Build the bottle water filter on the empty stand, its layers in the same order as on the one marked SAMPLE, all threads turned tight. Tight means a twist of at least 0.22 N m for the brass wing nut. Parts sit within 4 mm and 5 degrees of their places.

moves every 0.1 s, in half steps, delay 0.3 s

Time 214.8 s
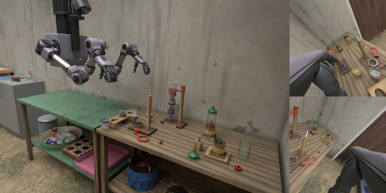C516 R447547530500600500584500446096t515488623i526605624m505606625r484606622l460602603e388556582 L494549627500600500416500554096t515512623i526395624m505394625r484394622l460398603e428565653

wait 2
Lr501511501l501502501
Lr504542494l505524507
Lr505563467l511553495
Lr503549448l512559467
Lr501520458l507537454
Lr500503480l501509467
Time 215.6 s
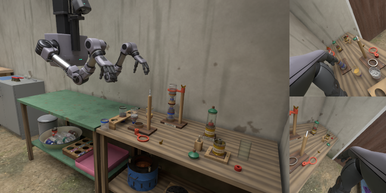C516 R447547530500600500584500446096t515488623i526605624m505606625r484606622l460602603e388556582 L494549627500600500416500554096t515512623i526395624m505394625r486412622l462405607e428565653

Lr500501493l499498485
Lr500500495l500499494
R500496500 L500496500
R500486500e500486500 L500486500e500486500
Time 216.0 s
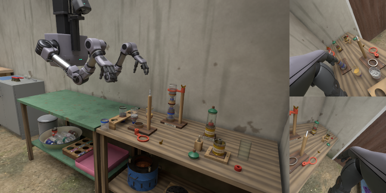C516 R447547530500600500584500446096t515488623i526605624m505606625r484606622l460602603e388556582 L494549627500600500416500554096t515512623i526395624m505394625r489460570l473463564e428565653

R500474500e500472500 L500474500e498472501
R500460500e500460500 L500460500e498460501
R500452500e502454499 L500452500e502454499
R500444500e503450496 L500446500e505450497
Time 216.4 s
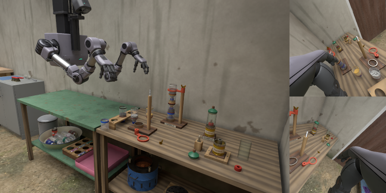C516 R447545530500600500584500446096t515488623i526605624m505606625r484606622l460602603e388555581 L494547627500600500416500554096t515512623i526395624m505394625r489460566l473463560e429564653

R500450500e504452498 L502450499e504452498
R500458500e500458500 L500456500e500456500
R500462500e500458500 L500460500e498458501
R500456500e500456500 L500456500e500456500
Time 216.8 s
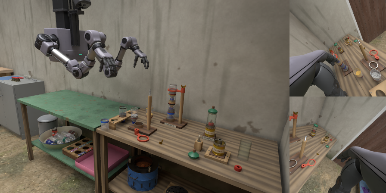C516 R447534530500600500584500446096t515488623i526605624m505606625r484606622l460602603e388545581 L494537627500600500416500554096t515512623i526395624m505394625r489460566l473463560e429554653

R500454500e500456500 L500456500e500456500
R500458500e500458500 L500458500e500458500
R500458500e500458500 L500458500e500458500
R500460500e500458500 L500458500e500458500
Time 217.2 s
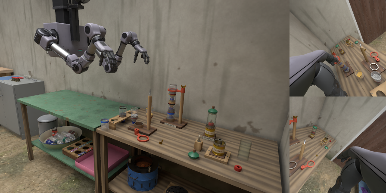C516 R447525530500600500584500446096t515488623i526605624m505606625r484606622l460602603e388536581 L494527627500600500416500554096t515512623i526395624m505394625r489460566l473463560e429545652

R500458500e500458500 L500458500e500458500
R500460500e500460500 L500460500e498460501
R500464500e498462501 L500466500e496464502
R500474500e495468504 L500474500e493470503
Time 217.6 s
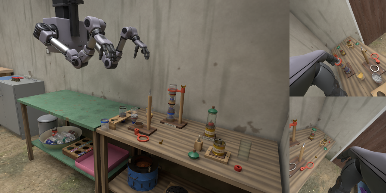C516 R447516530500600500584500446096t515488623i526605624m505606625r484606622l460602603e388527581 L494518627500600500416500554096t515512623i526395624m505394625r489460566l473463560e429536652

R500488500
hold
hold
L500496500
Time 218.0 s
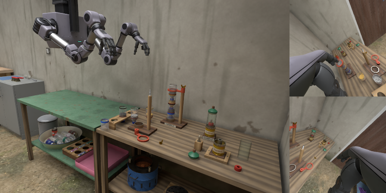C516 R447510530500600500584500446096t515488623i526605624m505606625r484606622l460602603e388519581 L494512627500600500416500554096t515512623i526395624m505394625r489460566l473463560e429528653

hold
hold
B501498501
B503495503
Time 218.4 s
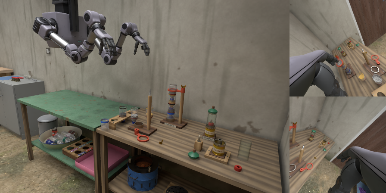C516 R447509530500600500584500446096t515488623i526605624m505606625r484606622l460602603e388518582 L494512627500600500416500554096t515512623i526395624m505394625r489460566l473463560e428528653

B505491506
B508486508
B510482511
B512478513
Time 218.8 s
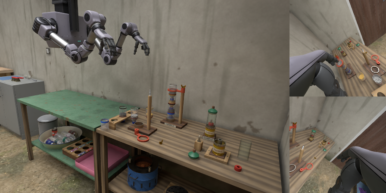C516 R448509529500600500585500447096t515488623i526605624m505606625r484606622l460602603e388518581 L494512627500600500415500553096t515512623i526395624m505394625r489460566l473463560e428528652

B515474516
B518470519
B520466521
B522462523
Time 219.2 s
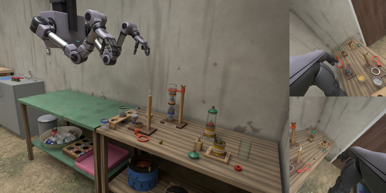C516 R451510524500600500586500450096t515488623i526605624m505606625r484606622l460602603e390518574 L494512623500600500414500550096t515512623i526395624m505394625r489460566l473463560e428528647

B524459525
B525457527
B528453529
B530449531
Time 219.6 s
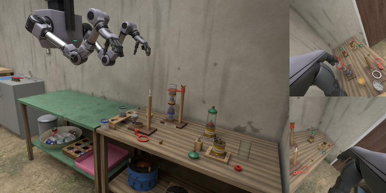C516 R459509514500600500589500455096t515488623i526605624m505606625r484606622l460602603e394518561 L495512615500600500411500545096t515512623i526395624m505394625r489460566l473463560e428528636

B531447532
B533445535
B534443536
B536440537
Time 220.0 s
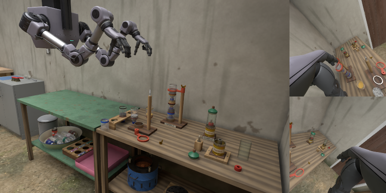C516 R470509501500600500593500463096t515488623i526605624m505606625r484606622l460602603e401518543 L497512605500600500407500537096t515512623i526395624m505394625r489460566l473463560e428528621

B537439538
B537438539
B538436540
B539435540
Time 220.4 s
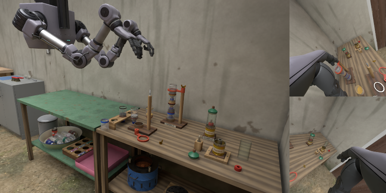C516 R485509487500600500596500473096t515488623i526605624m505606625r484606622l460602603e412518522 L501512594500600500404500527096t515512623i526395624m505394625r489460566l473463560e431528602

B539435540
B540434541
B540434541
B540434541
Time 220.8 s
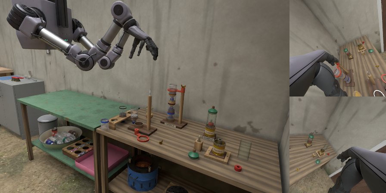C516 R503509474500600500599500485096t515488623i526605624m505606625r484606622l460602603e426518500 L506512582500600500401500515096t515512623i526395624m505394625r489460566l473463560e436528582

B540434541
B539435540
B539435540
B538437540
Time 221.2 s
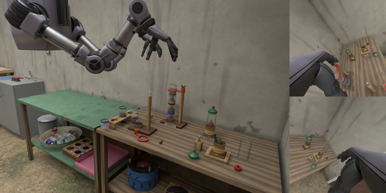C516 R523509462500600500600500497096t515488623i526605624m505606625r484606622l460602603e444518479 L514512570500600500400500503096t515512623i526395624m505394625r489460566l473463560e443528561

B537438539
B536440537
B534443535
B533445534
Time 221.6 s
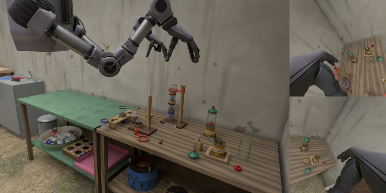C516 R544509454500600500600500509096t515488623i526605624m505606625r484606622l460602603e463518460 L522512559500600500400500491096t515512623i526395624m505394625r489460566l473463560e453528542

B532446534
B530449532
B528451530
B526455527
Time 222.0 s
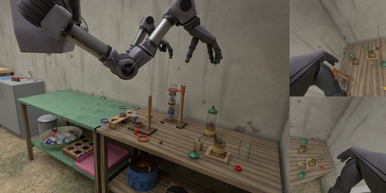C516 R564509448500600500598500519096t515488623i526605624m505606625r484606622l460602603e483518446 L530512550500600500402500481096t515512623i526395624m505394625r489460566l473463560e464528526

B525458526
B523462524
B520465521
B517469518
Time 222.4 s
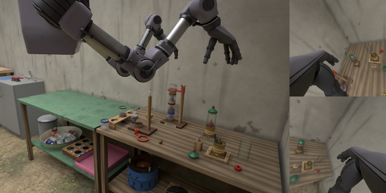C516 R580509444500600500596500527096t515488623i526605624m505606625r484606622l460602603e500518435 L538512544500600500404500472096t515512623i526395624m505394625r489460566l473463560e474528513

B516473517
B514477515
B511481512
B508485509
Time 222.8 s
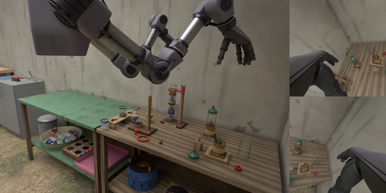C516 R592509443500600500594500533096t515488623i526605624m505606625r484606622l460602603e513518429 L544512539500600500406500467096t515512623i526395624m505394625r489460566l473463560e483528505

B505490506
B503494504
hold
hold
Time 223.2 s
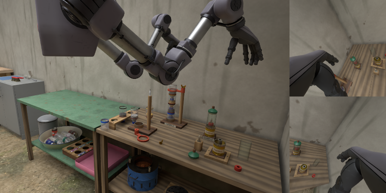C516 R598509443500600500593500536096t515488623i526605624m505606625r484606622l460602603e521518425 L547512538500600500407500464096t515512623i526395624m505394625r489460566l473463560e487528501

L488514509500494500500t500499500i500501500m500501500
L472528519500484500500t500496501i500504501m500504500
L450548521500474500500t500493501i499507501m500508500
L434560517500468500500t500492501i499507501m500510500
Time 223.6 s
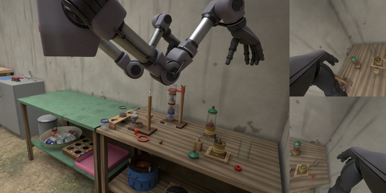C516 R599509443500600500593500537096t515488623i526605624m505606625r484606622l460602603e522518425 L547512538500600500407500463096t515512623i526395624m505394625r489460566l473463560e488528500

L422570514500464500500t500493500i500505500m500505500
L416572516500462500500t500495500i500504500m500505500
L421568516499462502500t500496500i500504500m500504500
L421570516499462502500t500496501i500501500m500502500
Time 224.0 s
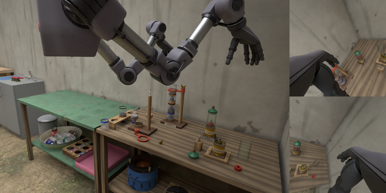C516 R599509443500600500593500537096t515488623i526605624m505606625r484606622l460602603e522518425 L536523542500600500416500445086t515504624i525403626m505403625r489460566l473463560e479536499

L421570516502462501500t500490501i500503500m500504500r500500498l500500498
L419570515502462501500t499500500i500501500m500501500r500501500l500500499
L419570515500462500500t500498500i500501500m500502500r500500499
L421570516500462500500t500504499m500499500r500500501l500500501
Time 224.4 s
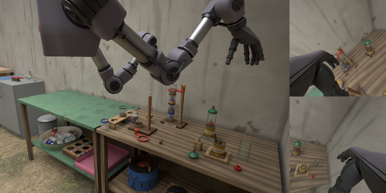C516 R599509443500600500593500537096t515488623i526605624m505606625r484606622l460602603e522518425 L521536544500600499432500427077t515499624i525407626m505407625r489460566l473463560e461548497

L421570516499462502500
L421570516499462502500
L418570517502462501500
L419570515502462501500
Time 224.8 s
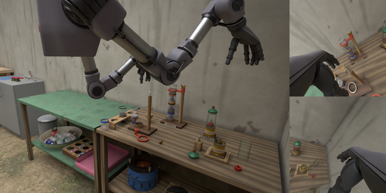C516 R599509443500600500593500537096t515488623i526605624m505606625r484606622l460602603e522518425 L501553548501600500458500409074t515497625i525408626m505408625r489460566l473463559e439555495

L420570513500462500500
L421570516500462500500
L420570518500462500500
L421568516500462500500
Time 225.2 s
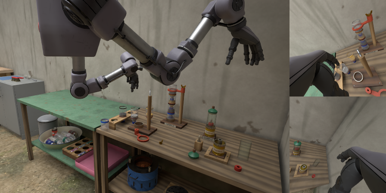C516 R599509443500600500593500537096t515488623i526605624m505606625r484606622l460602603e522518425 L486566551500600500482500402076t515498624i525408626m505408625r489460566l473463560e417555495

L422568514500462500500
L419572515500460500500
L418570517500462500500
L419568515500462500500
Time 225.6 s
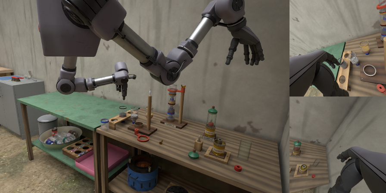C516 R599509443500600500593500537096t515488623i526605624m505606625r484606622l460602603e522518425 L467582555500600500513500401076t515498624i525408626m505408625r489460566l473463560e398550498

L418570517499460502500
L423570515499462502500
L428572515500462500500
L435572510500464500500
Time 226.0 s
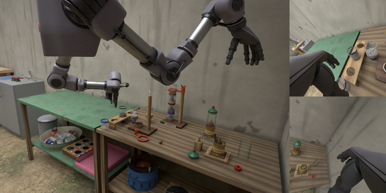C516 R599509443500600500593500537096t515488623i526605624m505606625r484606622l460602603e522518425 L450597558500600500540500408076t515498624i525408626m505408625r489460566l473463560e386544501

L458562507502472501500
L482548504502482501500
L497528501500490500500
hold
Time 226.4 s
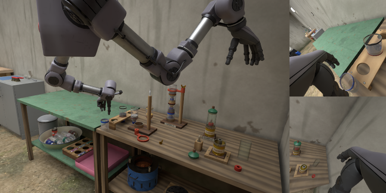C516 R599509443500600500593500537096t515488623i526605624m505606625r484606622l460602603e522518425 L436612561500600500563500422076t515498624i525408626m505408625r489460566l473463560e382541503

hold
hold
L500516500t500497500m500502500
L498534499t500494500i500504500m500505500
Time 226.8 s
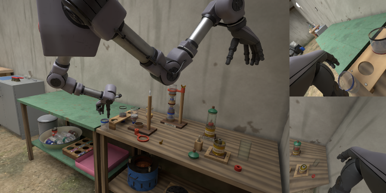C516 R599509443500600500593500537096t515488623i526605624m505606625r484606622l460602603e522518425 L435617561500600500568500426076t515498624i525408626m505408625r489460566l473463560e385543502

L498550499t500494500m500505500
L500556500i500504500m500505500
L502550501i500504500
L501540498t500496500i500501500
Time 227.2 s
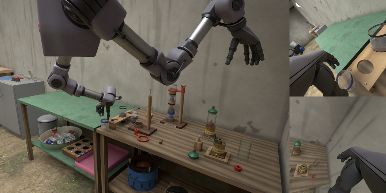C516 R599509443500600500593500537096t515488623i526605624m505606625r484606622l460602603e522518425 L434622561500600500568500426069t515494624i524410626m505411625r489460566l473463560e386545501

L498522499t500492500i500502500m500503500r500500497l500500498
L500508500t500501500m500501500r500499500l500499500
Lt500503500m500499500r500500501l500500501
Ll500500501
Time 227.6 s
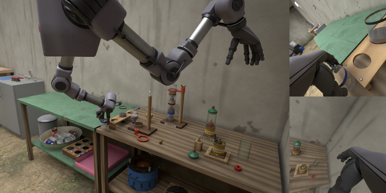C516 R599509443500600500593500537096t515488623i526605624m505606625r484606622l460602603e522518425 L434632561500600500568500426061t515490624i524413626m505415625r489460566l473463560e392548498

Lt500498500i500501500m500502500
L500500500500502500500t500494500i500504500m500505500
Lm500505500
Lt500495500i500504500m500505500
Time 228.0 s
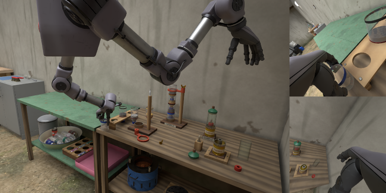C516 R599509443500600500593500537096t515488623i526605624m505606625r484606622l460602603e522518425 L434632561500600500568500426061t515491624i524415626m505415625r489460566l473462560e392548498

L500500500500498500500t500501500i500505500m500500499
Lt500499500i500500499m500501500
Lt500494500i500501500m500502500r500500498l500500499
Lt501491500i500501500m500504500r500500497l500500497
Li500503500r500500497
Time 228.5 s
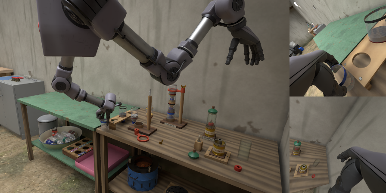C516 R599509443500600500593500537096t515488623i526605624m505606625r484606622l460602603e522518425 L434632561500600500567500426054t515488624i524419626m505419625r489460566l473462560e392548498

Lt500493499i500504500m500505499r500500497l500500497
L500496500r500500497l500500498
L500478500500504500500r500500497l500500498
L500456500500508500500r500500497l500500498
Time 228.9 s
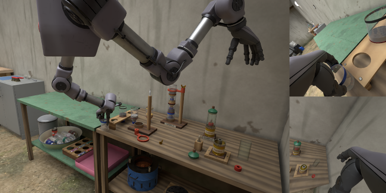C516 R599509443500600500593500537096t515488623i526605624m505606625r484606622l460602603e522518425 L434632561500600500568500426052t515486625i524418626m505419625r489460564l473462558e392548498

L499428502500514500500
L503406499500522500500
L518396496500526500500r500499499l500499499
L534406491500526500500
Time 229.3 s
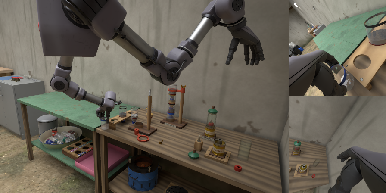C516 R599509443500600500593500537096t515488623i526605624m505606625r484606622l460602603e522518425 L435627561500600500566500424052t515486624i524419626m505420625r489460560l473462555e389547499

L558434486500524500500
L571462482500524500500r500498499l500499499
L563490484500516500500
L544500490500510500500
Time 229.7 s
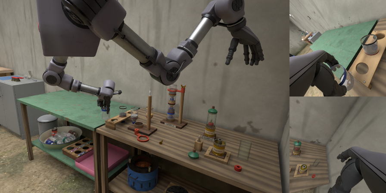C516 R599509443500600500593500537096t515488623i526605624m505606625r484606622l460602603e522518425 L438608560500600500552500415052t515486624i524419626m505420625r488459558l473462553e379540503

L532506495500508500500
L537508495500510500500
L560514494500516500500
L583520498498522499500
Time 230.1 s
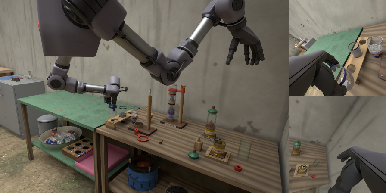C516 R599509443500600500593500537096t515488623i526605624m505606625r484606622l460602603e522518425 L449603558500600500541500409052t515486624i524419626m505420625r488457557l472461552e387546498

L600524509498524499500
L604524522500526500500
L605524537501528498500
L598522546501528498500
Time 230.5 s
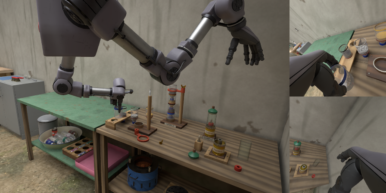C516 R599509443500600500593500537096t515488623i526605624m505606625r484606622l460602603e522518425 L462606556500600500530500405052t515486624i524419626m505420625r488457557l472461552e398551493

L587524550500526500500
L575526546501524498500
L551532532501520498500
L524536515501514498500
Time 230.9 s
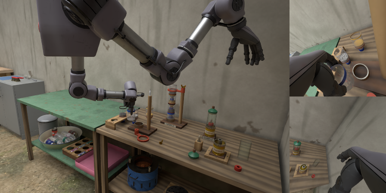C516 R599509443500600500593500537096t515488623i526605624m505606625r484606622l460602603e522518425 L484611563500600500511500401052t515486624i524419626m505420625r488457557l472461552e417555496

L506526506
hold
hold
L498500499
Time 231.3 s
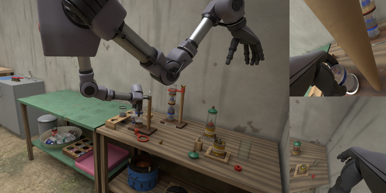C516 R599509443500600500593500537096t515488623i526605624m505606625r484606622l460602603e522518425 L495616570500600500497500400052t515486624i524419626m505420625r488457557l472461552e427555501

hold
hold
L498504499
L497506496
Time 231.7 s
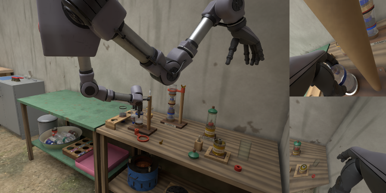C516 R599509443500600500593500537096t515488623i526605624m505606625r484606622l460602603e522518425 L496619570500600500496500400052t515486624i524419626m505420625r488457557l472461552e427555501

L497512496t502493500
L499516497
L500518500
L500518500
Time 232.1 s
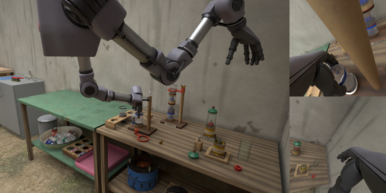C516 R599509443500600500593500537096t515488623i526605624m505606625r484606622l460602603e522518425 L496619570500600500496500400052t515486624i524419626m505420625r488457557l472461552e427555500

L500512500
Lt499493499
hold
hold
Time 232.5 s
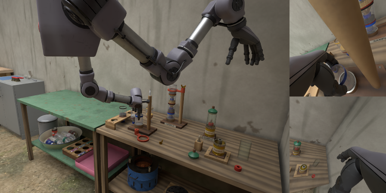C516 R599509443500600500593500537096t515488623i526605624m505606625r484606622l460602603e522518425 L495623570500600500496500400052t516486625i524419626m505420625r488457557l472461552e428555500

L500508500
L500518500
L500522500
L500520500
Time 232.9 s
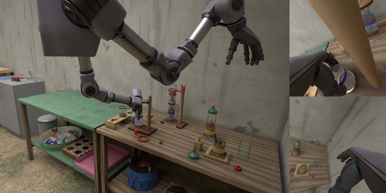C516 R599509443500600500593500537096t515488623i526605624m505606625r484606622l460602603e522518425 L495623570500600500496500400052t515486624i524419626m505420625r488457557l472461552e428555500

hold
hold
L500502500
hold
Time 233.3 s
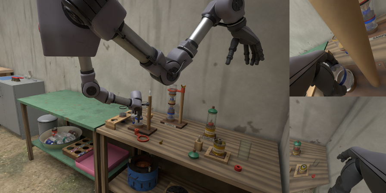C516 R599509443500600500593500537096t515488623i526605624m505606625r484606622l460602603e522518425 L495628570500600500496500400052t515486624i524419626m505420625r488457557l472461552e430555500

Lt501495500i500502500m500503500
Lt500498500i500501500m500501500
L500500500t500501500i500499500m500499500
hold
Lt500501500i500499500m500499500
Li500499500m500499500
Lt500503500i500497500m500497500
Lt500507500i501493500m500494500r500501503l500501502
Lt500509500i501491500m500491500r500501505l500501504
Lt500508500m500492500r500502506l500501505
L500496500r500501505l500501504
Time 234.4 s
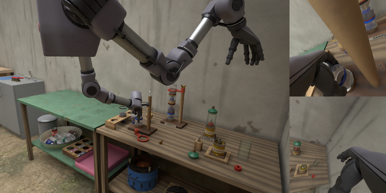C516 R599509443500600500593500537096t515488623i526605624m505606625r484606622l460602603e522518425 L495628570500600500496500400057t515489624i524417626m505417625r488457557l472461552e430555500

L500478500r500501504l500501503
L497458501500502500500
L494430506500510500500l500500501
L484414512500518500500
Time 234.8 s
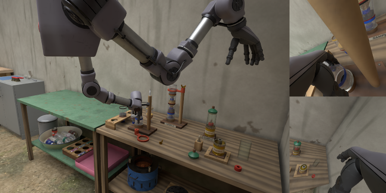C516 R599509443500600500593500537096t515488623i526605624m505606625r484606622l460602603e522518425 L496628570500600500496500400074t515498624i525408626m505408625r489459563l473462557e430555500

L463416530500524500500
L442432548499528502500
L427450563499530502500
L423466567500530500500
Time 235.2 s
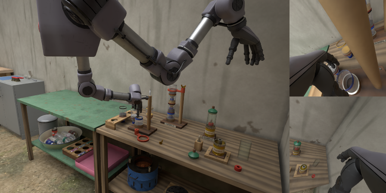C516 R599509443500600500593500537096t515488623i526605624m505606625r484606622l460602603e522518425 L494614571501600500489500401076t514499624i525408626m505408625r489460566l473463559e422554502

L416474570500530500500
L418476567500528500500
L429484559500524500500
L442496548500520500500
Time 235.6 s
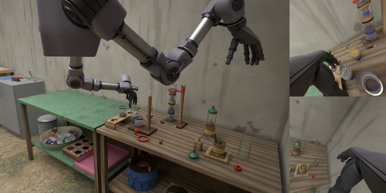C516 R599509443500600500593500537096t515488623i526605624m505606625r484606622l460602603e522518425 L480603583500600500468500405076t514499624i525408626m505408625r489460566l473463559e401545519

L462516532500516500500
L482528517500514500500
L495524504
hold
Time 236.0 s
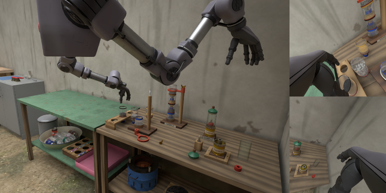C516 R599509443500600500593500537096t515488623i526605624m505606625r484606622l460602603e522518425 L465600595500600500452500413076t514499624i525408626m505408625r489460566l473463559e385525535

hold
hold
L498518499t501498500i500501500m500502500
L499536497t501495500i500504500m500505500
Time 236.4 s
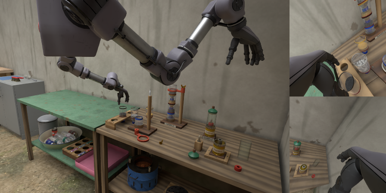C516 R599509443500600500593500537096t515488623i526605624m505606625r484606622l460602603e522518425 L463604597500600500446500416076t514499624i525408626m505408625r489460566l473463559e385525535

L502550496t500495500
L501554498t500495500i500504500m500505500
L500550500t500498500i500499500m500501500
L500540500t500494500i500502500m500503500r500500499
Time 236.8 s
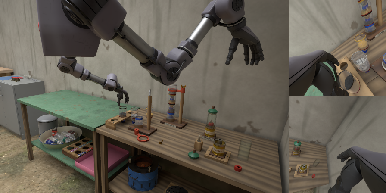C516 R599509443500600500593500537096t515488623i526605624m505606625r484606622l460602603e522518425 L462607597500600500446500416072t515497624i524409626m505410625r489460566l473463559e387528533

L500524500t500499500i500501500m500501500r500500501
Lt500499500i500500499r500500501
Lt500501500i500502500
hold
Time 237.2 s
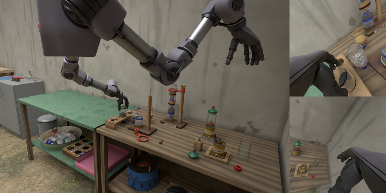C516 R599509443500600500593500537096t515488623i526605624m505606625r484606622l460602603e522518425 L462618597500600500446500416064t515492624i524412626m505414625r489460566l473463559e393536527

Lt500498500m500502500
L500500500500502500500t500495500i500505500m500505500
Lm500505500
Lt500495500i500504500m500505500
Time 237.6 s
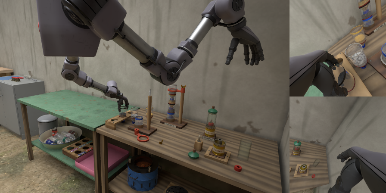C516 R599509443500600500593500537096t515488623i526605624m505606625r484606622l460602603e522518425 L462619597500600500446500416062t515491624i524414625m505415625r489460567l473463559e393537527

L500500500500498500500t500501500i500505500m500501500
Lt500499500i500501500m500501500r500500499
Lt500492499i500502499m500503499r500500498l500500499
Lt501485499i500504500m500506499r500500497l500500497
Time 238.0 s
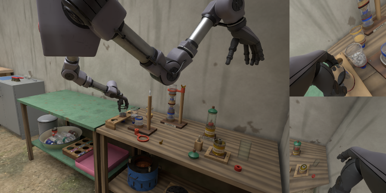C516 R599509443500600500593500537096t515488623i526605624m505606625r484606622l460602603e522518425 L462619597500600500445500416054t515488624i524418625m505419625r489460567l473463559e393537527

Lt501485498i500506499m500507498r500500497
Lt501485498i499508499m500509498r500500497l500500498
L500496500r500500497l500500498
L500482500r500500497l500500498
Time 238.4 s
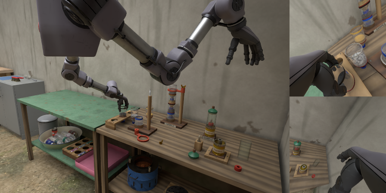C516 R599509443500600500593500537096t515488623i526605624m505606625r484606622l460602603e522518425 L462619597500600500446500416052t515486624i524419625m505419625r489460564l473462557e393537527

L499462502r500500497l500500498
L501436503
L501420498m500508499r500499497l500499498
L506426485
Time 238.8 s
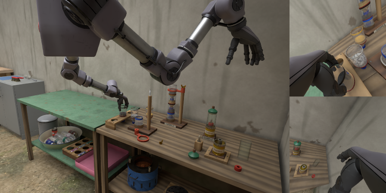C516 R599509443500600500593500537096t515488623i526605624m505606625r484606622l460602603e522518425 L462616597500600500446500416051t515486624i524420625m505420625r489460560l473462555e392536527

L513444468
L522460443r500499499l500499499
L531472426
L543478416
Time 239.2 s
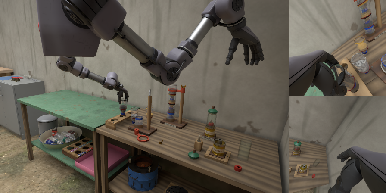C516 R599509443500600500593500537096t515488623i526605624m505606625r484606622l460602603e522518425 L463601595500600501446500416051t515486624i524420625m505420625r488459557l473462553e384525535

L558478422r500499499l500499499
L575476438
L585478457
L590480474
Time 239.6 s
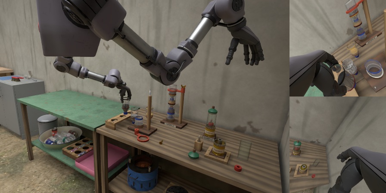C516 R599509443500600500593500537096t515488623i526605624m505606625r484606622l460602603e522518425 L470595580500600500446500416051t515486624i524420625m505420625r488458556l472461552e382526531

L584488484
L562510491
L540530494
L518540496
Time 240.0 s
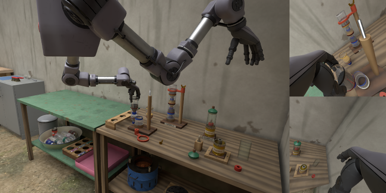C516 R599509443500600500593500537096t515488623i526605624m505606625r484606622l460602603e522518425 L488591571500600500446500416051t515486624i524420625m505420625r488457555l472460551e397543519

L507538499
L500524500
hold
hold
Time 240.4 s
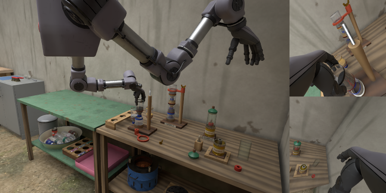C516 R599509443500600500593500537096t515488623i526605624m505606625r484606622l460602603e522518425 L496597570500600500446500416051t515486624i524420625m505420625r488457555l472460551e410550511

hold
L498508499502500501500
L497518496503500504500
L499530497
L500536500
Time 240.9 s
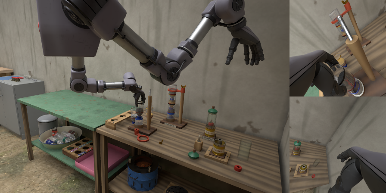C516 R599509443500600500593500537096t515488623i526605624m505606625r484606622l460602603e522518425 L496599570500600500446500416051t515486624i524420625m505420625r488457555l472460551e410551510

L500538500
L500536500
L500522500
hold
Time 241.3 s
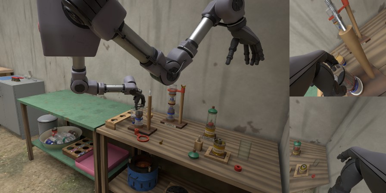C516 R599509443500600500593500537096t515488623i526605624m505606625r484606622l460602603e522518425 L495605570498600501446500416051t515486624i524420625m505420625r488457555l472460551e412552508

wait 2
Lt501489499i500505500m500506499
L500500500t500496500i500502500m500502500
Lt500501500i500499500m500499500
hold
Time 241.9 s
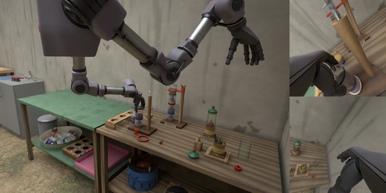C516 R599509443500600500593500537096t515488623i526605624m505606625r484606622l460602603e522518425 L495609570498600501446500416051t515486624i524420625m505420625r488457555l472460551e413552506

L500500500t500501500i500499500m500499500
Li500499500m500499500
Lt500503500i500497500m500497500
Lt500506500i501494500m500494500r500501503l500501502
Lt500509500i501491500m500491500r500501505l501502505
L500496500t500508500m500492500r500501505l501502506
L500480500r500501506l500501505
L500462500r500501505l500500503
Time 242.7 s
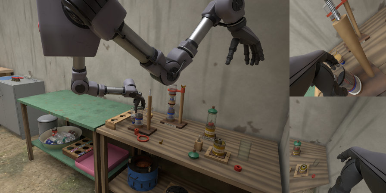C516 R599509443500600500593500537096t515488623i526605624m505606625r484606622l460602603e522518425 L495609570498600501446500416064t515493624i524414625m505414626r488458557l472461552e413552506

L503444506500506500500r500501504l500500502
L511440517500514500500
L524452543498520499500
L537470566498524499500
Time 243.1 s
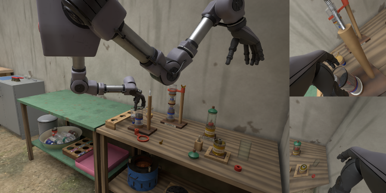C516 R599509443500600500593500537096t515488623i526605624m505606625r484606622l460602603e522518425 L495604570498600501446500416076t515499624i525408625m505408626r489459564l473462558e412552507

L547480580498528499500
L552484588499530497500
L554490589501532498500
L551500587500532500500
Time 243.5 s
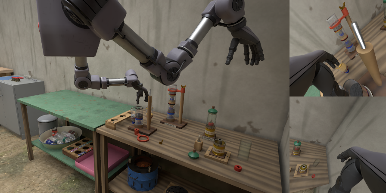C516 R599509443500600500593500537096t515488623i526605624m505606625r484606622l460602603e522518425 L500595578499600501436500424076t515499624i525408625m505407626r489460565l473462559e413548518

L541526570500528500500
L530550550501524498500
L516558525501520498500
L507546508500514500500
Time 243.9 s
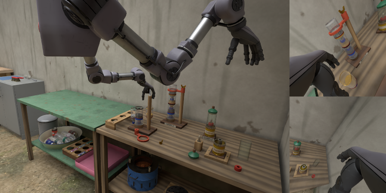C516 R599509443500600500593500537096t515488623i526605624m505606625r484606622l460602603e522518425 L512594598499600500418499442076t515499624i525408625m505407626r489460566l473462559e428541531

L502528501500508500500
L500510500
hold
hold
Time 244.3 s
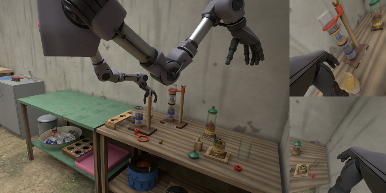C516 R599509443500600500593500537096t515488623i526605624m505606625r484606622l460602603e522518425 L515604603500600500411500454076t515499624i525408625m505407626r489460566l473462559e440538534

hold
L500518500t500498500i500503500m500501500
L498538499t500495500i499506500m500505500
L499552497t500495500
L501554498t500495500m500505500
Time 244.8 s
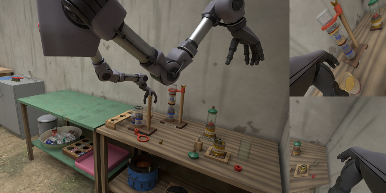C516 R599509443500600500593500537096t515488623i526605624m505606625r484606622l460602603e522518425 L515604603500600500411500454076t515499624i525408625m505407626r489460566l473462559e441538534

L503552499i500502500m500501499
L502540501t501492500i500504500m500503499r500500499l500500499
L500524500t500499500i500501500m500501500r500500501l500500501
Li500499500l500500501
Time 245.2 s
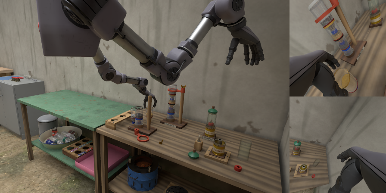C516 R599509443500600500593500537096t515488623i526605624m505606625r484606622l460602603e522518425 L515614603500600500411500454066t515494624i524414625m505412626r489460566l473462559e447537534

Lt500502500
L500500500
Lt500498500i500502500m500502500
Lt500495500i499506500m500505500
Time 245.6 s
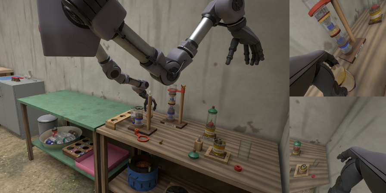C516 R599509443500600500593500537096t515488623i526605624m505606625r484606622l460602603e522518425 L515620603500600500411500454061t515491624i524416625m505414625r489460566l473462560e453534534

L500500500500502500500t500495500m500505500
Lt500495500i499505500m500505500
L499500502500498500500t500501500i500500501m500505500
Lt500501500m500501500
L500500500t500494500i500503500m500502500r500500499l500500499
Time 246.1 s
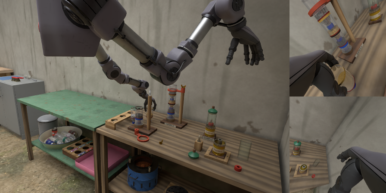C516 R599509443500600500593500537096t515488623i526605624m505606625r484606622l460602603e522518425 L515620603500600500411500455055t515489624i524419625m505418625r489460566l473462560e453534534

Lt501487499i500506499m500504499r500500497l500500497
Lt501484498i499507498m500506498
Lr500500497l500500497
L500496500t501485498i499509499m500508498r500500497l500500498
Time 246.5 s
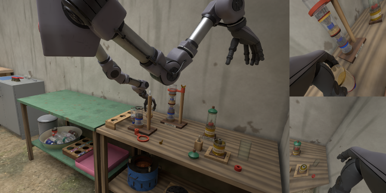C516 R599509443500600500593500537096t515488623i526605624m505606625r484606622l460602603e522518425 L515620603500600500411500454054t515489624i523420626m505420626r489460566l473462560e453534534

L502480501m500508499r500500497l500500498
L501458503r500500497l500500498
L499430502
L500408500i499508499r500499497l500499498
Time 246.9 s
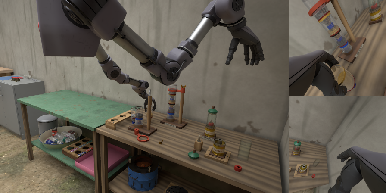C516 R599509443500600500593500537096t515488623i526605624m505606625r484606622l460602603e522518425 L515620603500600500411500454051t515487624i523420625m505420625r489460562l473462556e453535534

L499396497
L499394497
L492396486r500499498l500499498
L483398473
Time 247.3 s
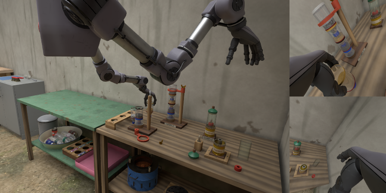C516 R599509443500600500593500537096t515488623i526605624m505606625r484606622l460602603e522518425 L515606603500600500411500454051t515487624i523421625m505421625r488459559l473462554e442538534

L471414452
L462430436
L452452421
L448470415
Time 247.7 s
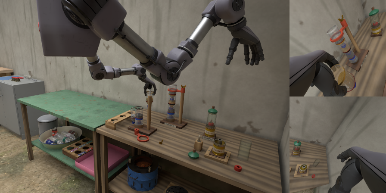C516 R599509443500600500593500537096t515488623i526605624m505606625r484606622l460602603e522518425 L513585600500600501411500454051t515487624i523421625m505421625r488458556l472461551e429537538

L448478411
L452486417
L462508436
L476530460
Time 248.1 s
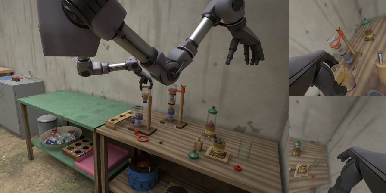C516 R599509443500600500593500537096t515488623i526605624m505606625r484606622l460602603e522518425 L504573585500600501411501453051t515487624i523421625m505421625r488458556l472461551e408532540

L489542478
L497540494
L500526500
hold
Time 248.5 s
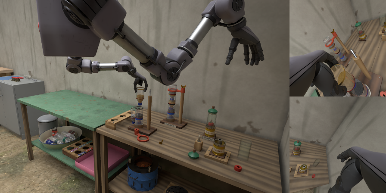C516 R599509443500600500593500537096t515488623i526605624m505606625r484606622l460602603e522518425 L496574571500600501411500454051t515487624i523421625m505421625r488458556l472461551e395529538

hold
hold
hold
L500506500
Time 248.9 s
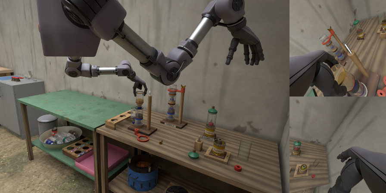C516 R599509443500600500593500537096t515488623i526605624m505606625r484606622l460602603e522518425 L496580570500600500411500454051t515487624i523421625m505421625r488458556l472461551e396533533

L500516500502500501500
L500528500
L501536498
L500538500
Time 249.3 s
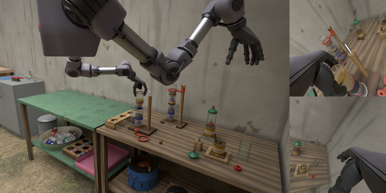C516 R599509443500600500593500537096t515488623i526605624m505606625r484606622l460602603e522518425 L496581570500600500411500454051t515487624i523421625m505421625r488458556l472461551e396533533

L500534500
L500522500
hold
hold
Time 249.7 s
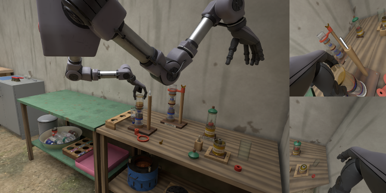C516 R599509443500600500593500537096t515488623i526605624m505606625r484606622l460602603e522518425 L496587570500600501411500454051t515487624i523421625m505421625r488458556l472461551e398538528

hold
Lt500488499i500506500m500506499r500499500l500499500
Lt500496500i500502500m500502500r500499500
Lt500501500i500499500m500499500r500501500l500501500
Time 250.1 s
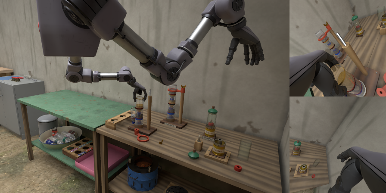C516 R599509443500600500593500537096t515488623i526605624m505606625r484606622l460602603e522518425 L496590570500600501411500454051t515487624i523421625m505421625r488458556l472461551e399540526

Lr500501500l500501500
Li500499500m500499500
Lt500501500i500499500m500499500
Lt500503500i500497500m500497500
Lt500507500i501494500m500493500r500501503l500501502
Lt500509500i501491500m500491500r500501505l500501504
L500496500i501492500m500492500r500500506l500501505
L500482500r500501506l500501505
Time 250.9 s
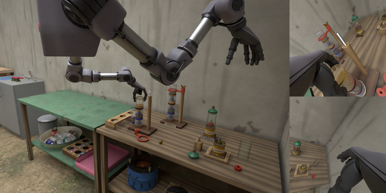C516 R599509443500600500593500537096t515488623i526605624m505606625r484606622l460602603e522518425 L496590570500600501411500454056t515489624i524419625m505418626r488458556l472461551e399540526

L499466502r500501505l500501504
L498454504l500500503
L496452507
L493472517r500500501
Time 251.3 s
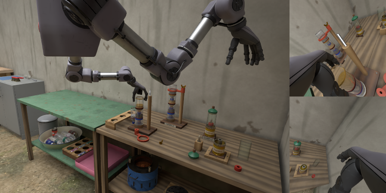C516 R599509443500600500593500537096t515488623i526605624m505606625r484606622l460602603e522518425 L496589570500600501411500454075t515498624i525409626m505408626r489459563l473462556e399539527

L488500530
L481530547
L476546557
L473554567
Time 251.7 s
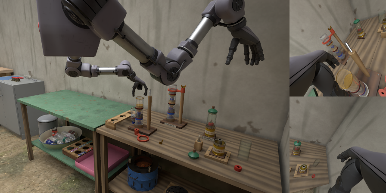C516 R599509443500600500593500537096t515488623i526605624m505606625r484606622l460602603e522518425 L495580572500600501411500454076t515499624i525408625m505408626r489460566l473462559e395532534

L472558569
L476564562
L480564549498500499500
L487554527
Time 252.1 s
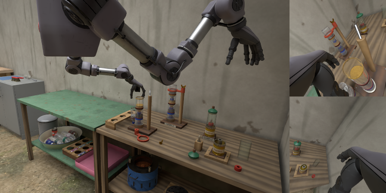C516 R599509443500600500593500537096t515488623i526605624m505606625r484606622l460602603e522518425 L491587581500600500411500454076t515499624i525408625m505408626r489460566l473462559e395529538

L493540512
L498522504
L500508500
hold
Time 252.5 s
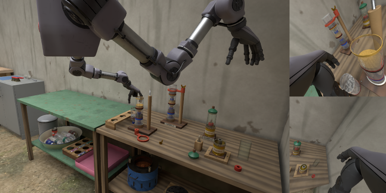C516 R599509443500600500593500537096t515488623i526605624m505606625r484606622l460602603e522518425 L486602594500600499411500454076t515499624i525408625m505408626r489460566l473462559e401532537

hold
L501518498t500498500i500501500m500501500
L499536497t500495500i500505500m500505500
L501550498t500495500
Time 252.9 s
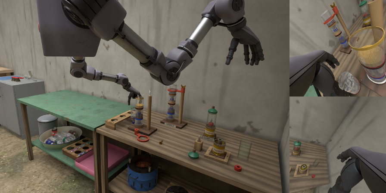C516 R599509443500600500593500537096t515488623i526605624m505606625r484606622l460602603e522518425 L486604594500600500411500454076t515499624i525408625m505408626r489460566l473462559e402534536

L500554500t500495500i500505500m500505500
L500550500t500496500i500501500m500502500
L500540500t501491500i500504500m500504499r500500498l500500498
L500524500t500499500i500501500m500501500r500501500l500500501
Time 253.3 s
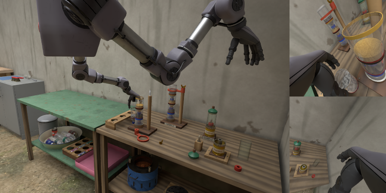C516 R599509443500600500593500537096t515488623i526605624m505606625r484606622l460602603e522518425 L486612594500600500411500454067t515495624i524413625m505412626r489460566l473462559e405537533

Lr500500501l500500501
Lr500500501
hold
Lt500498500i500502500m500502500
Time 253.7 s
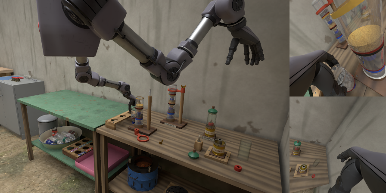C516 R599509443500600500593500537096t515488623i526605624m505606625r484606622l460602603e522518425 L486620594500600499411500454059t515490624i524415625m505415625r489460566l473462559e411541530

L500500500500502500500t500495500i500505500m500505500
Lt500495500m500505500
Lt500495500i500505500m500505500
L500500500500498500500t500501500i500505500m500505500
Lt500497500i500501500m500502500
Lt501490499i500502500m500503499r500500498l500500498
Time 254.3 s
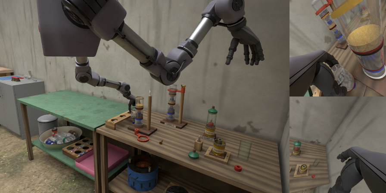C516 R599509443500600500593500537096t515488623i526605624m505606625r484606622l460602603e522518425 L486620594500600500411500455054t515488624i524419625m505419626r489460566l473462560e411541530

Lt501483498i500504499m500504498r500500497
Li500506499m500506498r500500497l500500497
Lt501485498i499509499m500508498r500500497
L500494500r500500497l500500498
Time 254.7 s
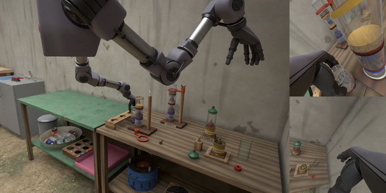C516 R599509443500600500593500537096t515488623i526605624m505606625r484606622l460602603e522518425 L486620594500600500411500454053t515488624i523420626m505420626r489460566l473462559e411541530

L500478500500498500500r500500497l500500498
L499458502500494500500r500500497l500500498
L501430503500486500500
L500408500500478500500r500499497l500499498
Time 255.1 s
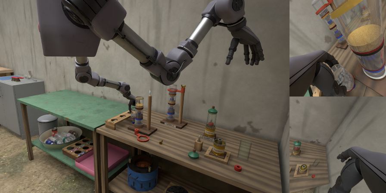C516 R599509443500600500593500537096t515488623i526605624m505606625r484606622l460602603e522518425 L486620594500600500411500454051t515486624i523420625m505420625r489460562l473462557e411541530

L500396500500476500500
L500390500500474500500
L502392501500472500500r500499499l500499498
L503390499500472500500
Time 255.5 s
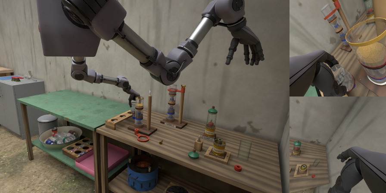C516 R599509443500600500593500537096t515488623i526605624m505606625r484606622l460602603e522518425 L486606594500600500416500446051t515486624i523420625m505420625r489460558l473462554e403536533

L504392493500472500500
L507394483498474499500r500499499l500499499
L513400468498474499500
L519404456498472499500
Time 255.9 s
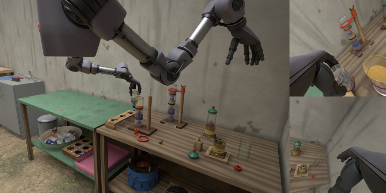C516 R599509443500600500593500537096t515488623i526605624m505606625r484606622l460602603e522518425 L486583594500600501428500430051t515486624i523420625m505420625r488458556l472461552e394524542

L526416444499472502500
L529424434499474502500
L531450430498478499500
L527474437500480500500
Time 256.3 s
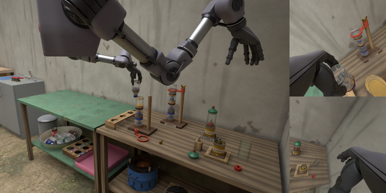C516 R599509443500600500593500537096t515488623i526605624m505606625r484606622l460602603e522518425 L488562588501600501443501418051t515486624i523420625m505420625r488457555l472460551e392509552

L521516452499482502500
L515550467497482501500
L507560483499486502500
L503548495499490502500
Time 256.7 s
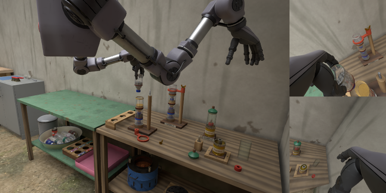C516 R599509443500600500593500537096t515488623i526605624m505606625r484606622l460602603e522518425 L494550575501600501459501409051t515486624i523420625m505420625r488457555l472460551e408534538

L503528499500494500500
hold
hold
hold
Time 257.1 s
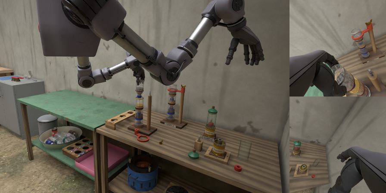C516 R599509443500600500593500537096t515488623i526605624m505606625r484606622l460602603e522518425 L495559570500600500468500405051t515486624i523420625m505420625r488457555l472460551e417547522

L499506502
L499516502498500499500
L498526499
L500534500
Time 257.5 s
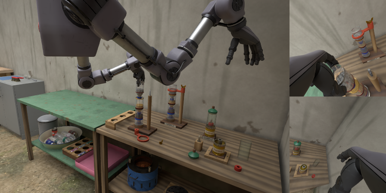C516 R599509443500600500593500537096t515488623i526605624m505606625r484606622l460602603e522518425 L496561570500600500470500405051t515486624i523420625m505420625r488457555l472460551e418547520

L500538500
L500534500
L500522500
hold
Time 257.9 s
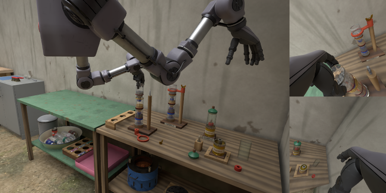C516 R599509443500600500593500537096t515488623i526605624m505606625r484606622l460602603e522518425 L495567570501600499470499405051t515486624i523420625m505420625r488457555l472460551e416548519

hold
hold
Lt501489499i500506499m500506499
L500498500t500496500i500502500m500502500
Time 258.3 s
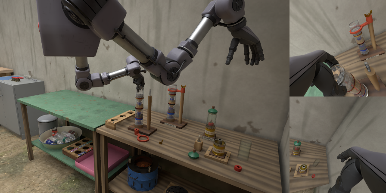C516 R599509443500600500593500537096t515488623i526605624m505606625r484606622l460602603e522518425 L496571570501600499470500405051t515486624i523420625m505420625r488457555l472460551e416549516

Lt500501500i500499500m500499500
hold
Li500499500m500499500
Lt500501500i500499500m500499500
Lt500503500i500497500m500497500
Lt500505500i500496500m500496500r500501503l500501502
Lt500503500r500501505l501502505
L500496500i500498500r500501505l501503506
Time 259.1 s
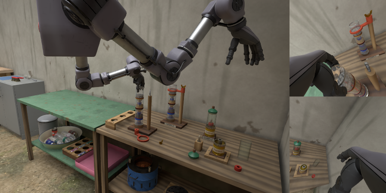C516 R599509443500600500593500537096t515488623i526605624m505606625r484606622l460602603e522518425 L496571570501600499470500405055t515489624i524419625m505418625r488457555l472460551e416549516

L500480500r500501506l500501505
L498462499r500501505l500500504
L493452501500494500500r500501504
L479456500500488500500
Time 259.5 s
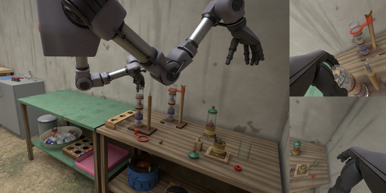C516 R599509443500600500593500537096t515488623i526605624m505606625r484606622l460602603e522518425 L496571570501600499470500405063t515492624i524415625m505415625r488459561l473462556e416549517

L452470504500482500500r500500501
L428488502500476500500
L422510492500472500500
L436532475500470500500
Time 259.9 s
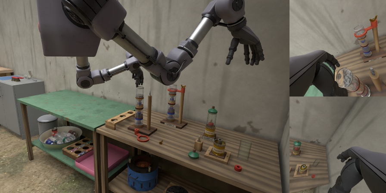C516 R599509443500600500593500537096t515488623i526605624m505606625r484606622l460602603e522518425 L493561570501600500475500403063t515493624i524415625m505415625r489460565l473462559e415547521

L463558455499468502500
L488576439499466502500
L508584431499464502500
L518588430499462502500
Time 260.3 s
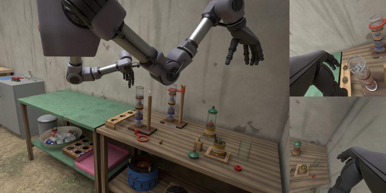C516 R598509443500600500593500537096t515488623i526605624m505606625r484606622l460602603e522518425 L479564568502600500493500400063t515493624i524414625m505415625r489460566l473462559e401542524

L525584434502464501500
L529586434502464501500
L532590440500464500500
L533590456500466500500
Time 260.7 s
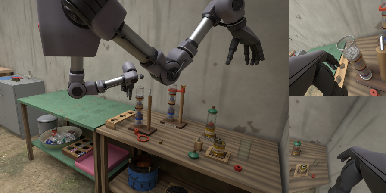C516 R599509443500600500593500537096t515488623i526605624m505606625r484606622l460602603e522518425 L479580555501600500519499402063t515493624i524414625m505415625r489460566l473462559e413555494

L533594481500472500500
L532598504500480500500
L529598527500490500500
L524588536
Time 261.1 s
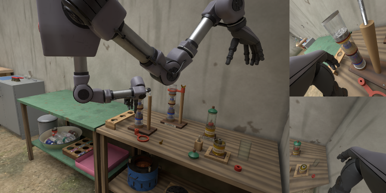C516 R599509443500600500593500537096t515488623i526605624m505606625r484606622l460602603e522518425 L486602542500600500546500411063t515493624i524414625m505415625r489460566l473462559e427556477

L514568528
L506550515
L501528503
hold
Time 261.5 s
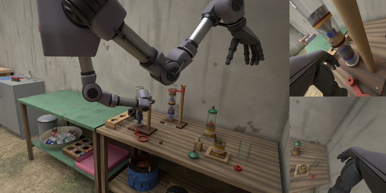C516 R599509443500600500593500537096t515488623i526605624m505606625r484606622l460602603e522518425 L492621547500600500552500415063t515493624i524414625m505415625r489460566l473462559e436556483

hold
hold
L500514500t500498500i500502500m500502500
L500530500t500494500i499505500m500505500
L500542500t500491500i499508500m500508500
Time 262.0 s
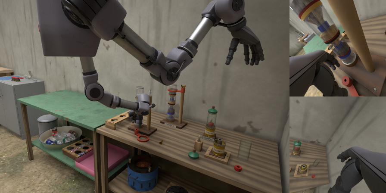C516 R599509443500600500593500537096t515488623i526605624m505606625r484606622l460602603e522518425 L493626548500600500552500415063t515493624i524414625m505415625r489460566l473462559e438556486

L500544500t500489500i499510500m500510500
L500542500t501498500i500501500m500501500
L500532500t501489499i500505500m500505499r500500499l500500499
L498518499t501500500i500503500m500503500r500500501l500501500
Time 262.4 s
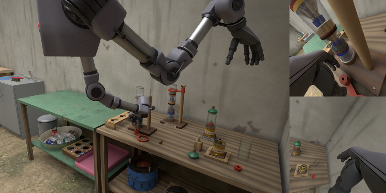C516 R599509443500600500593500537096t515488623i526605624m505606625r484606622l460602603e522518425 L493632548500600500552500414053t515487624i524419625m505419625r489460566l473462559e440555486

L500506500t500497500i500505500m500505500r500500501
Lt500494499i500504499r500501500
Lt501483497i499508498m500507498r500500497l500500498
Lt500500501i500501500m500502500r500500499l500499500
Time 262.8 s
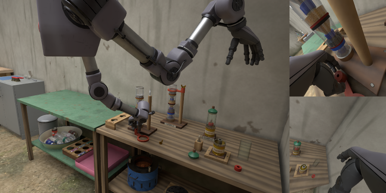C516 R599509443500600500593500537096t515488623i526605624m505606625r484606622l460602603e522518425 L493639548500600500552500414037t515478624i523426625m505426625r489460565l473462559e443555488

Lt499505501i500499501m500504501r500500501
L500500500500502500500t500497500i500501500m500501500r500500501l500500501
L500500500500500500500t501482495i499508498m500507497r500499498l500500498
Lt503472491i499513497m500512495r500500497
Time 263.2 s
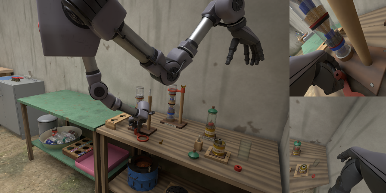C516 R599509443500600500593500537096t515488623i526605624m505606625r484606622l460602603e522518425 L493639548500600500552500414025t516471623i522431624m505431624r489460564l473463558e443555488

Lt501483495i499509498m500509497r500500497l500500497
Lt501485495m500509497r500500497l500500498
Lr500500497l500500498
Lt502484495r500500497l500500498
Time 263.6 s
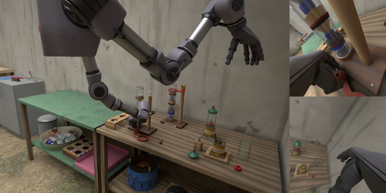C516 R599509443500600500593500537096t515488623i526605624m505606625r484606622l460602603e522518425 L493639548500600500552500414023t515470623i522432625m505432624r489460563l473462557e443555488

Lt502483495i499509498m500510497r500499497l500499498
L500496500r500499497l500499498
L500480500t502482494l500499498
L498462499500502500500t502481494r500499498l500499498
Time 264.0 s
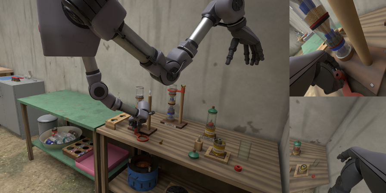C516 R599509443500600500593500537096t515488623i526605624m505606625r484606622l460602603e522518425 L493639548500600500552500414023t515470623i522432625m505432624r489460560l473462555e443555488

L500450496500514500500i499509497m500510496
L501442489500530500500t502480493i499510497r500498499l500499499
L502440483500538500500m500511496
L502442483500538500500t503477492i499511497m500512496
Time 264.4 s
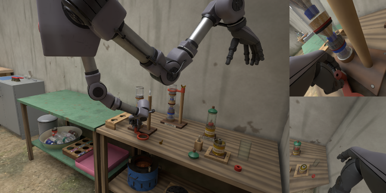C516 R599509443500600500593500537096t515488623i526605624m505606625r484606622l460602603e522518425 L493634548500600501551500414022t515470624i522433625m505433625r488458557l472461552e441555487

L504438484500538500500t503476491
L504438489500538500500
L507440492500538500500m500512495
L508442493500538500500
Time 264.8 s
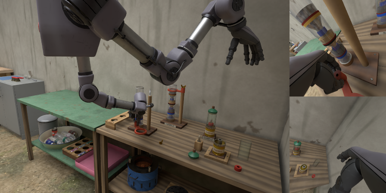C516 R599509443500600500593500537096t515488623i526605624m505606625r484606622l460602603e522518425 L493622545500600500529500404022t515470623i522433625m505433625r488457556l472460551e431556481

L512440495500538500500
L514442496500538500500
L518444496500536500500
L521446491500536500500
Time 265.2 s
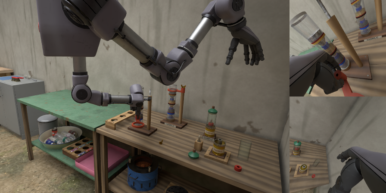C516 R599509443500600500593500537096t515488623i526605624m505606625r484606622l460602603e522518425 L494609543500600500502500400022t515470623i522433625m505433625r488457556l472460551e424556477

L525446488500538500500
L526450487500538500500
L528454486500536500500
L532458483498538499500
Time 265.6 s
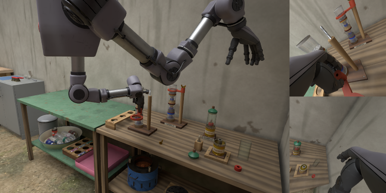C516 R599509443500600500593500537096t515488623i526605624m505606625r484606622l460602603e522518425 L498597542500600501475501403022t515470623i522433625m505433625r488457556l472460551e422556476

L535462482497538501500
L536464481500538500500
L537466479500536500500
L535468478500536500500
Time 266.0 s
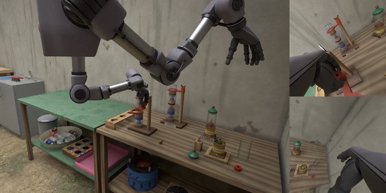C516 R599509443500600500593500537096t515488623i526605624m505606625r484606622l460602603e522518425 L503588539500600501453501412022t515470623i522433625m505433625r488457556l472460551e424556476

L535464478500538500500
L532462479500538500500
L530456482498538499500
L527452492498538499500
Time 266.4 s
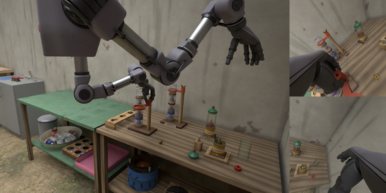C516 R599509443500600500593500537096t515488623i526605624m505606625r484606622l460602603e522518425 L511580534500600501428500430022t515470623i522433625m505433625r488457556l472460551e429556476

L522448501500538500500
L516448509500536500500
L508450518497536501500
L500454530497538501500
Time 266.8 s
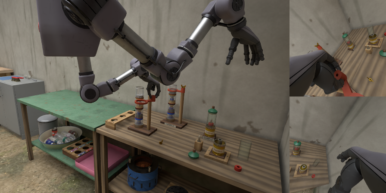C516 R599509443500600500593500537096t515488623i526605624m505606625r484606622l460602603e522518425 L517572531500600500413500450022t515470623i522433625m505433625r488457556l472460551e435556480

L493458537500538500500
L490462540500538500500
L487464541498538499500
L485466544498536499500
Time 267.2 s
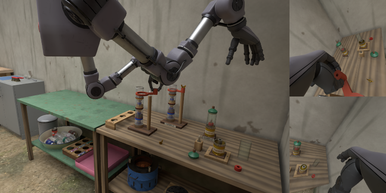C516 R599509443500600500593500537096t515488623i526605624m505606625r484606622l460602603e522518425 L520561533500600500403500476022t515470623i522433625m505433625r488457556l472460551e436555498

L483468543498536499500
L485470544498536499500
L487472550498536499500
L489480553499536502500
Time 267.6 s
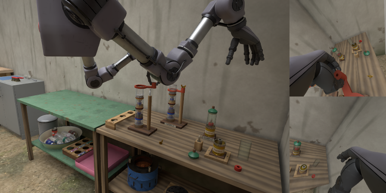C516 R599509443500600500593500537096t515488623i526605624m505606625r484606622l460602603e522518425 L518553543500600501400500507022t515470623i522433625m505433625r488457556l472460551e427545526

L491500550499536502500
L493522542498536499500
L495538527498534499500
L498538512500526500500
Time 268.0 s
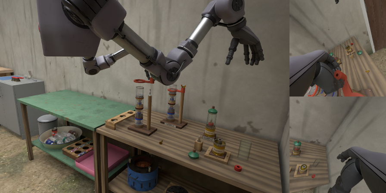C516 R599509443500600500593500537096t515488623i526605624m505606625r484606622l460602603e522518425 L514547553500600501406499533022t515470623i522433625m505433625r488457556l472460551e420529545

L499526502500516500500
hold
hold
L501500498
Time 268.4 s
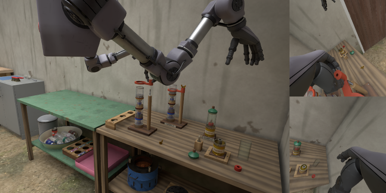C516 R599509443500600500593500537096t515488623i526605624m505606625r484606622l460602603e522518425 L514553559500600500416500555022t515470623i522433625m505433625r488457556l472460551e422527547

hold
L498502499500498500500
L496506498501496498500
L496512498
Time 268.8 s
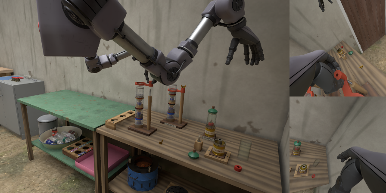C516 R599509443500600500593500537096t515488623i526605624m505606625r484606622l460602603e522518425 L513554559500600500418500557022t515470623i522433625m505433625r488457556l472460551e422528547

L498516499500498500500
L502520501
L502520501t502477492i499512497m500513495
L500518500
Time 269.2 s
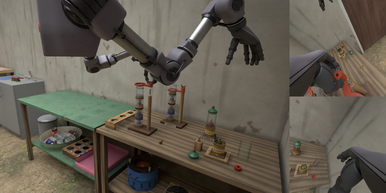C516 R599509443500600500593500537096t515488623i526605624m505606625r484606622l460602603e522518425 L513556558501600500417500556022t515470623i522433625m505433625r488457556l472460551e421528547

L497516501
L497512501
hold
hold
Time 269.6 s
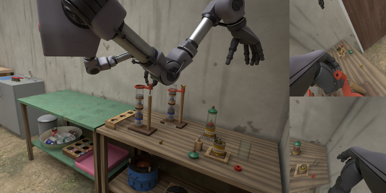C516 R599509443500600500593500537096t515488623i526605624m505606625r484606622l460602603e522518425 L513560558501600500417500555022t515470623i522433625m505433625r488457556l472460551e421530545

L497502501
L497494501
L498488499
L500484500
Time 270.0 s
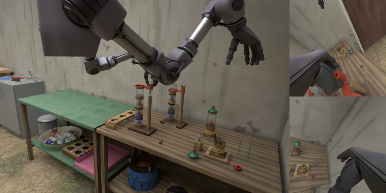C516 R599509443500600500593500537096t515488623i526605624m505606625r484606622l460602603e522518425 L513560558501600500417501555021t515470623i522434625m505433625r488457556l472460551e421530545

L500488500
hold
hold
hold
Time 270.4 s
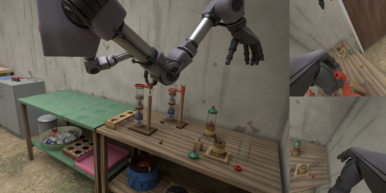C516 R599509443500600500593500537096t515488623i526605624m505606625r484606622l460602603e522518425 L513558558500600500417500555022t515470624i522434625m505433625r488457556l472460551e421529546

L498502499502498496500
L496506498504496493500
L496510498504498493500
L498512499
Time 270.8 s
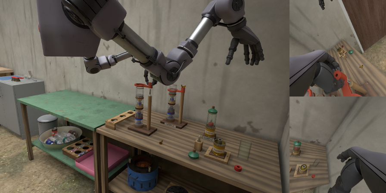C516 R599509443500600500593500537096t515488623i526605624m505606625r484606622l460602603e522518425 L513557558501600500416500555022t515470624i522434625m505433625r488457556l472460551e421529546

L500514500
L500514500
hold
hold
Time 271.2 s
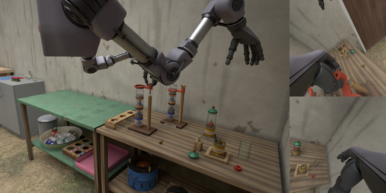C516 R599509443500600500593500537096t515488623i526605624m505606625r484606622l460602603e522518425 L513560558504600502416502554022t515470624i522434625m505433625r488457556l472460551e417528546

hold
L500514500
L500526500
L501534498
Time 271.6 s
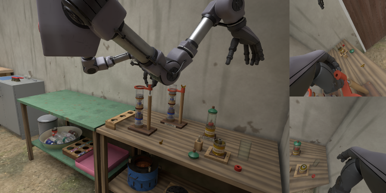C516 R599509443500600500593500537096t515488623i526605624m505606625r484606622l460602603e522518425 L513561558504600502416502554022t515470624i522434625m505433625r488457556l472460551e417529545

L500534500
L500534500
L500528500
L500518500
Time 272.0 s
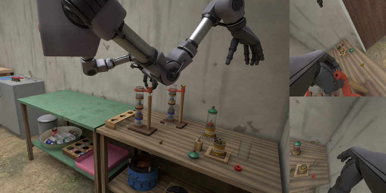C516 R599509443500600500593500537096t515488623i526605624m505606625r484606622l460602603e522518425 L513566558504600502416503554022t515470624i522434625m505433625r488457556l472460551e418532543

hold
hold
hold
L500498500t501488497i500506499m500506498
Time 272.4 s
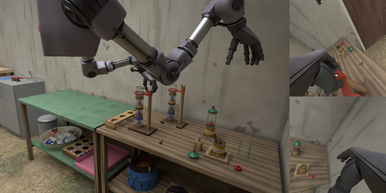C516 R599509443500600500593500537096t515488623i526605624m505606625r484606622l460602603e522518425 L513572558504600502416503554022t515470624i522434625m505433625r488457556l472460551e419534540

Lt500499500i500501500m500501500
Lt500501500i500499500m500499500
hold
Li500499500m500499500
Lt500500499i500499500m500499500
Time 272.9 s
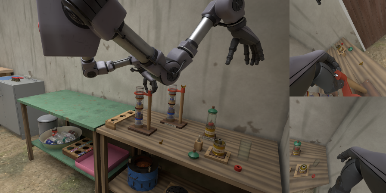C516 R599509443500600500593500537096t515488623i526605624m505606625r484606622l460602603e522518425 L513571558504600502416502554023t515472624i522434625m505433625r488457556l472460551e418534540

Lt500504500i501495500m500495500
Lt500507500i501494500m500495500r500502504l500501504
Li500496500r500503506
L500496500i500499500m500500501r500502507l500501505
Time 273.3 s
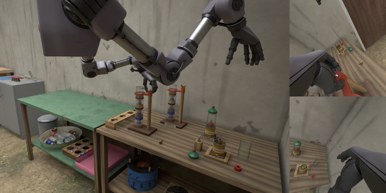C516 R599509443500600500593500537096t515488623i526605624m505606625r484606622l460602603e522518425 L513571558504600502416502554026t515473624i522432625m505431625r488457556l472460551e418534540

L500478500m500501500r500501506l500501504
L500458500t500500501l500501504
L501446498r500500503
L500448491
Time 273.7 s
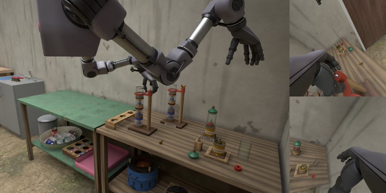C516 R599509443500600500593500537096t515488623i526605624m505606625r484606622l460602603e522518425 L513571558504600502416502554038t515479624i523427625m505426625r489459561l473461555e418534540

L500476475r500500501
L498510458499500502500
L499544436
L499560422499502502500
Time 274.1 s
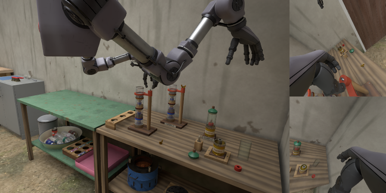C516 R599509443500600500593500537096t515488623i526605624m505606625r484606622l460602603e522518425 L513562558504600502416502554037t515479625i523427625m505427625r489460566l473462559e417530545

L506572417
L514576419499502502500
L529576425
L543576430499502502500
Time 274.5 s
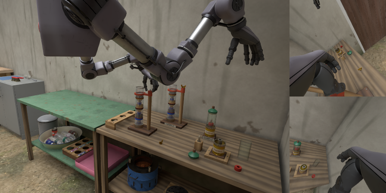C516 R599509443500600500593500537096t515488623i526605624m505606625r484606622l460602603e522518425 L512568546503600502416502554037t515479625i523427625m505427625r489460566l473462559e417538535

L555574441
L563578448
L560584457500502500500
L550590466499502502500
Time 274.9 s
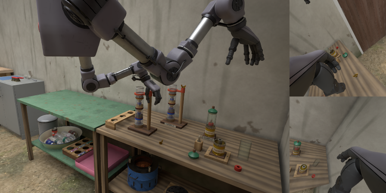C516 R599509443500600500593500537096t515488623i526605624m505606625r484606622l460602603e522518425 L518584530502600501417501555037t515479625i523427625m505427625r489460566l473462559e427552511

L536600476
L525606484502502501500
L511606492
L503602499500500500500
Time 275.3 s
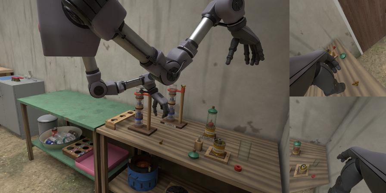C516 R599509443500600500593500537096t515488623i526605624m505606625r484606622l460602603e522518425 L530602520501600500417501556037t515479625i523427625m505427625r489460566l473462559e442554496

L499580502500500500500
L500554504
L499528502
L499508502
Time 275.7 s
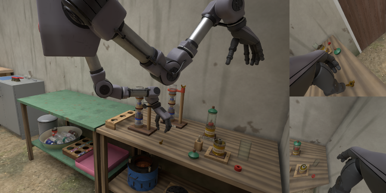C516 R599509443500600500593500537096t515488623i526605624m505606625r484606622l460602603e522518425 L533621517500600500418500557037t515479625i523427625m505427625r489460566l473462559e449553495

hold
hold
L500514500t500497499i500501500m500501500
L500530500t500494499i500504500m500505500
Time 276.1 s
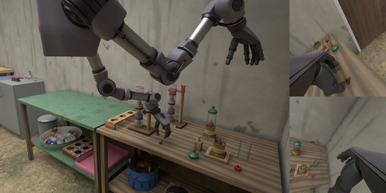C516 R599509443500600500593500537096t515488623i526605624m505606625r484606622l460602603e522518425 L533631518500600500418500557037t515479625i523427625m505427625r489460566l473462559e452552496

L502542501t500495500
L502546501i500504500m500505500
L500542500t500497500i500504500m500504500
L500532500t501500500i500499500m500500501
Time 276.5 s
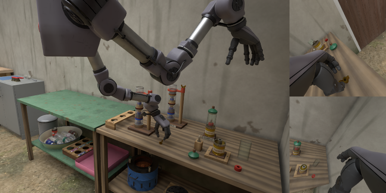C516 R599509443500600500593500537096t515488623i526605624m505606625r484606622l460602603e522518425 L533635518500600500418500557030t515475624i523429625m505430625r489460566l473462559e453551496

L500518500t501495499i500502500m500502500r500500499
Lt500499500i500501500m500501500r500501500
L498502499i500501500
Lt500494499i500503500m500504499r500500499l500500499
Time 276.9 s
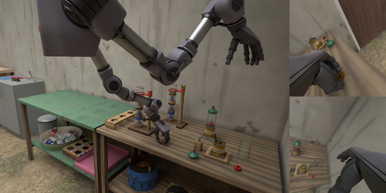C516 R599509443500600500593500537096t515488623i526605624m505606625r484606622l460602603e522518425 L533643518500600500418500557025t515473624i522432625m505434626r489460566l473462559e460548499

Lt501488497i500505499m500507498r500500497l500500497
L498502499500502500500t501487496i499506498
Lt501490497i500506498m500505498r500500497l500500498
Li500506499r500500497l500500498
L500502500500498500500t500494499r500500497l500500498
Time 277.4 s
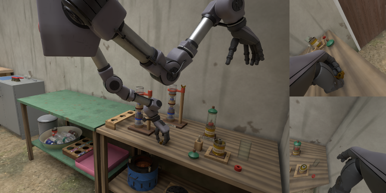C516 R599509443500600500593500537096t515488623i526605624m505606625r484606622l460602603e522518425 L533643518500600500418500557014t516466623i522435625m505439624r489460565l473462558e460548499

Lt500496499m500502500r500500497l500500498
Lt501494498r500499497l500499498
Lt501492498r500499497l500499498
Lt501491498i499506499m500504499l500499498
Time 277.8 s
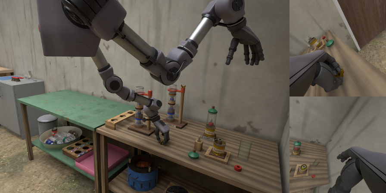C516 R599509443500600500593500537096t515488623i526605624m505606625r484606622l460602603e522518425 L533643518500600500418500558009t516463622i522436625m505441623r489460561l473462555e460548500

Lr500499498l500499498
Lt501490497i499507498
Li499508498m500504498r500498499l500499499
L499498502
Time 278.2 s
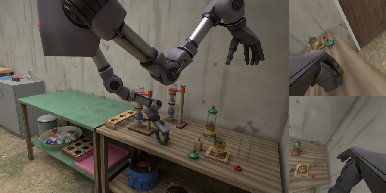C516 R599509443500600500593500537096t515488623i526605624m505606625r484606622l460602603e522518425 L533643518500600500418500557009t515463623i522437625m505442624r488459557l473461553e460548500

L499482502502498501500
L500458500500494500500t501491497i499507498m500503499
L499428497500486500500t501493498i500505499m500502500
L498406499500480500500t501492497i500506498
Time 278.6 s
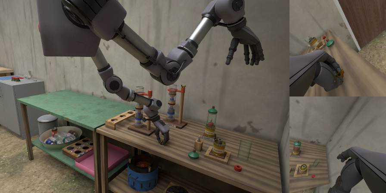C516 R599509443500600500593500537096t515488623i526605624m505606625r484606622l460602603e522518425 L533643518500600500418500557009t515463623i522437625m505443624r488457556l472460551e460548500

L498392499500476500500t501490497i499507498m500504499
L500390500500476500500t501489497i499508498m500505498
L502388501499476502500
L500388504499474502500i499509498m500505498
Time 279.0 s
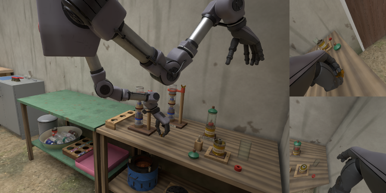C516 R599509443500600500593500537096t515488623i526605624m505606625r484606622l460602603e522518425 L533627518500600500412500548009t515463623i522437625m505442625r488457556l472460551e449553494

L496390511500474500500t501488496i499509497
L489390524500474500500
L482400538499476502500
L476404553500476500500
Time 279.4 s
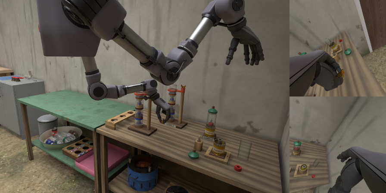C516 R599509443500600500593500537096t515488623i526605624m505606625r484606622l460602603e522518425 L533603518500600500405500531008t515463624i522437626m505443625r488457556l472460551e442555488

L469416565500476500500
L464426574499476502500
L464434578499476502500
L462434582500474500500t502489497i499508498
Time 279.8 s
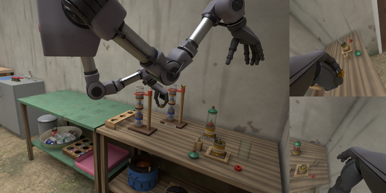C516 R599509443500600500593500537096t515488623i526605624m505606625r484606622l460602603e522518425 L530585525500600501401500516008t515463624i522437625m505443625r488457556l472460551e439555492

L460436583500474500500t502492497i499506498m500503499
L461440579500476500500
L467448569500480500500t501491497
L472464555500484500500
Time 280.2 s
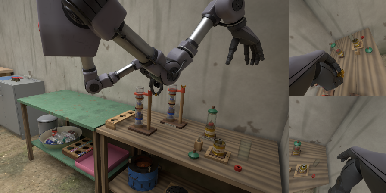C516 R599509443500600500593500537096t515488623i526605624m505606625r484606622l460602603e522518425 L521568544500600500400500495008t516464624i522437626m505443625r488457556l472460551e430552511

L483492536500488500500
L491516520500492500500
L497518505500496500500
hold
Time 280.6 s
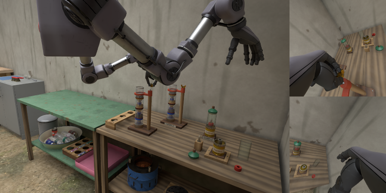C516 R599509443500600500593500537096t515488623i526605624m505606625r484606622l460602603e522518425 L514559557500600500402500481008t516464624i522437625m505443625r488457556l472460551e419542530

hold
L495504502503500495500
L489508503504500489500
L490514501
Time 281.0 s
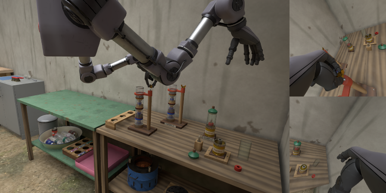C516 R599509443500600500593500537096t515488623i526605624m505606625r484606622l460602603e522518425 L513561559500600500402500479008t516464624i522437625m505443625r488457556l472460551e417541531

L497516501
L503518499
L500518500500502500500
L498512499500514500500
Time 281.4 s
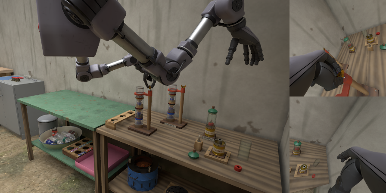C516 R598509443500600500593500537096t515488623i526605624m505606625r484606622l460602603e522518425 L512563559505600502402505479008t516464624i522437625m505443625r488457556l472460551e411539532

L499504502500528500500
L499502502500534500500t500490497i499508498
L499502502500536500500t500491497
L500502500500536500500t500490497m500503499
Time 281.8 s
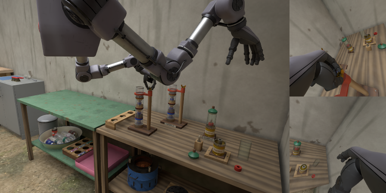C516 R599509443500600500593500537096t515488623i526605624m505606625r484606622l460602603e522518425 L512566559505600502401505485008t516463623i522437625m505444625r488457556l472460551e411540532

L501502503500536500500t500492497m500502499
L502502501498536499500t500490497m500503499
L500502500498536499500t500489496i499510497
L499502502500536500500t500488496m500503498
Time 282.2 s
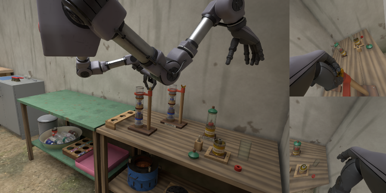C516 R599509443500600500593500537096t515488623i526605624m505606625r484606622l460602603e522518425 L513566560506600501401505511007t516463623i522437626m505444625r488457556l472460551e410534538

L500502500500536500500
L500502500500536500500t501488496
L502500501499534502500
L500500500499520502500t501491497i499509498m500503499
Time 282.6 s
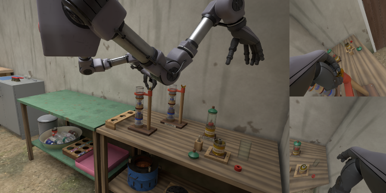C516 R599509443500600500593500537096t515488623i526605624m505606625r484606622l460602603e522518425 L513566560506600499407506537007t515463623i522437626m505444624r488457556l472460551e412531543

L500502500500508500500t501492498i499508498m500502500
Lm500501500
Lm500502499
Lt500493497i500506498
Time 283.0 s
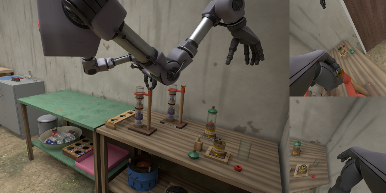C516 R599509443500600500593500537096t515488623i526605624m505606625r484606622l460602603e522518425 L513566560505600498416506554007t515463623i522437626m505444624r488457556l472460551e418530544

Lt500498499i500502499m500501499
Lt500501500i500499500m500499500
hold
Lt500501500i500499500m500499500
Lt500501500i500499500m500498500
Lt500503500i500497500m500496500
Lt500507500i501495500m500489501r500501503l500501502
Lt500511501i501493500m500484501r500501505l500501504
Lt500512501i501493500m500487501r500501505l500501504
Lm500494500r500501505l500501505
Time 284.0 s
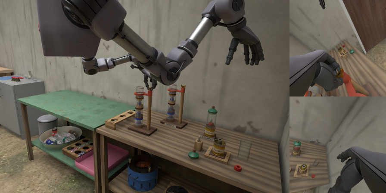C516 R599509443500600500593500537096t515488623i526605624m505606625r484606622l460602603e522518425 L513566560506600498416506554013t515466624i522434626m505442624r488457556l472460551e418530544

Li500499500r500501505l500501504
Lr500501504l500501503
Ll500501502
L502498501
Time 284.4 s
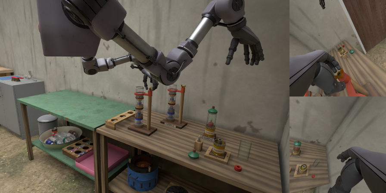C516 R599509443500600500593500537096t515488623i526605624m505606625r484606622l460602603e522518425 L513566560506600498416506554036t515477625i523426626m505427625r488458561l473461555e418530544

L515492501503500506500
L530486503505498512500
L541488500
L539496496
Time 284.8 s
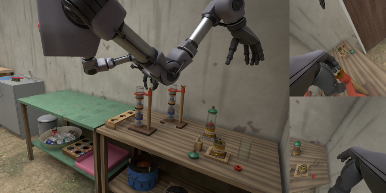C516 R599509443500600500593500537096t515488623i526605624m505606625r484606622l460602603e522518425 L513566560506600498416506554038t515479625i523426626m505427625r489460566l473462559e418530544

L534500489
L531500480
L522500471t499497499
L510500465t499495499
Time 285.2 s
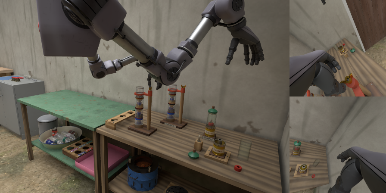C516 R599509443500600500593500537096t515488623i526605624m505606625r484606622l460602603e522518425 L520564560500600500415500553041t516482625i523426626m505427625r489460566l473463559e431535540

L495500463
L483502468t502495499
L472502476t503496499
L464502487
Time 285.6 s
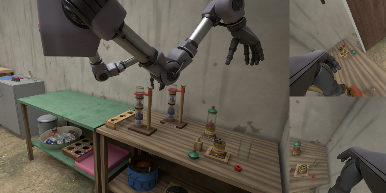C516 R599509443500600500593500537096t515488623i526605624m505606625r484606622l460602603e522518425 L524564555500600500416500554041t513483624i523426626m505427625r489460566l473463559e436538535

L461502504t503500500
L467502519t503502501
L478502529t503504501
L487502536t501505502
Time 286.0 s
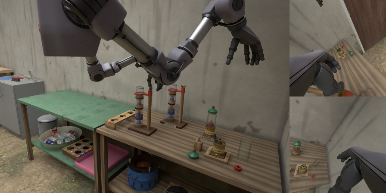C516 R599509443500600500593500537096t515488623i526605624m505606625r484606622l460602603e522518425 L518564550500600500416500554034t514475623i523426626m505427625r489460566l473463559e429539535

L501502537t500507501
L513500534t498507501
L527500526t497506501
L535500515t496504501
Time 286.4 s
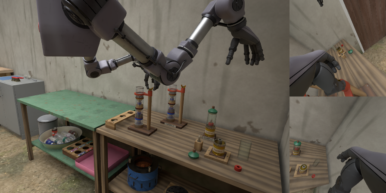C516 R599509443500600500593500537096t515488623i526605624m505606625r484606622l460602603e522518425 L514564556500600500416500554035t518476624i523426626m505427625r489460566l473463559e423534540

L537498499
L534498487t497498499
L526500473t498495499
L516500466t499493499
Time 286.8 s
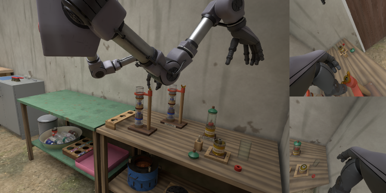C516 R599509443500600500593500537096t515488623i526605624m505606625r484606622l460602603e522518425 L520565560500600500415500553044t516485625i523426626m505427625r489460566l473463559e430535540

L502500462t500492499
L488500464t502492499
L475502471t503493499
L467502482t504495500
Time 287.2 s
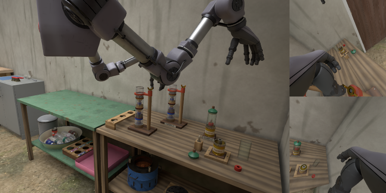C516 R599509443500600500593500537096t515488623i526605624m505606625r484606622l460602603e522518425 L524564555500600500416500554043t512484625i523426626m505427625r489460566l473463559e436538535

L462502498
L464502512t504501501
L471502523t503503501
L482502533t502506501
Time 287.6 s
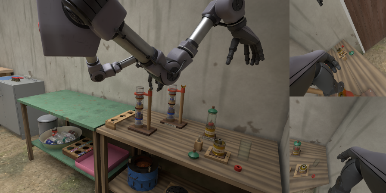C516 R599509443500600500593500537096t515488623i526605624m505606625r484606622l460602603e522518425 L519564550501600500416500554033t513475623i523426626m505427625r489460566l473463559e430539534

L495502538t501507501
L509500539t499508501
L523500529t498507501
L532498520t496505500
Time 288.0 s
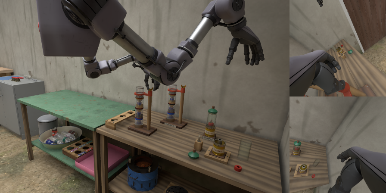C516 R599509443500600500593500537096t515488623i526605624m505606625r484606622l460602603e522518425 L515565554500600500416500554032t517473624i523426626m505427625r489460566l473463559e423535540

L537500507t496503500
L536500492t496500500
L529500477t497497500
L520500468t498495499
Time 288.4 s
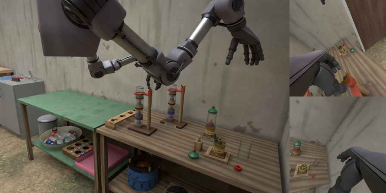C516 R599509443500600500593500537096t515488623i526605624m505606625r484606622l460602603e522518425 L519565560500600500415500553043t517484625i523426626m505427625r489460566l473463559e429534540

L507500463t500493499
L495500463t501492499
L480500469t503492499
L469502477t504493500
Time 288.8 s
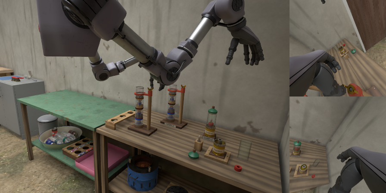C516 R599509443500600500593500537096t515488623i526605624m505606625r484606622l460602603e522518425 L524565556500600500416500554044t512485625i523426626m505427625r489460566l473463559e436538536

L464502492499500502500t504496500
L463502505t504500500
L469502520t503503501
L477502531t503505501
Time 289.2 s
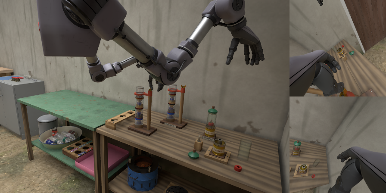C516 R599509443500600500593500537096t515488623i526605624m505606625r484606622l460602603e522518425 L520565550500600500416500554034t513475624i523426626m505427625r489460566l473463559e431539534

L490502535500500500500t501507501
L504502539t500507501
L519500533t498507501
L530498525t497506501
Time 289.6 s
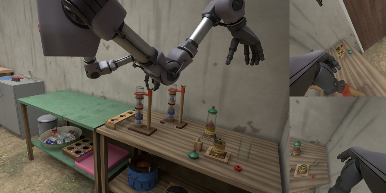C516 R599509443500600500593500537096t515488623i526605624m505606625r484606622l460602603e522518425 L514565554500600500416500554033t518474624i523426626m505427625r489460566l473463559e423535539

L535498510t496504500
L536500497t496501500
L532500483t496498500
L524500472t497496500
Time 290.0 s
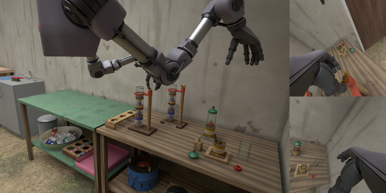C516 R599509443500600500593500537096t515488623i526605624m505606625r484606622l460602603e522518425 L518565560500600500416500554042t518483625i523426626m505427625r489460566l473463559e428534540

L512500466t499494499
L500500462t500492499
L485500465t502492499
L474502472t503493499
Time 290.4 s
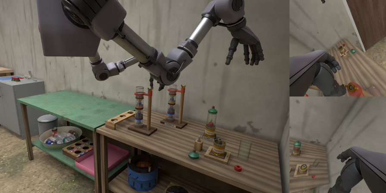C516 R599509443500600500593500537096t515488623i526605624m505606625r484606622l460602603e522518425 L524565556500600500416500554045t512486625i523426626m505427625r489460566l473463559e436537536

L465502485t504495500
L462502498t505498500
L468502512t505501501
L475502521
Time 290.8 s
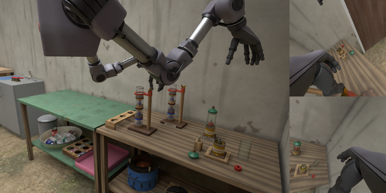C516 R599509443500600500593500537096t515488623i526605624m505606625r484606622l460602603e522518425 L521565550500600500416500554036t512477623i523426626m505427625r489460566l473463559e433540533

L487502525t502505501
L494502524t500507501
L500502521t499508501
L502502517t498508501
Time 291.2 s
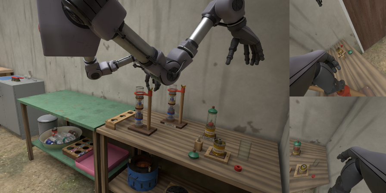C516 R599509443500600500593500537096t515488623i526605624m505606625r484606622l460602603e522518425 L516565552500600500416500554032t517473624i523426626m505427625r489460566l473463559e424536538

L502500513t497507501
Lt497505500
Lt496504500
Lt496503500
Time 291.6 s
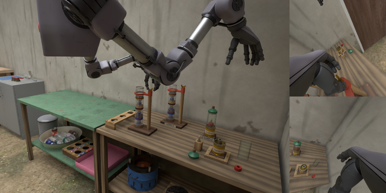C516 R599509443500600500593500537096t515488623i526605624m505606625r484606622l460602603e522518425 L515565556500600500416500554037t518479625i523426626m505427625r489460566l473463559e424535540

Lt496502500
Lt496501500
hold
Lt497499499
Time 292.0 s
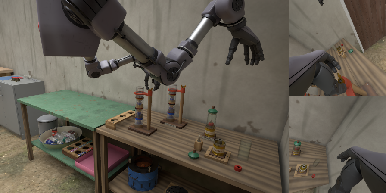C516 R599509443500600500593500537096t515488623i526605624m505606625r484606622l460602603e522518425 L515565556500600500416500554041t516482625i523426626m505427625r489460566l473463559e424535540

hold
hold
L504498505t498499500
L507498508t499498500
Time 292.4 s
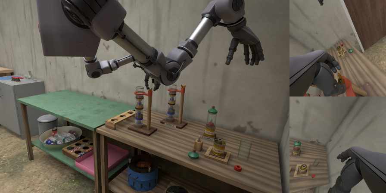C516 R599509443500600500593500537096t515488623i526605624m505606625r484606622l460602603e522518425 L515565556500600500416500554041t514482625i523426626m505427625r489460566l473463559e424535540

L510498510
L512500511
L513500509t498498500
L517498507
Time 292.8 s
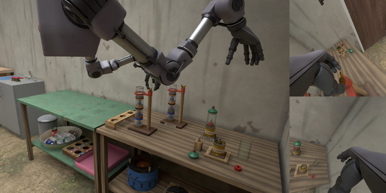C516 R599509443500600500593500537096t515488623i526605624m505606625r484606622l460602603e522518425 L516565557500600500416500554040t515481624i523426626m505427625r489460566l473463559e425535540

L519498503
L520500502t497496500
L521498500t497494499
L520498497t497492499
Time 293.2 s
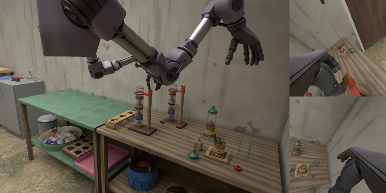C516 R598509443500600500593500537096t515488623i526605624m505606625r484606622l460602603e522518425 L518565559500600500416500554041t516482625i523426626m505427625r489460566l473463559e429535540

L515498497t496489499
Lt496487498
Lt496485498
Lt496483498
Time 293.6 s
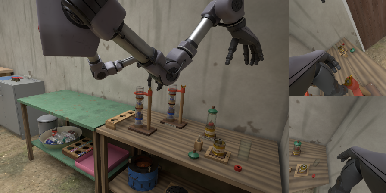C516 R598510443500600500593500537096t515488623i526605624m505606625r484606622l460602603e522518425 L521565559499600500415499553046t516487625i523426626m505427625r489460566l473463559e433536538

Lt496482497
L511498497t496481497
Lt496480497
L515498494t496479496
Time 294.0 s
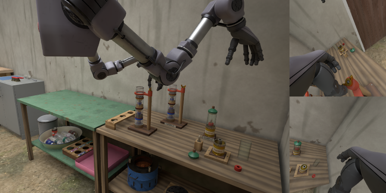C516 R598510443500600500593500537096t515488623i526605624m505606625r484606622l460602603e522518425 L521565559499600500415499553046t516487625i523426626m505427625r489460566l473463559e434536538

Lt496478496
Lt496477496
Lt497476495
Lt497475495
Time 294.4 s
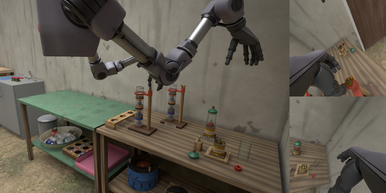C516 R598510443500600500593500537096t515488623i526605624m505606625r484606622l460602603e522518425 L521566559499600500415499553045t515486625i523426626m505427625r489460566l473463559e434536537

L511496497t497477495i500498499m500497500
L497496501t497481496i501494499m500494500
L484494505t497485497i501491499m500491500
L484482505t497492499i501490500m500490500
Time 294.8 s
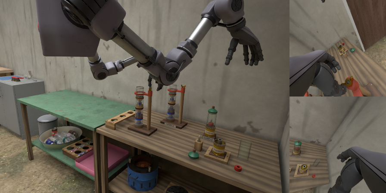C516 R598510443500600500593500537096t515488623i526605624m505606625r484606622l460602603e522518425 L521566559499600500415499553043t515485625i523426626m505426625r489460566l473463559e434537537

L495466502t499499500
L497452505t501505501m500496500
L491440516t503513501
L480440537t503515501i500499500
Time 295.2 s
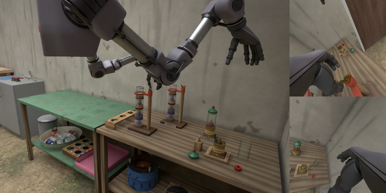C516 R599509443500600500593500537096t515488623i526605624m505606625r484606622l460602603e522518425 L518563560500600500416500554045t511475623i524416625m505416625r489460566l473463559e429534540

L470446554
L468454562t501506500
L470458559t501503500
L475468546
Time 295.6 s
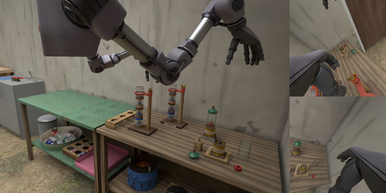C516 R599509443500600500593500537096t515488623i526605624m505606625r484606622l460602603e522518425 L516553563500600500416500554058t514487624i524414625m505413625r489460566l473463559e427527547

L482478533
L490488518
hold
hold
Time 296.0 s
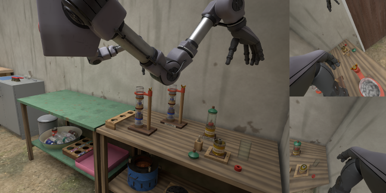C516 R599509443500600500593500537096t515488623i526605624m505606625r484606622l460602603e522518425 L509543576500600500416500554065t515493624i524413625m505413625r489460566l473463559e421516556

hold
hold
hold
hold
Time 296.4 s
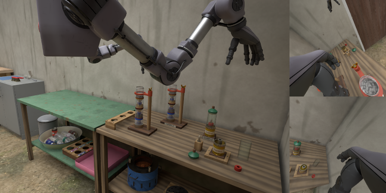C516 R599509443500600500593500537096t515488623i526605624m505606625r484606622l460602603e522518425 L509542577500600500416500554065t515493624i524413625m505413625r489460566l473463559e420514557

hold
hold
hold
hold
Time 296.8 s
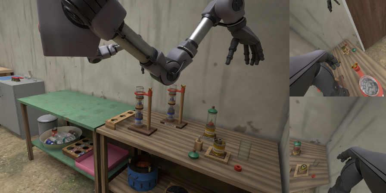C516 R599509443500600500593500537096t515488623i526605624m505606625r484606622l460602603e522518425 L509542577500600500416500554065t515493624i524413625m505413625r489460566l473463559e420514557

hold
hold
hold
hold
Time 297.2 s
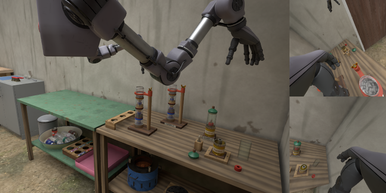C516 R599509443500600500593500537096t515488623i526605624m505606625r484606622l460602603e522518425 L509542577500600500416500554065t515493624i524413625m505413625r489460566l473463559e420514557

done
